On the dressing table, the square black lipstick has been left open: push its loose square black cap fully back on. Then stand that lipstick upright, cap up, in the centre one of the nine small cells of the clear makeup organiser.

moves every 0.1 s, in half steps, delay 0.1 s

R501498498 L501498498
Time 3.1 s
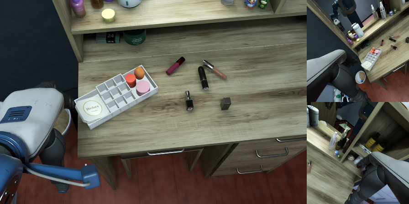C564 R619615368500600500491500600137t521485675i530648677m506649678r482650673l460647646e688609266 L463632295500600500509500400136t521515675i530352677m506351678r482350673l460353646e423630180

Li499500500m500502500
Li497500500m500527498r500515502l500503502
Li494500500m501562479r501559491l502531509
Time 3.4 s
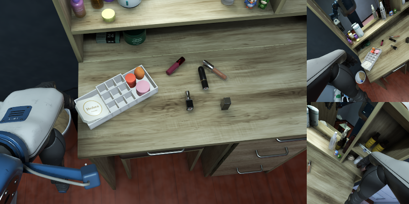C564 R619615368501600500491500600137t521485675i530648677m506649678r482650673l460647646e688609266 L463632295500600500509500400136t521515675i529351677m506353678r482351673l460353646e423630180

Li493500499m502575446r502583458l509576494
Lm503552440r503567425l510584454
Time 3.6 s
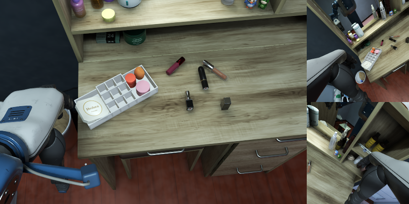C564 R619615368501600500491500600137t521485675i530648677m506649678r482650673l460647646e688609266 L463632295500600500509500400117t521516675i525352677m506403664r483396669l462377654e423630180

Lm502520460r502528437l506551436
Lr501504469l501512453
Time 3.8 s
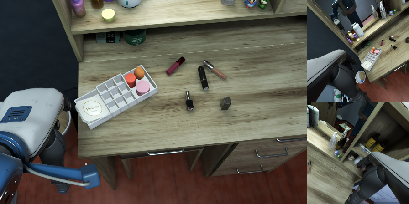C564 R619615368501600500491500600137t521485675i530648677m506649678r482650673l460647646e688609266 L463632295500600500509500400098t521516675i522356678m508436619r485443611l469444619e423630180

Lm500501491r501500493l500498480
Li500499500r501500497l501498492
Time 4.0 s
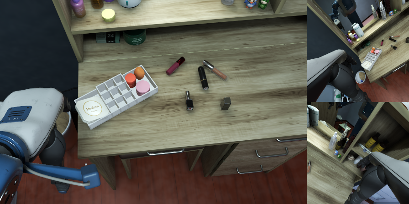C564 R619615368501600500491500600137t521485675i530648677m506649678r482650673l460647646e688609266 L463632295500600500509500400097t521516675i522357678m509438611r485443596l469446590e423630180

L504500501500502500500t500497501i500502500r500500498
L509502504498506499500t500493501i500506500
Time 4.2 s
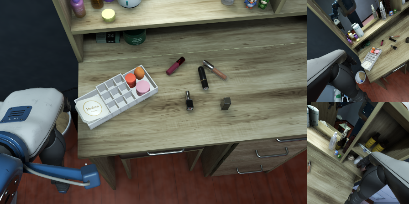C564 R619615368501600500491500600137t521485675i530648677m506649678r482650673l460647646e688609266 L463632295500600500508500400097t521516675i522356678m509438606r486443594l470445585e423630180

L519506511498514496500t500490501i500509500
L528510519496522495500t500490501i500509500
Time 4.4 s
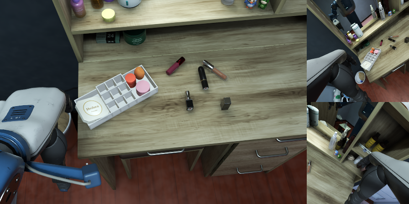C564 R619615368501600500491500600137t521485675i530648677m506649678r482650673l460647646e688609266 L464633296501600499505499400089t522510677i522362678m509438606r486443594l470444585e423630182

L538514526494528494500t500490500i500509500
L545518530494530491500t500490500i500509500
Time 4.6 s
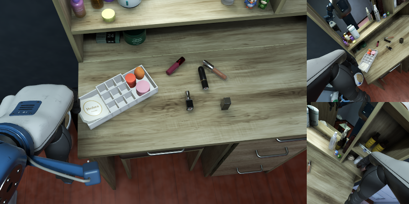C564 R619615368501600500491500600137t521485675i530648677m506649678r482650673l460647646e688609266 L468635298502600497496497400079t522504677i522368678m509438606r486443594l470444585e423630186

L545520533495532489500t500490500i500510500
L545520533495534489500t499490500i499510500
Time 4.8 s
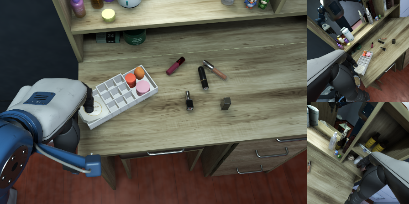C564 R619615368501600500491500600137t521485675i530648677m506649678r482650673l460647646e688609266 L473637302505600494484494401069t522496677i522374678m509438606r486443594l470444585e424630191

L548518532495534489500t499489500i499511500
L548518532497532491500t500490500i500511500
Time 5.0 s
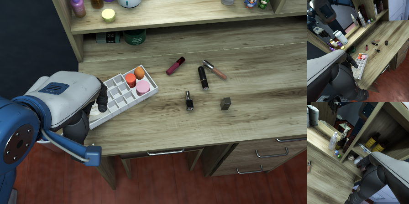C564 R619615368501600500491500600137t521485675i530648677m506649678r482650673l460647646e688609266 L478640306507599490471492405059t521490677i521381678m509438606r486443594l470444585e425630197

L548520532497532491500t500490500i500511500
L548520532495534489500t500490500i500510500
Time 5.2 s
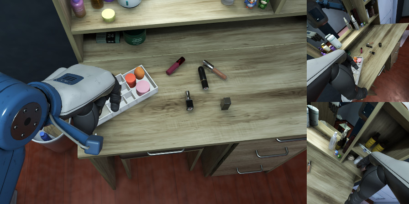C564 R619615368501600500491500600137t521485675i530648677m506649678r482650673l460647646e688609266 L483642309508599487459491409049t521484677i521389678m509438606r486443594l470444585e427630202

L550518534495534489500t500490500i500510500
L548518532495532489500t500490500i500506500e539506565
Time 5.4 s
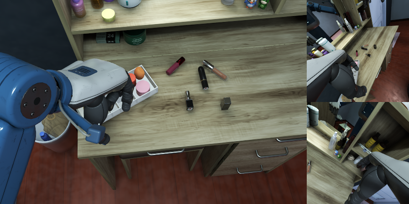C564 R619615368501600500491500600137t521485675i530648677m506649678r482650673l460647646e688609266 L489644313509598483447491416039t521477677i521395678m509438606r486443594l470444585e429630209

L548520532494532491500t500491500i500505500
L550520534494532491500t501491498i501512498m500500498r500500499l500500499
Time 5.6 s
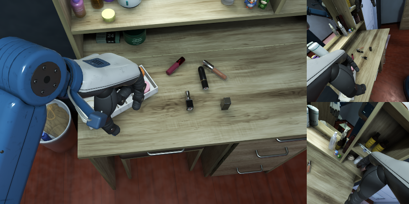C564 R619615368501600500491500600137t521485675i530648677m506649678r482650673l460647646e688609266 L494647316510597479436490423031t521471677i522399678m509438606r486443594l470444585e434630216

L548520532497532491500t500500499i500502500m500499500r500499500l500501500
L548522532497532491500t500499500m500500501r500500501l500500501
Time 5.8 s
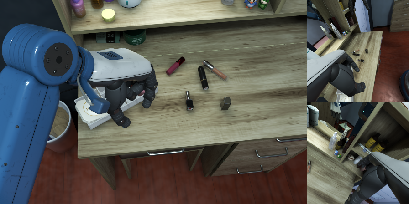C564 R619615368501600500491500600137t521485675i530648677m506649678r482650673l460647646e688609266 L499649320510596475427490433022t522465676i522406677m509438604r486443593l470444584e438630223

L548524532494532491500r500500501
L548526532494534491500l501500500
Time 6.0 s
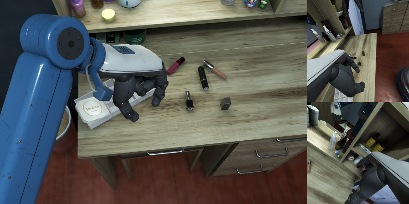C564 R619615368501600500491500600137t521485675i530648677m506649678r482650673l460647646e689609266 L504652324510595472419492443025t521467676i522402678m509438605r486443594l469445585e442629230

L548530532496532492500
L548534532496532492500
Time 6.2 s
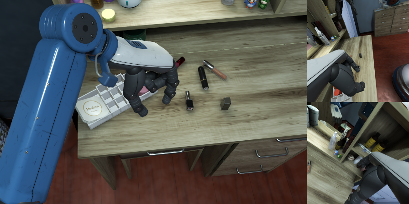C564 R619615368501600500491500600137t521485675i530648677m506649678r482650673l460647646e689609266 L510656327509594467411493454024t521466676i522402678m509438606r486443594l470445585e448628238

L548538532496532492500
L548542532496532492500
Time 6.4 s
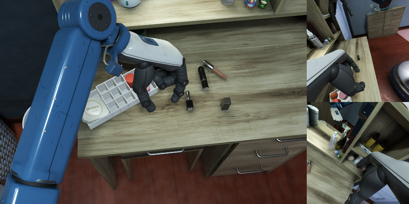C564 R619615368501600500491500600137t521485675i530648677m506649678r482650673l460647646e689609266 L515660331508593464406495466024t521466676i522402678m509438606r486443594l470445585e455626245

L546544531496530492500
L543540526497528493500
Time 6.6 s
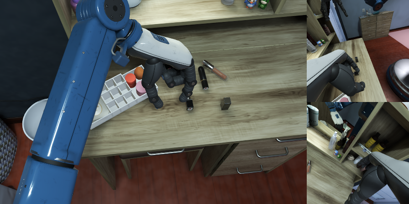C564 R619615368501600500491500600137t521485675i530648677m506649678r482650673l460647646e689609266 L520665334506592460402497478024t521466676i522402678m509438606r486443594l470445585e462623252

L533530520499522494500
L521518512499514497500
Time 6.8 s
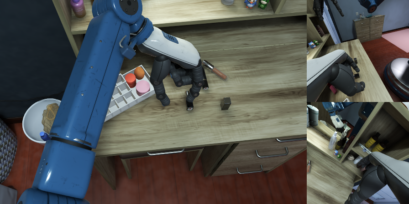C564 R619615368501600500491500600137t521485675i530648677m506649678r482650673l460647646e689609266 L525670337504591458401499489024t521466676i522402678m509438606r486443594l470445585e468620258

L508508506
R498496496
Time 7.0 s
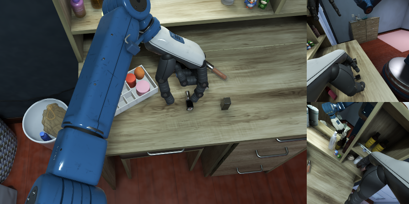C564 R620615368500600500491500600137t521485675i530648677m506649678r482650673l460647646e689609266 L526672339503590457400500493024t521466676i522402678m509438606r486443594l470445585e470619260

L499498497503500499500
hold
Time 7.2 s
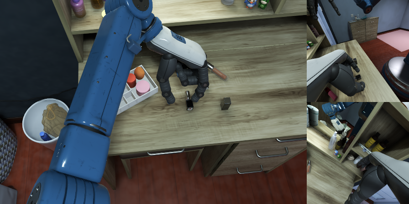C564 R619615368500600500491500600137t521485675i530648677m506649678r482650673l460647646e689609266 L526672339503590457400500493024t521466676i522402678m509438606r486443594l470445585e470619260

hold
L503502499
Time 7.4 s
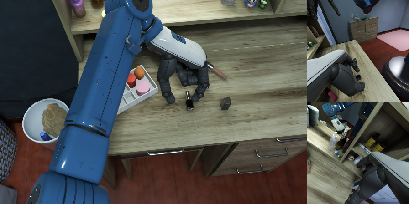C564 R619615368500600500491500600137t521485675i530648677m506649678r482650673l460647646e689609266 L527672339503591458400500493024t521466676i522402678m509438606r486443594l470445585e470619260

L506508502
L514520504
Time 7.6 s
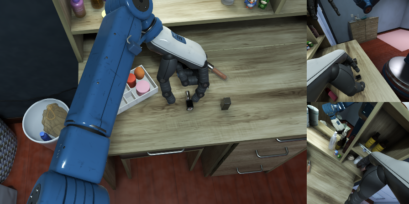C564 R619615368500600500491500600137t521485675i530648677m506649678r482650673l460647646e689609266 L527672339503591458400500493024t521466676i522402678m509438606r486443594l470445585e471619260

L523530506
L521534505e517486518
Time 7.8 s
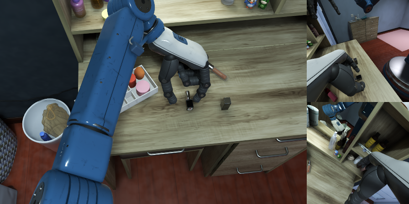C564 R619615368500600500491500600137t521485675i530648677m506649678r482650673l460647646e689609266 L529675340503591458400500493024t521466676i522402678m509438606r486443594l470445585e474619261

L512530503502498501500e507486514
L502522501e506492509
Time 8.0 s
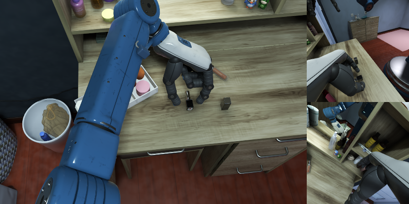C564 R619616368500600500491500600137t521485675i530648677m506649678r482650673l460647646e689609266 L531679340503590457400500493024t521466676i522402678m509438606r486443594l470445585e474618262

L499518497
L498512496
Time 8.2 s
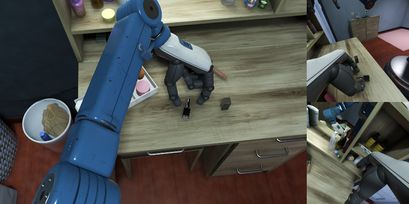C564 R619615368500600500491500600137t521485675i530648677m506649678r482650673l460647646e689609266 L532682341503590458400500492024t521466676i522402678m509438606r486443594l470445585e474618262

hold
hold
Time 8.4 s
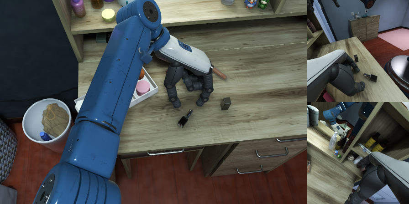C564 R619615368500600500491500600137t521485675i530648677m506649678r482650673l460647646e689609266 L532683341503591458400500492024t521466676i522402678m509438606r486443594l470445585e474618262

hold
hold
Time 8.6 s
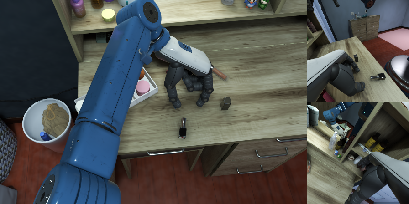C564 R619615368500600500491500600137t521485675i530648677m506649678r482650673l460647646e689609266 L532683341503591458400500492024t521466676i522402678m509438606r486443594l470445585e474619262

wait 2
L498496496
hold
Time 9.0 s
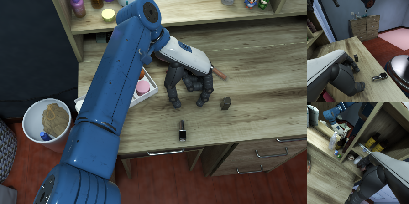C564 R619615368500600500491500600137t521485675i530648677m506649678r482650673l460647646e689609266 L532683341503591458400500492024t521466676i522402678m509438606r486443594l470445585e474619262

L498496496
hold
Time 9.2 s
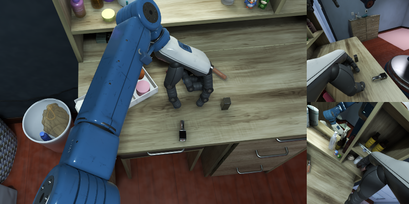C564 R619615368500600500491500600137t521485675i530648677m506649678r482650673l460647646e689609266 L531683340503591458400500492024t521466676i522402678m509438606r486443594l470445585e474619262

hold
L499486497
L499470497
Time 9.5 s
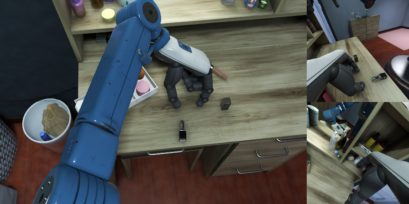C564 R619615368500600500491500600137t521485675i530648677m506649678r482650673l460647646e689609266 L531683340503591458400500492024t521466676i522402678m509438606r486443594l470445585e474619262

L496446495497502501500
L490432483493504500500
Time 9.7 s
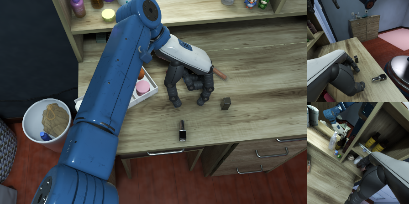C564 R619615368500600500491500600137t521485675i530648677m506649678r482650673l460647646e689609266 L532679340503591458400500492024t521466676i522402678m509438606r486443594l470445585e472618262

L474446456487508498500
L459474429481512499500
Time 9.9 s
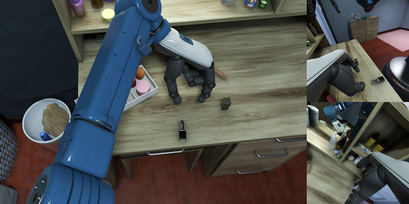C564 R619615368500600500491500600137t521485675i530648677m506649678r482650673l460647646e689609266 L530671338502590456400500494024t521466676i522402678m509438606r486443594l470445585e469618261

L453500423481510499500e459502482
L458510430481508499500e451488486
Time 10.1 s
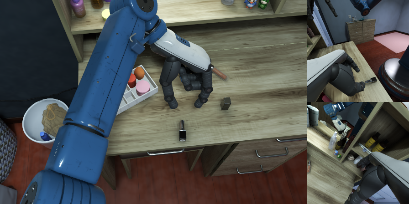C564 R619615368500600500491500600137t521485675i530648677m506649678r482650673l460647646e689609266 L525670329500587450400499499024t521466676i522402678m509438606r486443594l470445585e464619257

L469514450486506500500e466486494
L482512469491504499500e484490499
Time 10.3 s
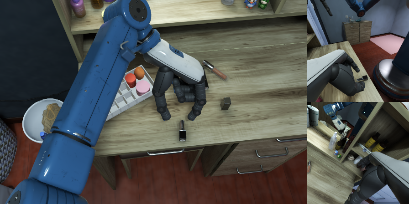C564 R619615368500600500491500600137t521485675i530648677m506649678r482650673l460647646e689609266 L521671322498584446400499502024t521466676i522402678m509438606r486443594l470445585e459618255

L491506484
L497500493
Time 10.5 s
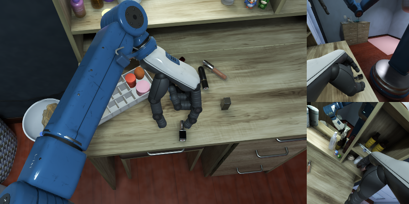C564 R619615368500600500491500600137t521485675i530648677m506649678r482650673l460647646e689609266 L520672320498583444400499503024t521466676i522402678m509438606r486443594l470445585e457618255

hold
hold
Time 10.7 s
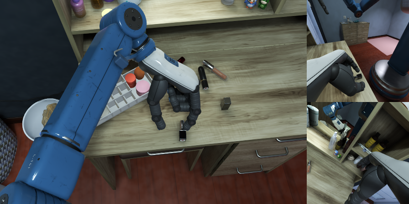C564 R619615368500600500491500600137t521485675i530648677m506649678r482650673l460647646e689609266 L520672320498583444400500503024t521466676i522402678m509438606r486443594l470445585e457618255

L506504494
L513512492
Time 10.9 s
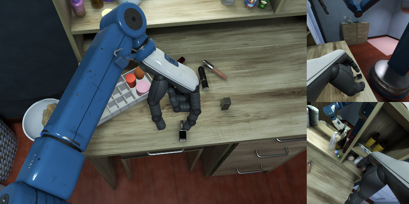C564 R619615368500600500491500600137t521485675i530648677m506649678r482650673l460647646e689609266 L520673319498582443400500503024t521466676i522402678m509438606r486443594l470445585e458618255

L521524487
L525532488
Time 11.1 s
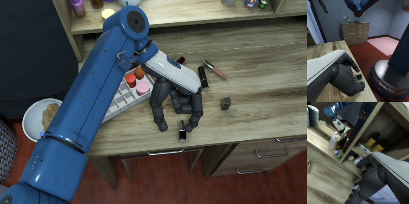C564 R619615368500600500491500600137t521485675i530648677m506649678r482650673l460647646e689609266 L522675318498582443400500503024t521466676i522402678m509438606r486443594l470445585e459619254

L521532490500498500500
L511526495
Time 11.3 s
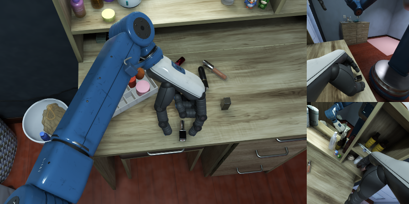C564 R619615368500600500491500600137t521485675i530648677m506649678r482650673l460647646e689609266 L525679317498582443400500502024t521466676i522402678m509438606r486443594l470445585e461621254

L502522497
L501518496
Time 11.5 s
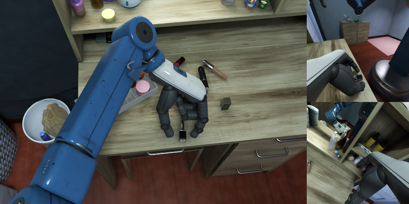C564 R619615368500600500491500600137t521485675i530648677m506649678r482650673l460647646e689609266 L526682317498582443400500502024t521466676i522402678m509438606r486443594l470445585e462622254

L499510497
hold
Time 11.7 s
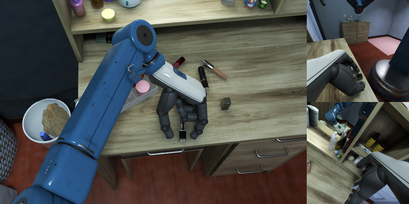C564 R619615368500600500491500600137t521485675i530648677m506649678r482650673l460647646e689609266 L526684317498582443400500502024t521466676i522402678m509438606r486443594l470445585e462622253

hold
hold
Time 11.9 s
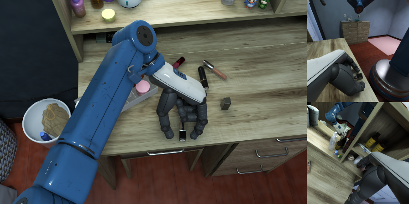C564 R619615368500600500491500600137t521485675i530648677m506649678r482650673l460647646e689609266 L526684317498582443400500502024t521466676i522402678m509438606r486443594l470445585e462622253

Lt500497500i499504500
Lt500496500i500506500
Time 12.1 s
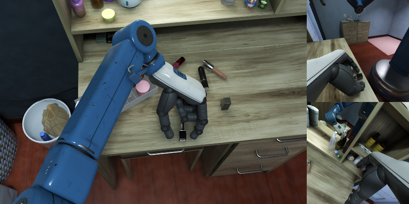C564 R619615368500600500491500600137t521485675i530648677m506649678r482650673l460647646e689609266 L526684317498582443400500502023t521465676i522402678m509438606r486443594l470445585e462622253

Lt500496500i500506500
Lt500496500i500506499
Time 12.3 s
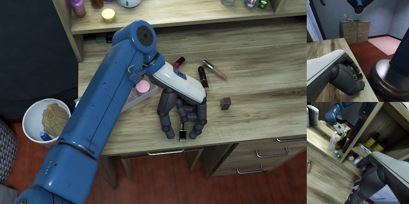C564 R619615368500600500491500600137t521485675i530648677m506649678r482650673l460647646e689609266 L526684317498582443400500502018t522462676i522407678m509439606r486443594l470445585e462622253

Lt500497500i500506500
Lt500497500i500505500
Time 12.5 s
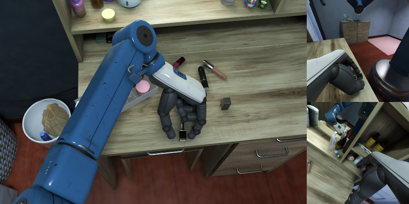C564 R619615368500600500491500600137t521485675i530648677m506649678r482650673l460647646e689609266 L526684317498582443400500502014t522460676i522410678m509439606r486443594l470445585e462622253

Lt500496500i500505500
Lt500496500i501506500
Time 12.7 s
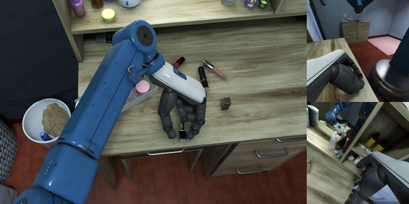C564 R619615368500600500491500600137t521485675i530648677m506649678r482650673l460647646e689609266 L526684317498582443400500502011t522458676i522413678m509439606r486443594l470445585e462622253

Lt500496500i501506500
Lt499496500i500506500
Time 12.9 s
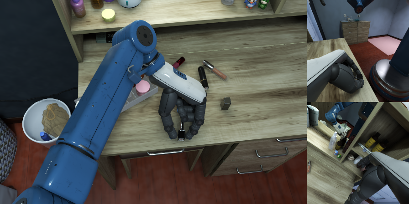C564 R619615368500600500491500600137t521485675i530648677m506649678r482650673l460647646e689609266 L526684317498582443400500502007t522456677i523417679m509439606r486443594l470445585e462622253

Lt499500500i500502500
Lt500494498i501507497m500500498r500500498l500499499
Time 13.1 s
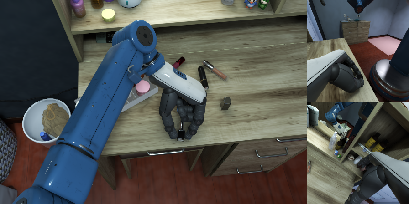C564 R619615368500600500491500600137t521485675i530648677m506649678r482650673l460647646e689609266 L526683317498582443400500502006t521455677i522418679m509439606r486443594l470445585e462622253

Lt501488496i502512495m500501495r500500496l501500496
Lt502483495i503515494r500500496l501500496
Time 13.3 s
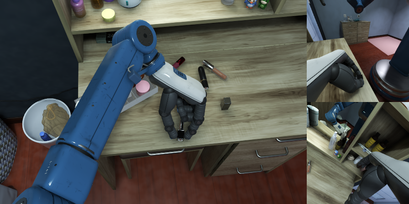C564 R619615368500600500491500600137t521485675i530648677m506649678r482650673l460647646e689609266 L526684317498582443400500502005t521455676i523419678m509439603r486443592l470444583e462622253

Li502514495m500500495r500500496l501499496
Lm500500495r500500496l501499496
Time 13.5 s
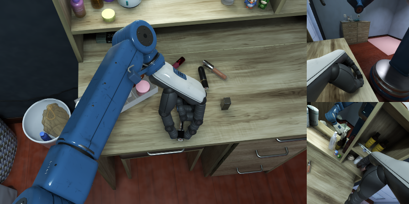C564 R619615368500600500491500600137t521485675i530648677m506649678r482650673l460647646e689609266 L526684317498582443400500502004t522454676i523419678m509439600r486443589l470444580e462622253

L499492497503500499500i502514495m500500496r500499496
L498484496506500499500m500500496r500499496l500499497
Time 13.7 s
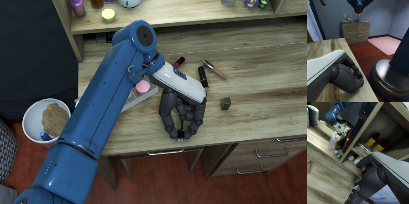C564 R619615368500600500491500600137t521485675i530648677m506649678r482650673l460647646e689609266 L526683317499583444400500502004t522454676i523419678m509439597r486443587l470444578e461622253

L498476496513500499500m500500496r500499496l500499497
L501466496523500498500m500500496r500499496l500499497
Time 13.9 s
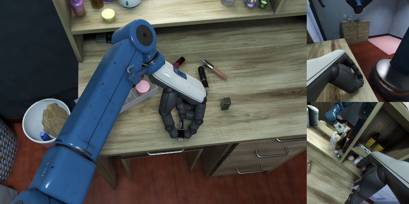C564 R619615368500600500491500600137t521485675i530648677m506649678r482650673l460647646e689609266 L526681317499585447400500502004t522454676i523419678m509438595r486442584l470443576e459622251

L501464496530500498500m500500496r499499496l500499497
L503474499534500499500
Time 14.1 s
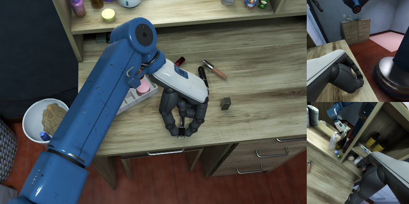C564 R619615368500600500491500600137t521485675i530648677m506649678r482650673l460647646e689609266 L526677318499591458400500502004t522454676i523419678m509438593r486442582l470442574e454623248

L503484502536500497500m500499497r499498498l500499498
L504488505536500497500
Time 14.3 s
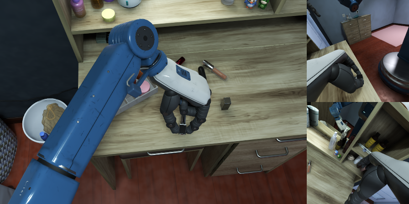C564 R619615368500600500491500600137t521485675i530648677m506649678r482650673l460647646e689609266 L527676319499596471400500502004t522454676i523419678m509438591r486441580l469441573e450624243

L504492505536500497500m500498498r500498499
L505492503537500499500
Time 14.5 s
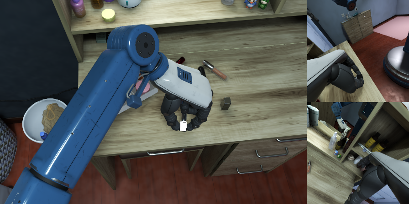C564 R619615368500600500491500600137t521485675i530648677m506649678r482650673l460647646e689609266 L527675321500599484400500502005t522454676i523419678m509437590r486440580l469441572e446625239

L503492502537500499500
L505492503536500497500
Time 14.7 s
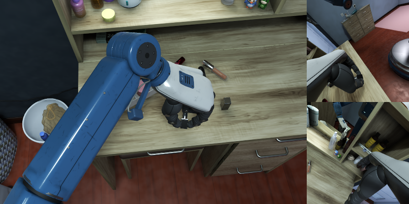C564 R619615368500600500491500600137t521485675i530648677m506649678r482650673l460647646e689609266 L528674322500600498400500502005t522454676i523419678m509436589r486440580l469441572e443626235

L505496503537500499500
L505498503537500499500
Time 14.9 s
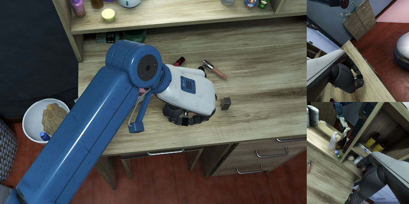C564 R619615368500600500491500600137t521485675i530648677m506649678r482650673l460647646e689609266 L528674323500599512400500502005t522454676i523419678m509436589r486440580l469441572e441628230

L505502503537502499500
L505506503537502499500
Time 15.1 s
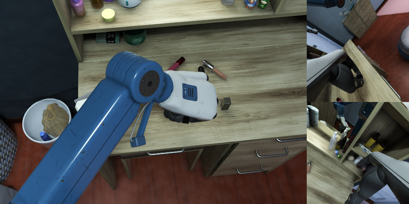C564 R619615368500600500491500600137t521485675i530648677m506649678r482650673l460647646e689609266 L529674325500597525400500502005t522454676i523419678m509436589r486440580l469441572e438629225

L505512503537500499500
L504516505538500497500
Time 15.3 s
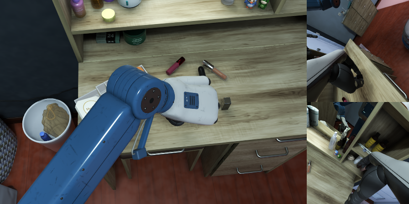C564 R619615368500600500491500600137t521485675i530648677m506649678r482650673l460647646e689609266 L530675326501592538400500502005t522454676i523419678m509436589r486440580l469441572e437631219

L506518506538500497500
L504518505537500499500
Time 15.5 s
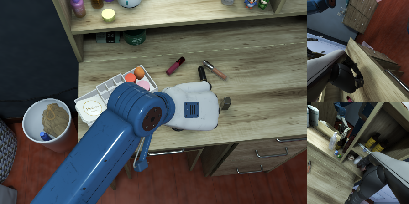C564 R619615368500600500491500600137t521485675i530648677m506649678r482650673l460647646e689609266 L530676328502586551400501502005t522454676i523419678m509436589r486440580l469441572e436633213

L504520505539500500500
L507520504539502500500
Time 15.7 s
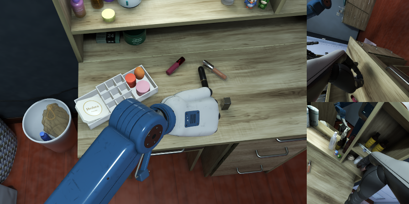C564 R619615368500600500491500600137t521485675i530648677m506649678r482650673l460647646e689609266 L531678329502578562400500502005t522454676i523419678m509436589r486440580l469441572e436635207

L507520504537502499500
L506520506534500499500
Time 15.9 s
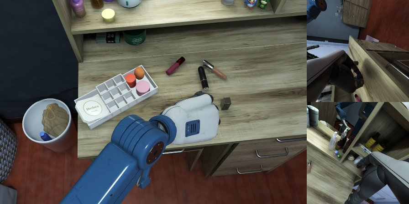C564 R619615368500600500491500600137t521485675i530648677m506649678r482650673l460647646e688609266 L532679331502569572400500503005t522454676i523419678m509436589r486440580l469441572e436637202

L504518505527500499500
L503510502520500499500
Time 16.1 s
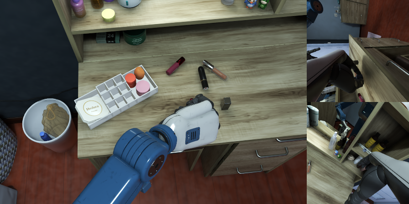C564 R619615368500600500491500600137t521485675i530648677m506649678r482650673l460647646e688609266 L532681332503561579400500503005t522454676i523419678m509436589r486440580l469441572e437639198

L500504500512500501500
hold
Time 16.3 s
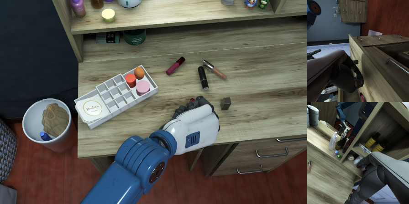C564 R619615368500600500491500600137t521485675i530648677m506649678r482650673l460647646e688609266 L532681332502557582400500503005t522454676i523419678m509436589r486440580l469441572e437639197

hold
hold
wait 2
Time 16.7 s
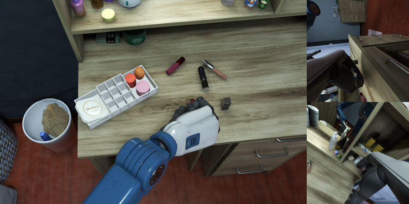C564 R619615368500600500491500600137t521485675i530648677m506649678r482650673l460647646e688609266 L532681332502557582400500503005t522454676i523419678m509436589r486440580l469441572e437639197

L501500498
hold
hold
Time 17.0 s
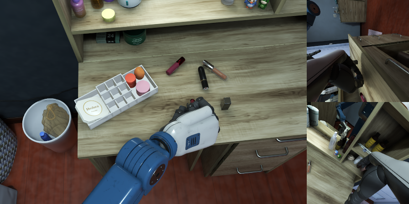C564 R619615368500600500491500600137t521485675i530648677m506649678r482650673l460647646e688609266 L532682332502557582400500503005t522454676i523419678m509436589r486440580l469441572e437640197

hold
L501504498
L503508499
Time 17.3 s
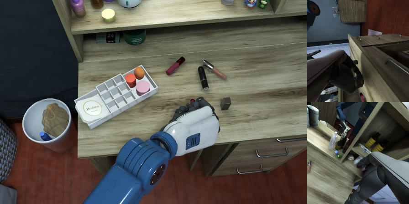C564 R619615368500600500491500600137t521485675i530648677m506649678r482650673l460647646e688609266 L533682332502557582400500503005t522454676i523419678m509436589r486440580l469441572e437640197

L504512498
L502510497
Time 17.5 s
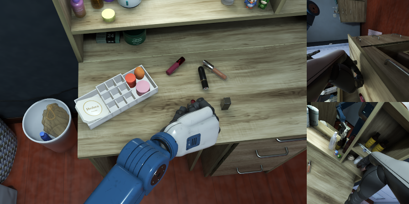C564 R619615368500600500491500600137t521485675i530648677m506649678r482650673l460647646e688609266 L533683332502557582400500503005t522454676i523419678m509436589r486440580l469441572e438640197

L502506497
L499504497500500500500
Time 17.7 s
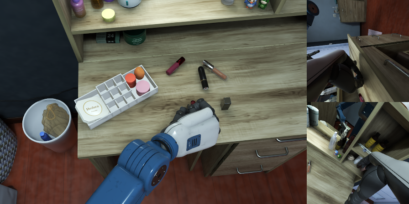C564 R619615368500600500491500600137t521485675i530648677m506649678r482650673l460647646e688609266 L533684332502557582400500503005t521454676i523420678m509436589r486440580l469441572e438640197

L499504497
hold
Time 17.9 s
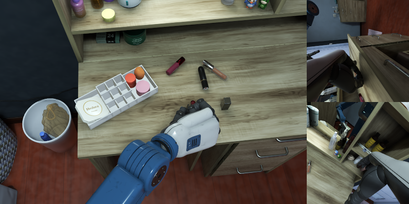C564 R619615368500600500491500600137t521485675i530648677m506649678r482650673l460647646e688609266 L533684332502557582400500503005t521454676i523420678m509436589r486440580l469441572e438640197

Lt502488497i501510497
Lt501496499i501503499
Lt500501500i500499500
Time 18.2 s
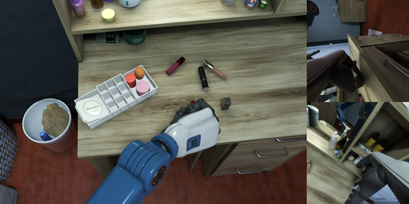C564 R619615368500600500491500600137t521485675i530648677m506649678r482650673l460647646e688609266 L533684332502557582400500503005t521454676i523419678m509436589r486440580l469441572e438640196

hold
Li500499500
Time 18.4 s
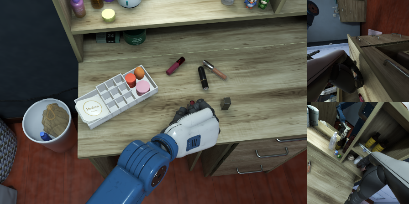C564 R619615368500600500491500600137t521485675i530648677m506649678r482650673l460647646e688609266 L533684332502557582400500503007t521456676i523419678m509436589r486440580l469441572e438640197

Lt500500499i500498500
Lt500502500i499496500
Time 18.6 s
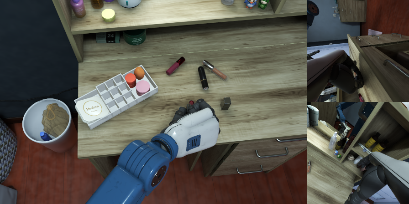C564 R619615368500600500491500600137t521485675i530648677m506649678r482650673l460647646e688609266 L533684332502557582400500503008t521457676i523419677m509436589r486440580l469441572e438640197

Lt500507500i499489500m500502504r500501502l501502503
Lt500511500i498482500m500503506r500501505l500502505
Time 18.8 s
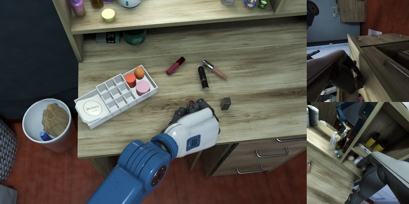C564 R619615368500600500491500600137t521485675i530648677m506649678r482650673l460647646e688609266 L533684332502557582400500503012t521459676i522416677m509437590r486440580l469442573e438640197

Li499479500m500501511r500504507l501504506
Lt501506500i499483500m500499507r500502509l501501507
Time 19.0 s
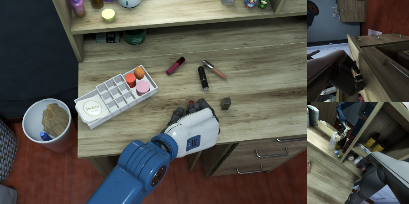C564 R619615368500600500491500600137t521485675i530648677m506649678r482650673l460647646e688609266 L533684332502557582400500503025t520466676i521401677m509439596r486442585l469444577e438640197

Li500490501m500500504
Lt501499501i500499501m499500506r500500506l501500505
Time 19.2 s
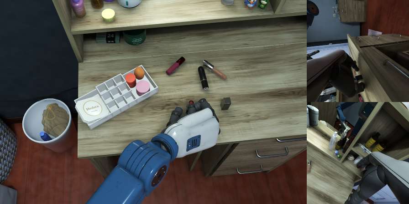C564 R619615368500600500491500600137t521485675i530648677m506649678r482650673l460647646e688609266 L533684332502557582400500503031t520468676i521393677m509438600r486443590l470444581e438640197

Li500503501
Li500504500m500500504
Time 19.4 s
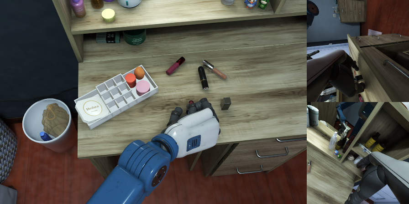C564 R619615368500600500491500600137t521485675i530648677m506649678r482650673l460647646e688609266 L533684332502557582400500503031t520468677i521393678m509438604r486443593l470445584e438640196

Lt501498500i500505500l500500501
Li500506500
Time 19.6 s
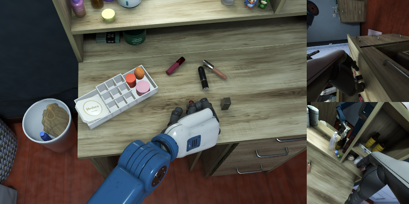C564 R619615368500600500491500600137t521485675i530648677m506649678r482650673l460647646e688609266 L533684332502557582400500503029t520467677i521395678m509439605r486443594l470445584e438640196

hold
Lt501495499i501504499
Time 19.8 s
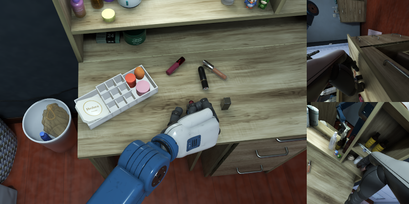C564 R619615368500600500491500600137t521485675i530648677m506649678r482650673l460647646e688609266 L533684332502557582400500503028t520467677i521398678m509439605r486443594l470445585e438640196

Lt502489498i502510498m500500497r500499497l500499497
Lt502484497i502515497m500501495r500500496l501499496
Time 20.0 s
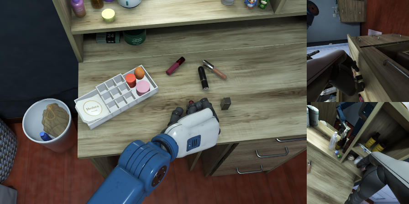C564 R619615368500600500491500600137t521485675i530648677m506649678r482650673l460647646e688609266 L533684332502557582400500503021t521462676i521401677m509439604r486443593l470445584e438640197

Lt502487497i502514497r500500496
L499498497t501495499i501508499m500500495r500500496l501499496
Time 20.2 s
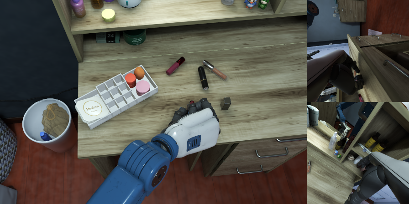C564 R619615368500600500491500600137t521485675i530648677m506649678r482650673l460647646e688609266 L533684332502557582400500503006t522452674i523410675m509440601r486443590l470444581e438640197

L499492490497500501500t500503501i500501501m500500495r500500496
L498482477493500500500i499495502m500500496r500499496l501499497
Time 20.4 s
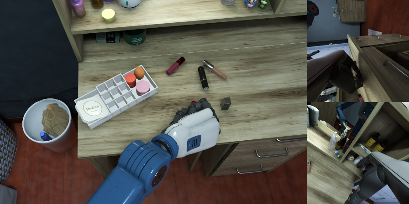C564 R619615368500600500491500600137t521485675i530648677m506649678r482650673l460647646e688609266 L533684332502558582400500503005t522452674i523412676m509439597r486443587l470443579e438640196

L500462464486498500500t499513502i498490502m500499497r500499496l500499497
L505450457477498499500t500511502m499499510r500500508l500501507
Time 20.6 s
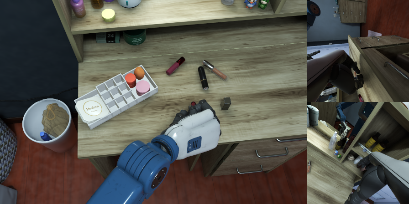C564 R619615368500600500491500600137t521485675i530648677m506649678r482650673l460647646e688609266 L533681328502561579400500502013t521457675i522407677m509439595r486442585l470442577e437640195

L516452477469496499500t500509502i499495501
L522458503464496500500i500498500e529504568
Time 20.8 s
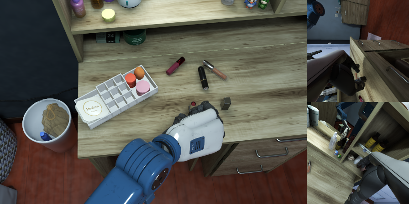C564 R619615368500600500491500600137t521485675i530648677m506649678r482650673l460647646e688609266 L534676324502569572400501501023t521465677i521402678m509439603r486443592l470444583e437639197

L527462518462496499500t500501500m500499502l500501502
L525462520462496499500
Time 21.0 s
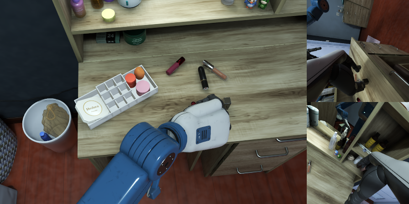C564 R619615368501600500491500600137t521485675i530648677m506649678r482650673l460647646e688609266 L537673325501579562400502500025t521466677i522401678m509439605r486443594l470444585e441639206

L527464518462496499500
L527466518462496499500
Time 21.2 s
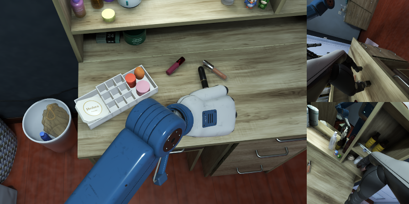C564 R619615368501600500491500600137t521485675i530648677m506649678r482650673l460647646e688609266 L540670327501587550400502498025t521466677i522401678m509439605r486443594l470445585e444638215

L528474519464496500500
L528480519464496500500
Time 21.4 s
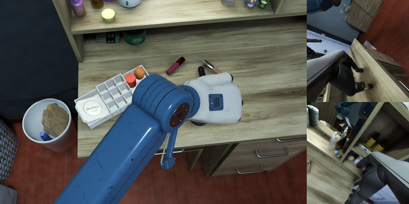C564 R619615368501600500491500600137t521485675i530648677m506649678r482650673l460647646e688609266 L543668328500593538400501497025t521466677i522401678m509439605r486443594l470445585e448636224

L530490520462498499500
L529496522462498499500
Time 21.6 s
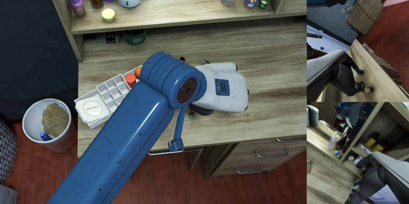C564 R619615368501600500491500600137t521485675i530648677m506649678r482650673l460647646e688609266 L546667330500597524400501496025t521466677i522401678m509439605r486443594l470445585e453634233

L528500519467496499500
L525498517472496498500
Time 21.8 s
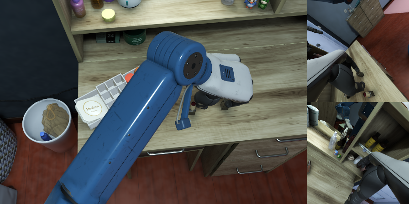C564 R619615368501600500491500600137t521485675i530648677m506649678r482650673l460647646e688609266 L549668332500599511400500495025t521466677i522401678m509439605r486443594l470445585e459632240

L517498511479498498500
L508496506488498499500
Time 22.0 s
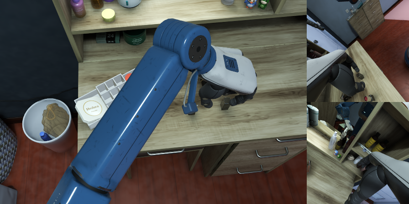C564 R619615368501600500491500600137t521485675i530648677m506649678r482650673l460647646e688609266 L551668333500600502400501494025t521466677i522401678m509439605r486443594l470445585e463630245

L504498501
L501498498500500500500
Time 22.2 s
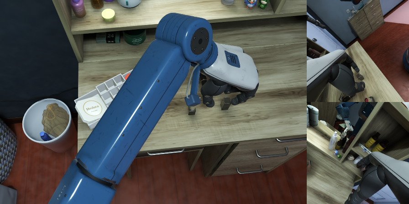C564 R619615368500600500491500600137t521485675i530648677m506649678r482650673l460647646e689609266 L552668333500600500400500493025t521466677i522401678m509439605r486443594l470445585e464630246

L498498499
hold
hold
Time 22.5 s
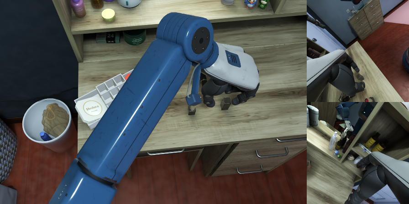C564 R620615368500600500491500600137t521485675i530648677m506649678r482650673l460647646e689609266 L552668333500600500400500493025t521466677i522401678m509439605r486443594l470445585e464630246

hold
L497498498
L495498497
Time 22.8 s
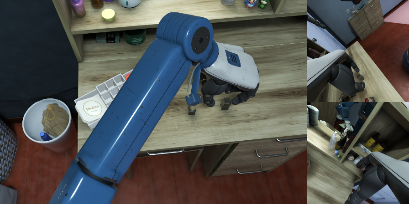C564 R620615368500600500491500600137t521485675i530648677m506649678r482650673l460647646e689609266 L552668333500600500400500493025t521466677i522401678m509439605r486443594l470445585e464630246

hold
hold
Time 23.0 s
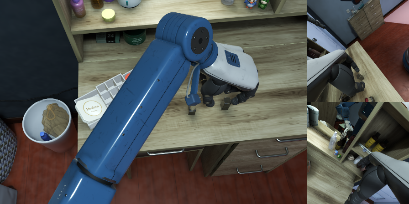C564 R619615368500600500491500600137t521485675i530648677m506649678r482650673l460647646e689609266 L552668333500600500400500493025t521466677i522401678m509439605r486443594l470445585e464630246

hold
L505504503
L510510509
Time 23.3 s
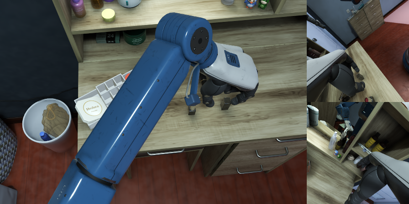C564 R619615368500600500491500600137t521485675i530648677m506649678r482650673l460647646e689609266 L552668334500600500400500493025t521466677i522401678m509439605r486443594l470445585e464630246

L518518517
L523522520
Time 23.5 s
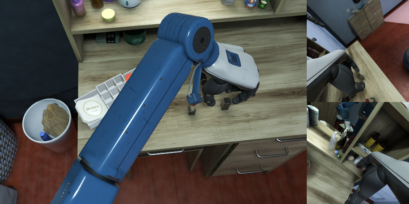C564 R619615368500600500491500600137t521485675i530648677m506649678r482650673l460647646e689609266 L554670336500600500400500493025t521466677i522401678m509439605r486443594l470445585e466630247

L517526514
L508526506
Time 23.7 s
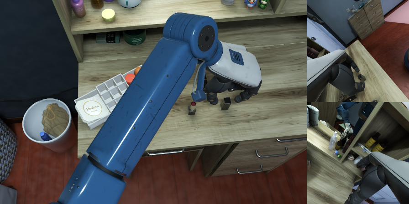C564 R620615368500600500491500600137t521485675i530648677m506649678r482650673l460647646e689609266 L556673338500600499400500494025t521466677i522401678m509439605r486443594l470445585e469630249

L503522499
L499516497
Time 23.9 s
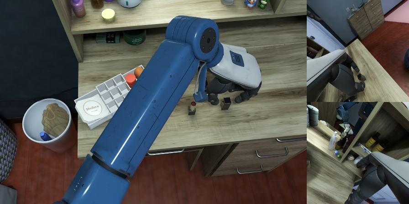C564 R619615368500600500491500600137t521485675i530648677m506649678r482650673l460647646e689609266 L557676338500600500400500493025t521466677i522401678m509439605r486443594l470445585e470631248

L497508498
hold
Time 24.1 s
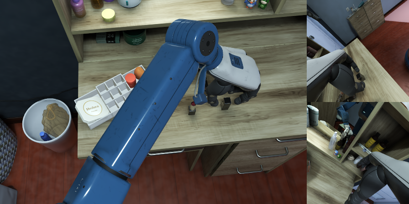C564 R619615368500600500491500600137t521485675i530648677m506649678r482650673l460647646e689609266 L557678338500600500400500494025t521466677i522401678m509439605r486443594l470445585e470631248

hold
hold
hold
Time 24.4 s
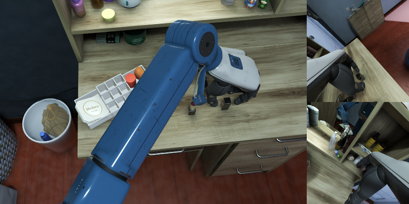C564 R620615368500600500491500600137t521485675i530648677m506649678r482650673l460647646e689609266 L557678338500600500400500493025t521466677i522401678m509439605r486443594l470445585e470631248

L499498497t500498500i500501500
Lt500495500i500504500
Lt500495500
Lt500495500i500504500
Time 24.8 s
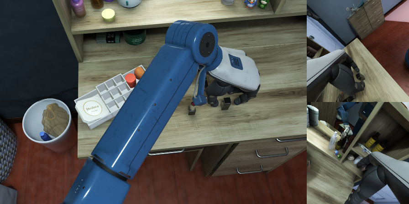C564 R619615368500600500491500600137t521485675i530648677m506649678r482650673l460647646e689609266 L557678338500600500400500493021t522463677i522403678m509439605r486443594l470445585e470631248

Lt500496500i500504500
Lt500496500i500505500
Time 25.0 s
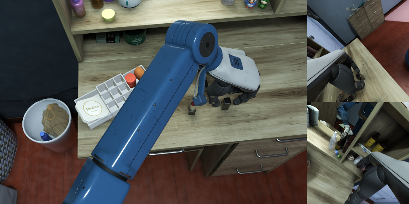C564 R619615368500600500491500600137t521485675i530648677m506649678r482650673l460647646e689609266 L557678338500600500400500493017t522460677i522404678m509439605r486443594l470445585e470631248

Lt500496500i500505500
Lt500496500i500505500
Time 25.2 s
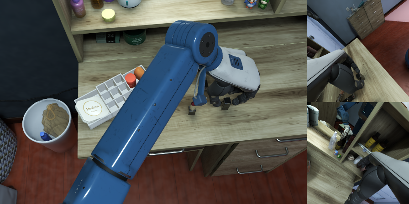C564 R619615368500600500491500600137t521485675i530648677m506649678r482650673l460647646e689609266 L557678338500600500400500493013t522457677i522407678m509439605r486443594l470445585e470631248

Lt500496500i500505500
Lt500496500i500505500
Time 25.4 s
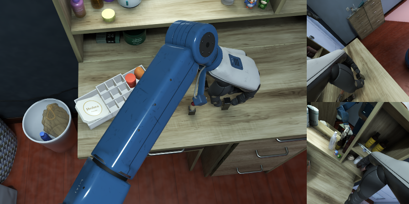C564 R619615368500600500491500600137t521485675i530648677m506649678r482650673l460647646e689609266 L557678338500600500400500493009t522455677i522410678m509439605r486443594l470445585e470631248

Lt499496500i500505500
Lt499496500i500505500
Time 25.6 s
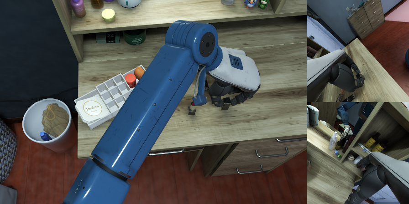C564 R619615368500600500491500600137t521485675i530648677m506649678r482650673l460647646e689609266 L557678338500600500400500493005t522452677i522413678m509438605r486443594l470445585e470631248

Lt500498499i500503499l500500499
Lt501492497i501509497m500500497r499500497l500499497
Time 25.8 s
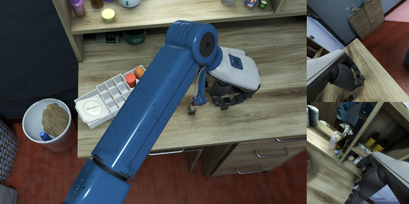C564 R619615368500600500491500600137t521485675i530648677m506649678r482650673l460647646e689609266 L557678338500600500400500493004t521452677i522414679m509438605r486443594l470445585e470631248

Lt502486495i502514495m500501495r500500496l501500496
Lt502484495i503515495m500500495r500500496l501499496
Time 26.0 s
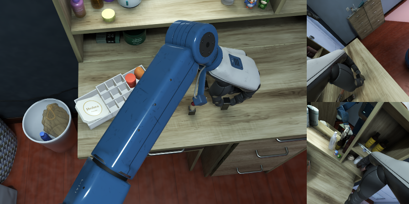C564 R619615368500600500491500600137t521485675i530648677m506649678r482650673l460647646e689609266 L557678338500600500400500493003t521451676i522416678m509438604r486443592l470444583e470631248

Lt502484495m500500495r500500496l501499496
Lm500500495r500500496l501499496
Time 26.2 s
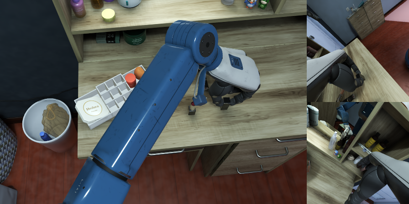C564 R619615368500600500491500600137t521485675i530648677m506649678r482650673l460647646e689609266 L557678338500600500400500493002t522451676i523416678m509438600r486443590l470444580e470631248

L498496499i502515495m500500496r500499496l501499497
L498488499499500502500m500500496r500499496l500499497
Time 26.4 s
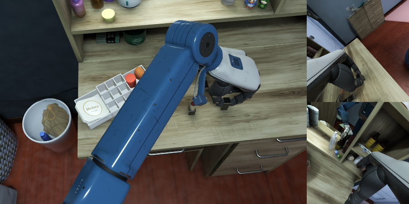C564 R619615368500600500491500600137t521485675i530648677m506649678r482650673l460647646e689609266 L557678338500600500400500493002t522450676i523416678m509438597r486443587l470443578e470631248

L496474499496500502500m500500496r499499496l500499497
L494452501494500506500m500500496r499499496l500499497
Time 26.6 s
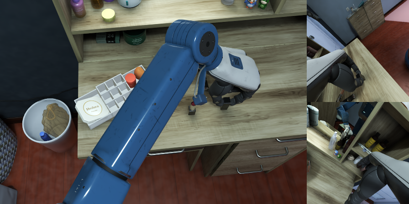C564 R619615368500600500491500600137t521485675i530648677m506649678r482650673l460647646e689609266 L557676338499600499400499493002t522450676i523416678m509438595r486442584l470442576e470630249

L490434501492500509500m500500496r500499497l500499497
L481426504486500514500
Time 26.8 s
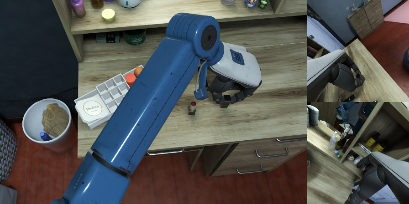C564 R619615368500600500491500600137t521485675i530648677m506649678r482650673l460647646e689609266 L556671338497600497400497493002t522450676i523416678m509438592r486442582l470442574e470627252

L467434507478502519500m500498498r500498498l500499499
L457458510474502521500
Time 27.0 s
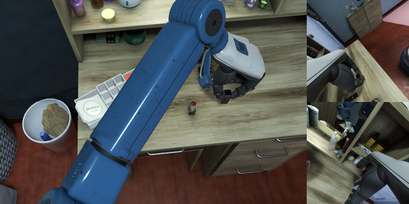C564 R619615368500600500491500600137t521485675i530648677m506649678r482650673l460647646e689609266 L553663338491599491401491494002t522450676i523416678m509438590r486441581l469441573e471621258

L452482511474502521500
L453498509477502520500
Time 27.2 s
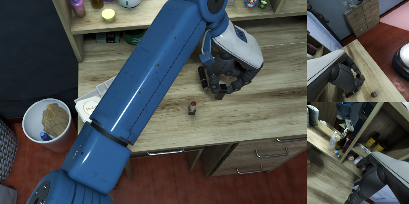C564 R619615368500600500491500600137t521485675i530648677m506649678r482650673l460647646e689609266 L548660339484597482402483496003t522450676i523416678m509436590r486440580l469440572e472616263

L458506508481502518500e518456538
L469510503487502513500e509462530
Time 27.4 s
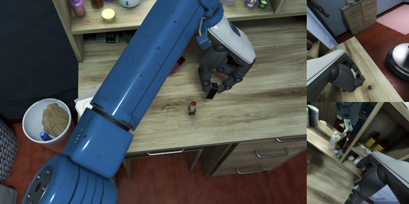C564 R619615368500600500491500600137t521485675i530648677m506649678r482650673l460647646e689609266 L543660340477594474403476498003t522450676i523416678m509436590r486440580l469440572e473612267

L477508502492500509500e503470521
L488504499
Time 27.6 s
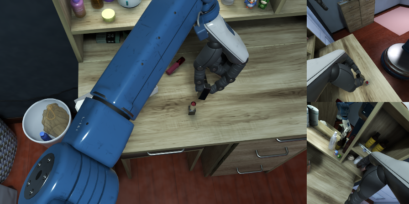C564 R619615368500600500491500600137t521485675i530648677m506649678r482650673l460647646e689609266 L540661340473591469404472500003t522450676i523416678m509436590r486440580l469440572e473609269

hold
hold
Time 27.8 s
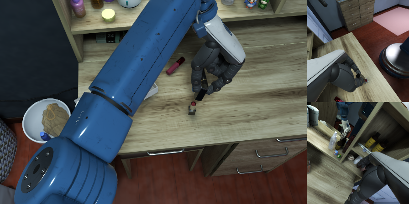C564 R619615368500600500491500600137t521485675i530648677m506649678r482650673l460647646e689609266 L539662340472591468404470500003t522450676i523416678m509436590r486440580l469440572e473609269

L490506493503498499500
L483514489504496498500
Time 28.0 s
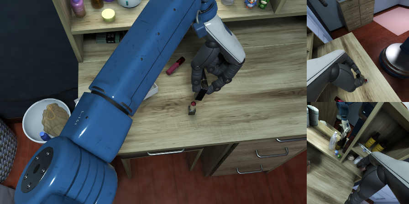C564 R620615368500600500491500600137t521485675i530648677m506649678r482650673l460647646e689609266 L539662340472591469404470500003t522450676i523416678m509436590r486440580l469440572e472609268

L483514489502496497500
L489508488
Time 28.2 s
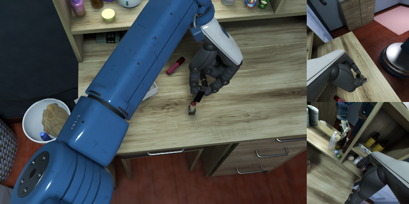C564 R619615368500600500491500600137t521485675i530648677m506649678r482650673l460647646e689609266 L537664339473591469404471498003t522450676i523416678m509436590r486440580l469440572e470611266

L491506489t503485496m500500499r499499499
L494504491
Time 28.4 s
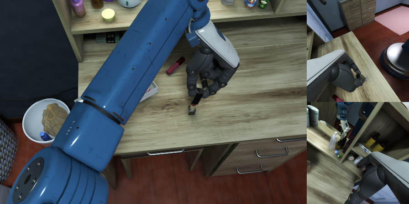C564 R619615368500600500491500600137t521485675i530648677m506649678r482650673l460647646e689609266 L536665338474591469404472498003t522450676i523416678m509436589r486440580l469440572e469612265

L494502494
L493500493
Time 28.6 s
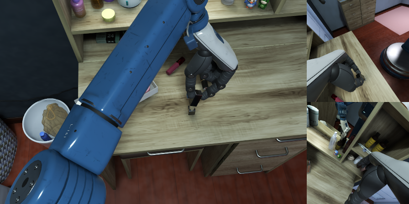C564 R619615368500600500491500600137t521485675i530648677m506649678r482650673l460647646e689609266 L536666338474591469404472498003t522450676i523416678m509436589r485439580l469440572e468612265

L492498490506500494500
L492498487513500487500
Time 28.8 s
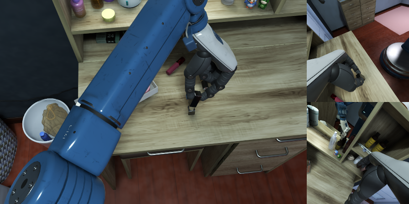C564 R620615368500600500491500600137t521485675i530648677m506649678r482650673l460647646e689609266 L535666337474592470404472498003t522450676i523416678m509436589r485439579l469440572e467613263

L488498485519500482500
L487498487521500480500
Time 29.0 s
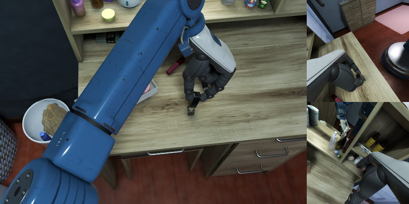C564 R619615368500600500491500600137t521485675i530648677m506649678r482650673l460647646e689609266 L534666336479595476403478496003t522450676i523416678m509436589r485439579l469440572e462616259

L487502487522500478500
L490504486523500477500
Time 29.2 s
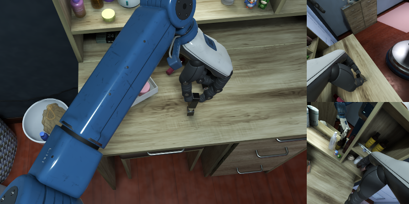C564 R619615368500600500491500600137t521485675i530648677m506649678r482650673l460647646e689609266 L534666336487598484401485495003t522450676i523416678m509436589r485439579l469440572e457620253

L488506485522500478500
L490504486521500480500
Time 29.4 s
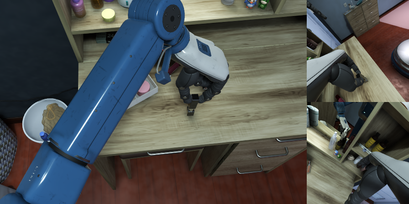C564 R619615368500600500491500600137t521485675i530648677m506649678r482650673l460647646e689609266 L533667335495600493400494494003t522450676i523416678m509436589r485439579l469440572e452623246

L494502491513500487500
hold
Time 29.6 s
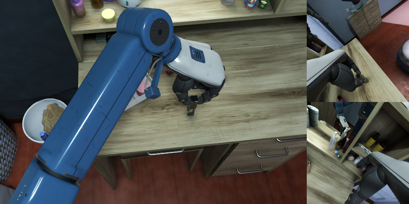C564 R619615368500600500491500600137t521485675i530648677m506649678r482650673l460647646e689609266 L533667334501600500400501494003t522450676i523416678m509436589r485439579l469440572e450626242

hold
hold
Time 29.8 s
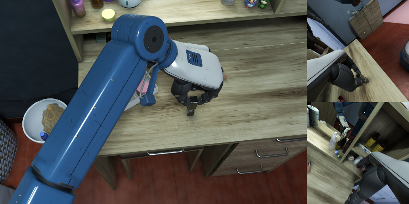C564 R619615368500600500491500600137t521485675i530648677m506649678r482650673l460647646e689609266 L533667334502600501400502494003t522450676i523416678m509436589r485439579l469440572e450626241

hold
hold
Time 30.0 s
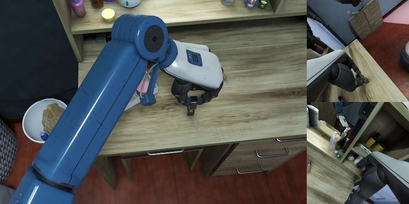C564 R619615368500600500491500600137t521485675i530648677m506649678r482650673l460647646e689609266 L533667334502600501400502494003t522450676i523416678m509436589r485439579l469440572e450626242

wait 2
L499498497
hold
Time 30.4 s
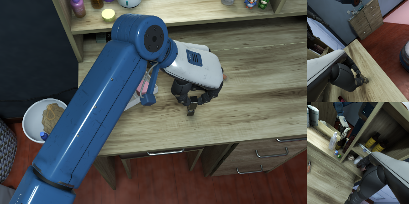C564 R619615368500600500491500600137t521485675i530648677m506649678r482650673l460647646e689609266 L533667334502600501400502494003t522450676i523416678m509436589r485439579l469440572e450626242

hold
L499502497500496500500
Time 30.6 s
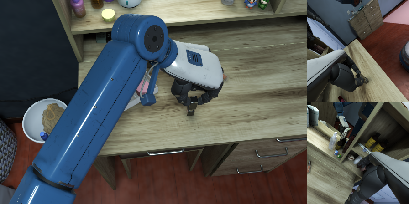C564 R619615368500600500491500600137t521485675i530648677m506649678r482650673l460647646e689609266 L533667334502600501400502494003t522450676i523416678m509436589r485439579l469440572e450626242

L498508496500494500500
L498514496503494499500
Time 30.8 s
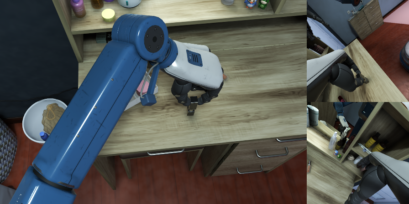C564 R619615368500600500491500600137t521485675i530648677m506649678r482650673l460647646e689609266 L533668334502600500400502492003t522450676i523416678m509436589r485439579l469440572e449626241

L498514496503494499500
L499514497
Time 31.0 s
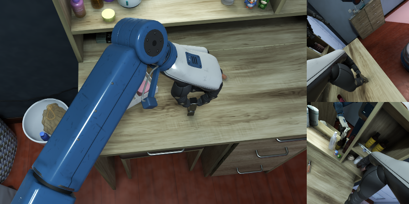C564 R619615368500600500491500600137t521485675i530648677m506649678r482650673l460647646e689609266 L532670334502600501401502490003t522450676i523416678m509436589r485439579l469440572e449627239

L499512497
L499512497
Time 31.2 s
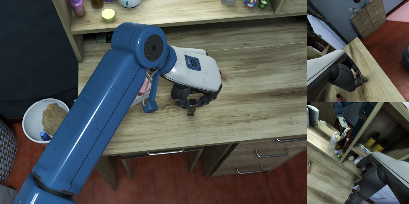C564 R619615368500600500491500600137t521485675i530648677m506649678r482650673l460647646e689609266 L533671334502600501401502489003t522450676i523416678m509436589r485439579l469440572e449627239

L499514497
L499514497
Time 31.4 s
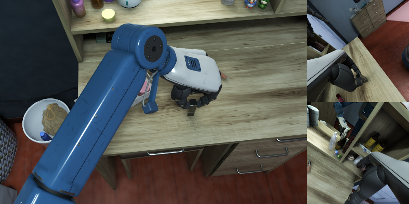C564 R619615368500600500491500600137t521485675i530648677m506649678r482650673l460647646e689609266 L533672334502600502401503489003t522450676i523416678m509436589r485439579l469440572e449628239

hold
hold
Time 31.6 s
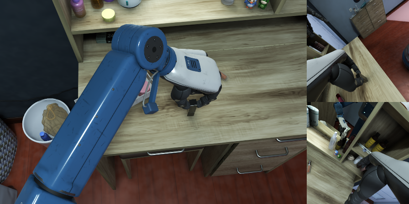C564 R619615368500600500491500600137t521485675i530648677m506649678r482650673l460647646e688609266 L533672334502600502401503489003t522450676i523416678m509436589r485439579l469440572e449628239

L498500496
L498486496
L499476497
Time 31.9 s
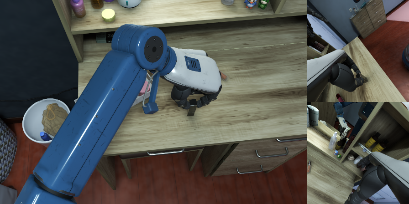C564 R619616368500600500491500600137t521485675i530648677m506649678r482650673l460647646e688609266 L532671334502600502401502489003t522451676i523416678m509436589r485439579l469440572e449627239

L501468498
L499478497
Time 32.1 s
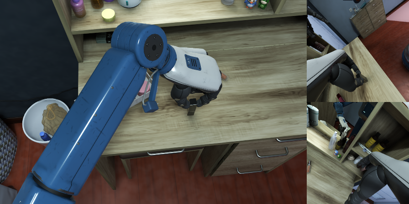C564 R619616368500600500491500600137t521485675i530648677m506649678r482650673l460647646e688609266 L533669334502600502401502489003t522451676i523416678m509436589r485439579l469440572e449627240

hold
hold
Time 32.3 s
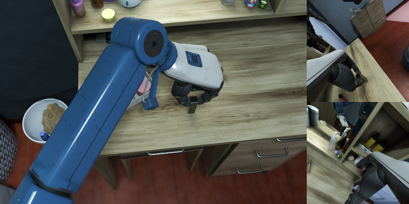C564 R619615368500600500491500600137t521485675i530648677m506649678r482650673l460647646e689609266 L532667334502600502401502489003t522451676i523416678m509436589r485439579l469440572e448626240

hold
L494488498
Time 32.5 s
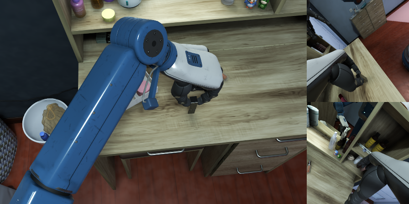C564 R619615368500600500491500600137t521485675i530648677m506649678r482650673l460647646e689609266 L532667334502600502401502489003t522451676i523416678m509436589r485439579l469440572e449626240

L486476500501498498500
L473456504501494496500
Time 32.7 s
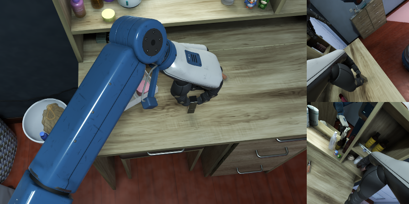C564 R619615368500600500491500600137t521485675i530648677m506649678r482650673l460647646e689609266 L531665334503600502401503488003t522451676i523416678m509436589r485439579l469440572e447626240

L458444505502490494500
L434444509503486492500
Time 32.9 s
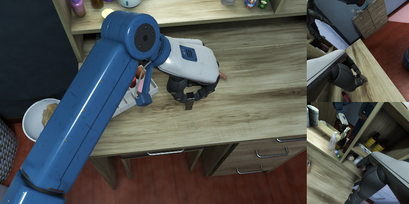C564 R619615368500600500491500600137t521485675i530648677m506649678r482650673l460647646e689609266 L527659335505600503401505485003t522451676i523416678m509436589r485439579l469440572e444624239

L418456510503482488500
L403476515503480485500
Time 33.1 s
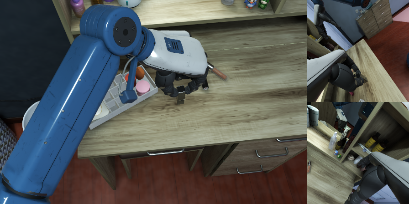C564 R619615368500600500491500600137t521485675i530648677m506649678r482650673l460647646e689609266 L519654336509600505403509478003t522451676i523416678m509436589r485439579l469440572e439623235

L399492514504478483500
L398500516506478484500
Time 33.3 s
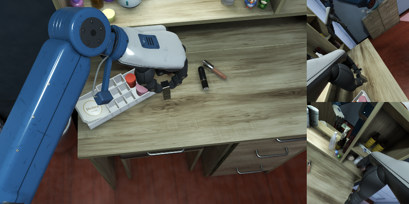C564 R619615368500600500491500600137t521485675i530648677m506649678r482650673l460647646e689609266 L508652338514599507406516471003t522451676i523416678m509436589r485439579l469440572e434623229

L399502514504478486500
L399500514504478486500
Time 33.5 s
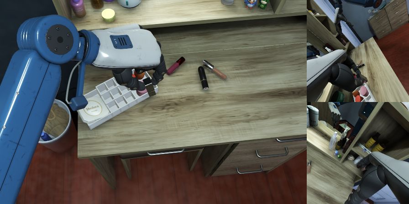C564 R619615368500600500491500600137t521485675i530648677m506649678r482650673l460647646e689609266 L497653340519598510410522463003t522451676i523416678m509436589r485439579l469440572e430623224

L402504513504478486500
L415516512505482489500
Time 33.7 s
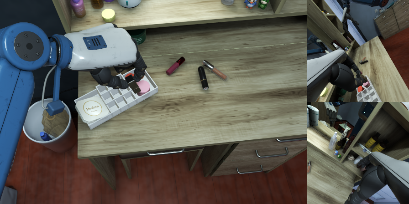C564 R619615368500600500491500600137t521485675i530648677m506649678r482650673l460647646e689609266 L487653342524596513414528456003t522451676i523416678m509436589r485439579l469440572e427623219

L433528510503486492500
L459528506502490497500
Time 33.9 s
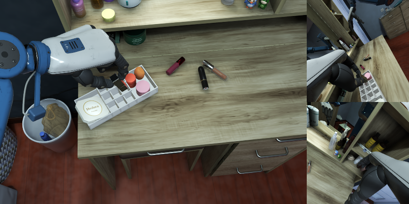C564 R619615368500600500491500600137t521485675i530648677m506649678r482650673l460647646e689609266 L479656344527595516418531452003t522451676i523416678m509436589r485439579l469440572e426624216

L480522501
L494512498502498501500
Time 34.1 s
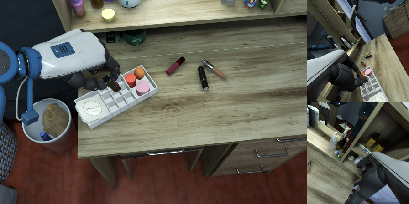C564 R619615368501600500491500600137t521485675i530648677m506649678r482650673l460647646e688609266 L476659344527595517419532451003t522451676i523416678m509436589r485439579l469440572e427625215

hold
hold
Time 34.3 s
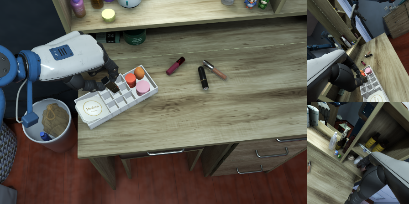C564 R619615368501600500491500600137t521485675i530648677m506649678r482650673l460647646e688609266 L476659344527595517419532450003t522451676i523416678m509436589r485439579l469440572e427625214

hold
hold
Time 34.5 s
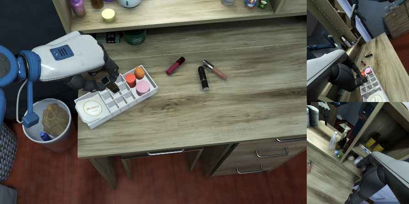C564 R619615368501600500491500600137t521485675i530648677m506649678r482650673l460647646e688609266 L476659344527595517419532450003t522451676i523416678m509436589r485439579l469440572e427625214

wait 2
L504496501
hold
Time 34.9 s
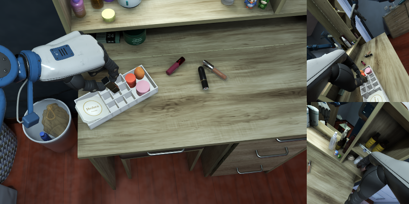C564 R619615368501600500491500600137t521485675i530648677m506649678r482650673l460647646e688609266 L476659344527595517419532451003t522451676i523416678m509436589r485439579l469440572e427625214

hold
hold
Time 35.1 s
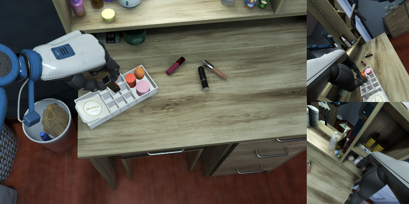C564 R619615368501600500491500600137t521485675i530648677m506649678r482650673l460647646e689609266 L477659344527595517419532451003t522451676i523416678m509436589r485439579l469440572e427625215

L503504495
L506510492
L504512493500498500500
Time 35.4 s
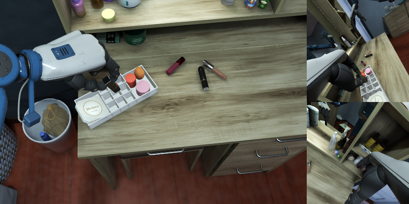C564 R619615368501600500491500600137t521485675i530648677m506649678r482650673l460647646e689609266 L477660344527595517419532451003t522451676i523416678m509436589r485439579l469440572e427625214

L499510497
L498508496
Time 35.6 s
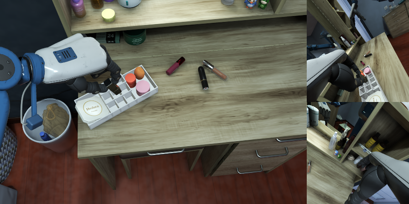C564 R619615368501600500491500600137t521485675i530648677m506649678r482650673l460647646e689609266 L477661344527595517420532450003t522451676i523416678m509436589r485439579l469440572e427626213

L496506495499500502500
L499504497497500505500
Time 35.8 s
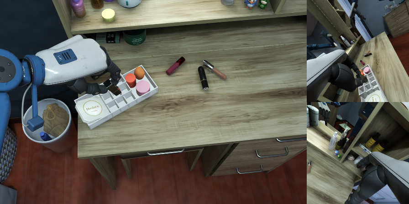C564 R619615368501600500491500600137t521485675i530648677m506649678r482650673l460647646e689609266 L477663343527595517420532450003t522451676i523416678m509436589r485439579l469440572e427626213

L506500502495500511500
L514500507490500518500
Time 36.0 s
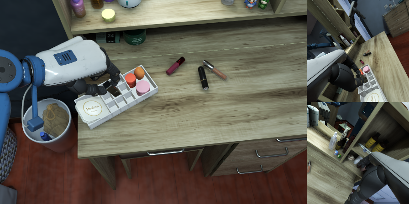C564 R619615368501600500491500600137t521485675i530648677m506649678r482650673l460647646e689609266 L477663343524596516419529449003t522451676i523416678m509436589r485439579l469440572e427625214

L520502509486500524500
L524506511484500528500
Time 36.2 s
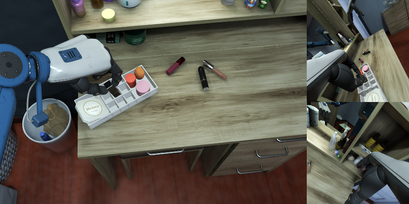C564 R619615368501600500491500600137t521485675i530648677m506649678r482650673l460647646e688609266 L478664344517598511417521448003t522451676i523416678m509436589r485439579l469440572e427623219

L523506513484500528500
L513502506490500518500
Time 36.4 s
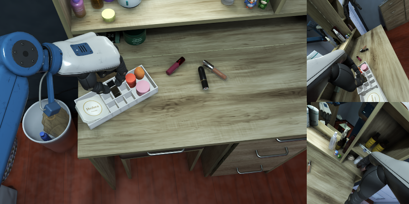C564 R619615368501600500491500600137t521485675i530648677m506649678r482650673l460647646e688609266 L480665345507600505415508447003t522451676i523416678m509436589r485439579l469440572e428620225

L504496501
hold
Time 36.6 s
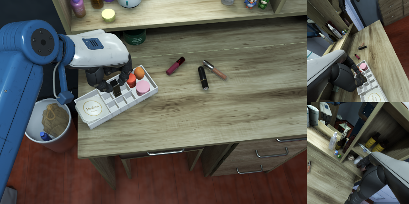C564 R619616368501600500491500600137t521485675i530648677m506649678r482650673l460647646e688609266 L481666346501600502415502447003t522451676i523416678m509436589r485439579l469440572e429620227

L501496496
hold
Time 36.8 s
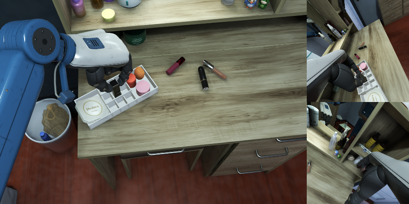C564 R619615368501600500491500600137t521485675i530648677m506649678r482650673l460647646e689609266 L481666346501600502415502447003t522451676i523416678m509436589r485439579l469440572e429620226

hold
hold
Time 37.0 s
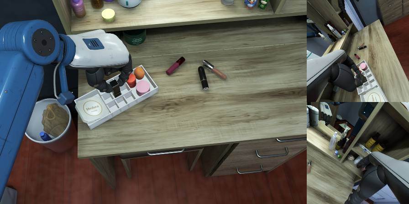C564 R619615368501600500491500600137t521485675i530648677m506649678r482650673l460647646e689609266 L481666346502600502415503447003t522451676i523416678m509436589r485439579l469440572e429620226

L498498499
hold
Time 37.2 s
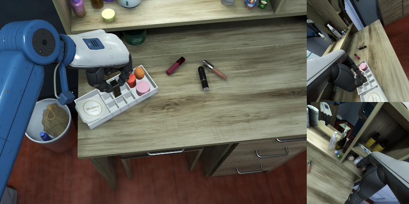C564 R619615368500600500491500600137t521485675i530648677m506649678r482650673l460647646e689609266 L481666346502600502415503447003t522451676i523416678m509436589r485439579l469440572e429620226

L499498497
hold
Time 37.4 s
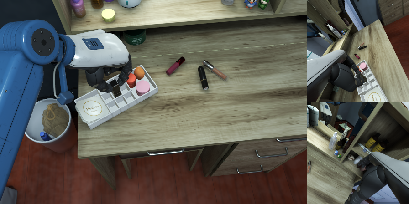C564 R619615368501600500491500600137t521485675i530648677m506649678r482650673l460647646e689609266 L480666346502600502415503447003t522451676i523416678m509436589r485439579l469440572e429620226

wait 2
L501504498
L501512498
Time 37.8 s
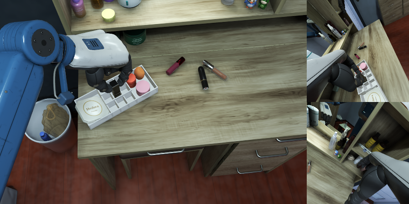C564 R619615368501600500491500600137t521485675i530648677m506649678r482650673l460647646e689609266 L480666346502600502415503447003t522451676i523416678m509436589r485439579l469440572e429620226

L501516498
L501514498
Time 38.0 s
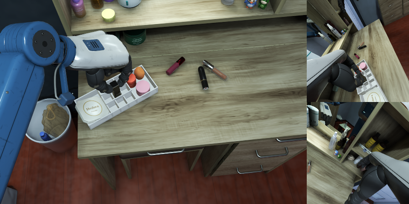C564 R619615368501600500491500600137t521485675i530648677m506649678r482650673l460647646e689609266 L481668346502600502415502447003t522451676i523416678m509436589r485439579l469440572e429621226

L501512498
L501508498
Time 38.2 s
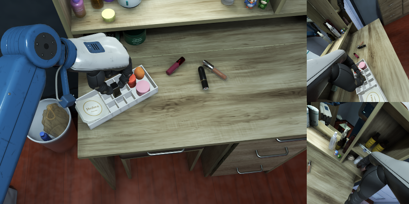C564 R619615368501600500491500600137t521485675i530648677m506649678r482650673l460647646e689609266 L481670346502600502415503447003t522451676i523416678m509436589r485439579l469440572e430621226

L499504497
hold
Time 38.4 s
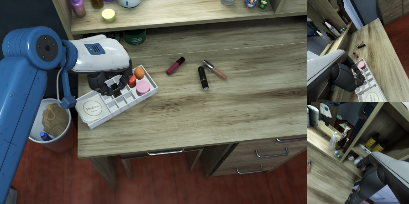C564 R619615368501600500491500600137t521485675i530648677m506649678r482650673l460647646e689609266 L481671346502600502415503447003t522451676i523416678m509436589r485439579l469440572e430621226

hold
hold
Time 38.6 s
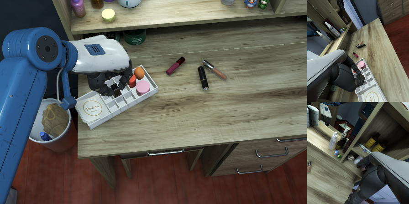C564 R619615368501600500491500600137t521485675i530648677m506649678r482650673l460647646e689609266 L481671346502600502415503447003t522451676i523416678m509436589r485439579l469440572e430621226

L501500498
L501502498
hold
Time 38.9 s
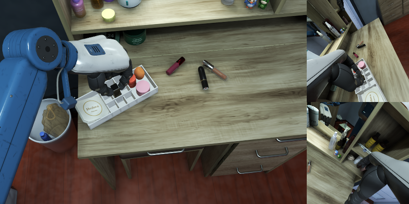C564 R619615368501600500491500600137t521485675i530648677m506649678r482650673l460647646e689609266 L481671346502600502415503447003t522451676i523416678m509436589r485439579l469440572e430621226

hold
Lt502492498i501507498
Lt501500500i500501500
Lt500501500i500499500
hold
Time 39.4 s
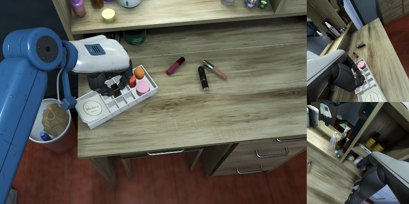C564 R619615368501600500491500600137t521485675i530648677m506649678r482650673l460647646e688609266 L481671346502600502415503447005t523452677i523415678m509436589r485439579l469440572e430621226

L501502498t500501500i500499500
hold
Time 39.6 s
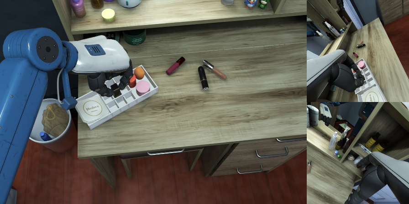C564 R619615368501600500491500600137t521485675i530648677m506649678r482650673l460647646e688609266 L481671346502600502415503447006t523453677i523414678m509436589r485439579l469440572e430622226

Lt500505500i499495500m500500501r500500501l500500501
Lt499510500i499491500m500500503r501503504l500500504
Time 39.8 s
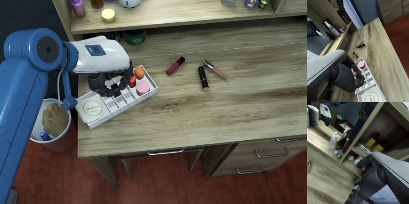C564 R619615368501600500491500600137t521485675i530648677m506649678r482650673l460647646e689609266 L481672346502600502415503447007t523453677i523413678m509436589r485439580l469440572e430622226

Lt499511500i499489500m500502510r500503508l501503507
L499498497t499511500i499490500m500501506r500501505l502505506
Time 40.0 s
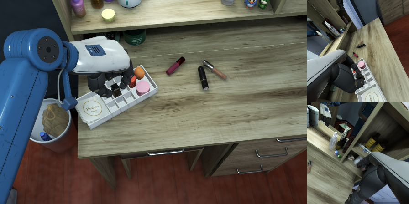C564 R619615368501600500491500600137t521485675i530648677m506649678r482650673l460647646e689609266 L481671346502600502415503447017t522460677i522407678m509436591r486441583l469441575e430622226

Lt500506500m500501509r500501503l501502506
Lm499500508r500500503l501501505
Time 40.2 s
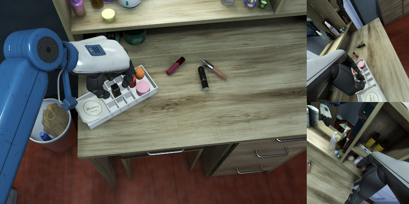C564 R619615368501600500491500600137t521485675i530648677m506649678r482650673l460647646e689609266 L481672346502600502415503447026t521466677i522400678m509438597r486442587l470444580e430622225

Lt500501500l500500503
Lr500500503l500500502
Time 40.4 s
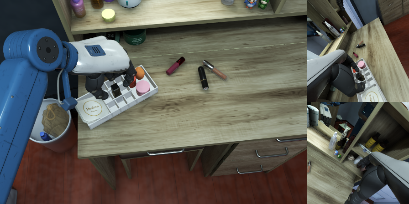C564 R619615368501600500491500600137t521485675i530648677m506649678r482650673l460647646e689609266 L481672346502600502415503447028t521468677i521399678m509438603r486443589l470445583e430622225

L501492498m500500502r500500503
L501482498r500500503l501500501
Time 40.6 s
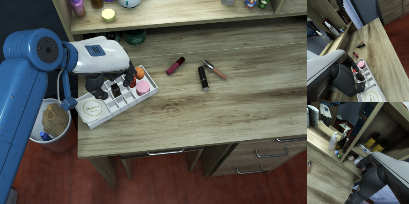C564 R619615368501600500491500600137t521485675i530648677m506649678r482650673l460647646e689609266 L481671346502600502415503447028t521468677i521398678m509438604r486443590l469444584e430621225

L501464498r500500503
L499444497
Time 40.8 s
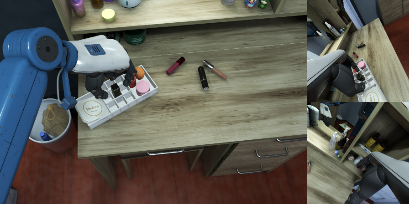C564 R619615368501600500491500600137t521485675i530648677m506649678r482650673l460647646e689609266 L481669346502600502415503447028t521468677i521398678m509438605r486443592l470444584e429621226

L501426488
L502416472
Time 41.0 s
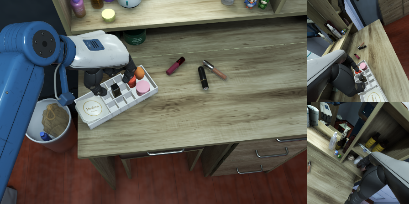C564 R619615368501600500491500600137t521485675i530648677m506649678r482650673l460647646e689609266 L481662346502600503415503447028t521468677i521398678m509438605r486443594l470445585e427618226

L504420462
L504434455
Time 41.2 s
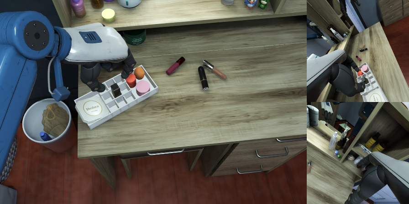C564 R619615368500600500491500600137t521485675i530648677m506649678r482650673l460647646e689609266 L481653342501600503415503447028t521468677i521398678m509438605r486443594l470445585e424616224

L504452459
L503470471
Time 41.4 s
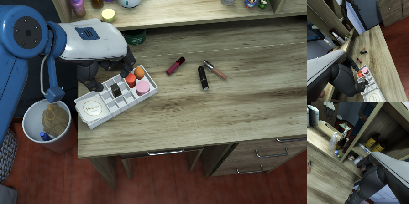C564 R619615368500600500491500600137t521485675i530648677m506649678r482650673l460647646e689609266 L481647338501600503415503447028t521468677i521398678m509438605r486443594l470445585e421615222

L504484483
L503494492
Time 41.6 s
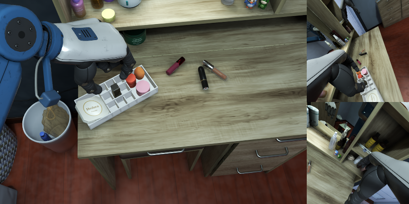C564 R619615368500600500491500600137t521485675i530648677m506649678r482650673l460647646e689609266 L481644335501600503415503447028t521468677i521398678m509438605r486443594l470445585e420614221

hold
hold
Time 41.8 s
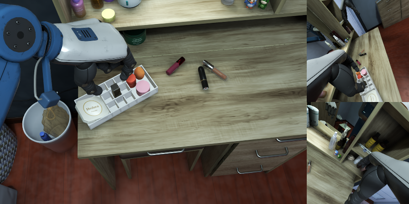C564 R619615368501600500491500600137t521485675i530648677m506649678r482650673l460647646e688609266 L482644335502600503415503447028t521468677i521398678m509438605r486443594l470445585e420614221

hold
hold
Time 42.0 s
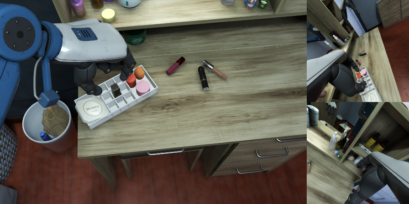C564 R619615368501600500491500600137t521485675i530648677m506649678r482650673l460647646e688609266 L482644335502600502415503447028t521468677i521398678m509438605r486443594l470445585e420614221

hold
hold
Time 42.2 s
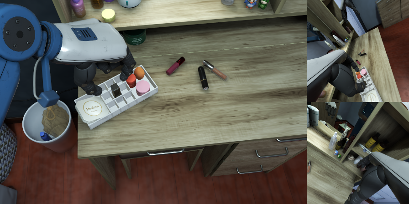C564 R619615368501600500491500600137t521485675i530648677m506649678r482650673l460647646e688609266 L482644335502600502415503447028t521468677i521398678m509438605r486443594l470445585e420614221

hold
hold
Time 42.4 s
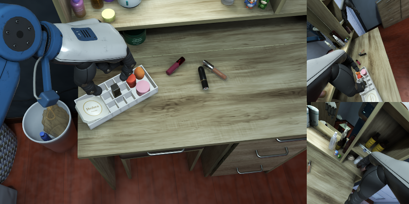C564 R619615368501600500491500600137t521485675i530648677m506649678r482650673l460647646e688609266 L482644335502600502415503447028t521468677i521398678m509438605r486443594l470445585e420614221

hold
hold
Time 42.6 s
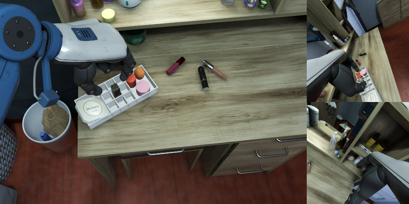C564 R619615368501600500491500600137t521485675i530648677m506649678r482650673l460647646e688609266 L482644335502600502415503447028t521468677i521398678m509438605r486443594l470445585e420614221

done
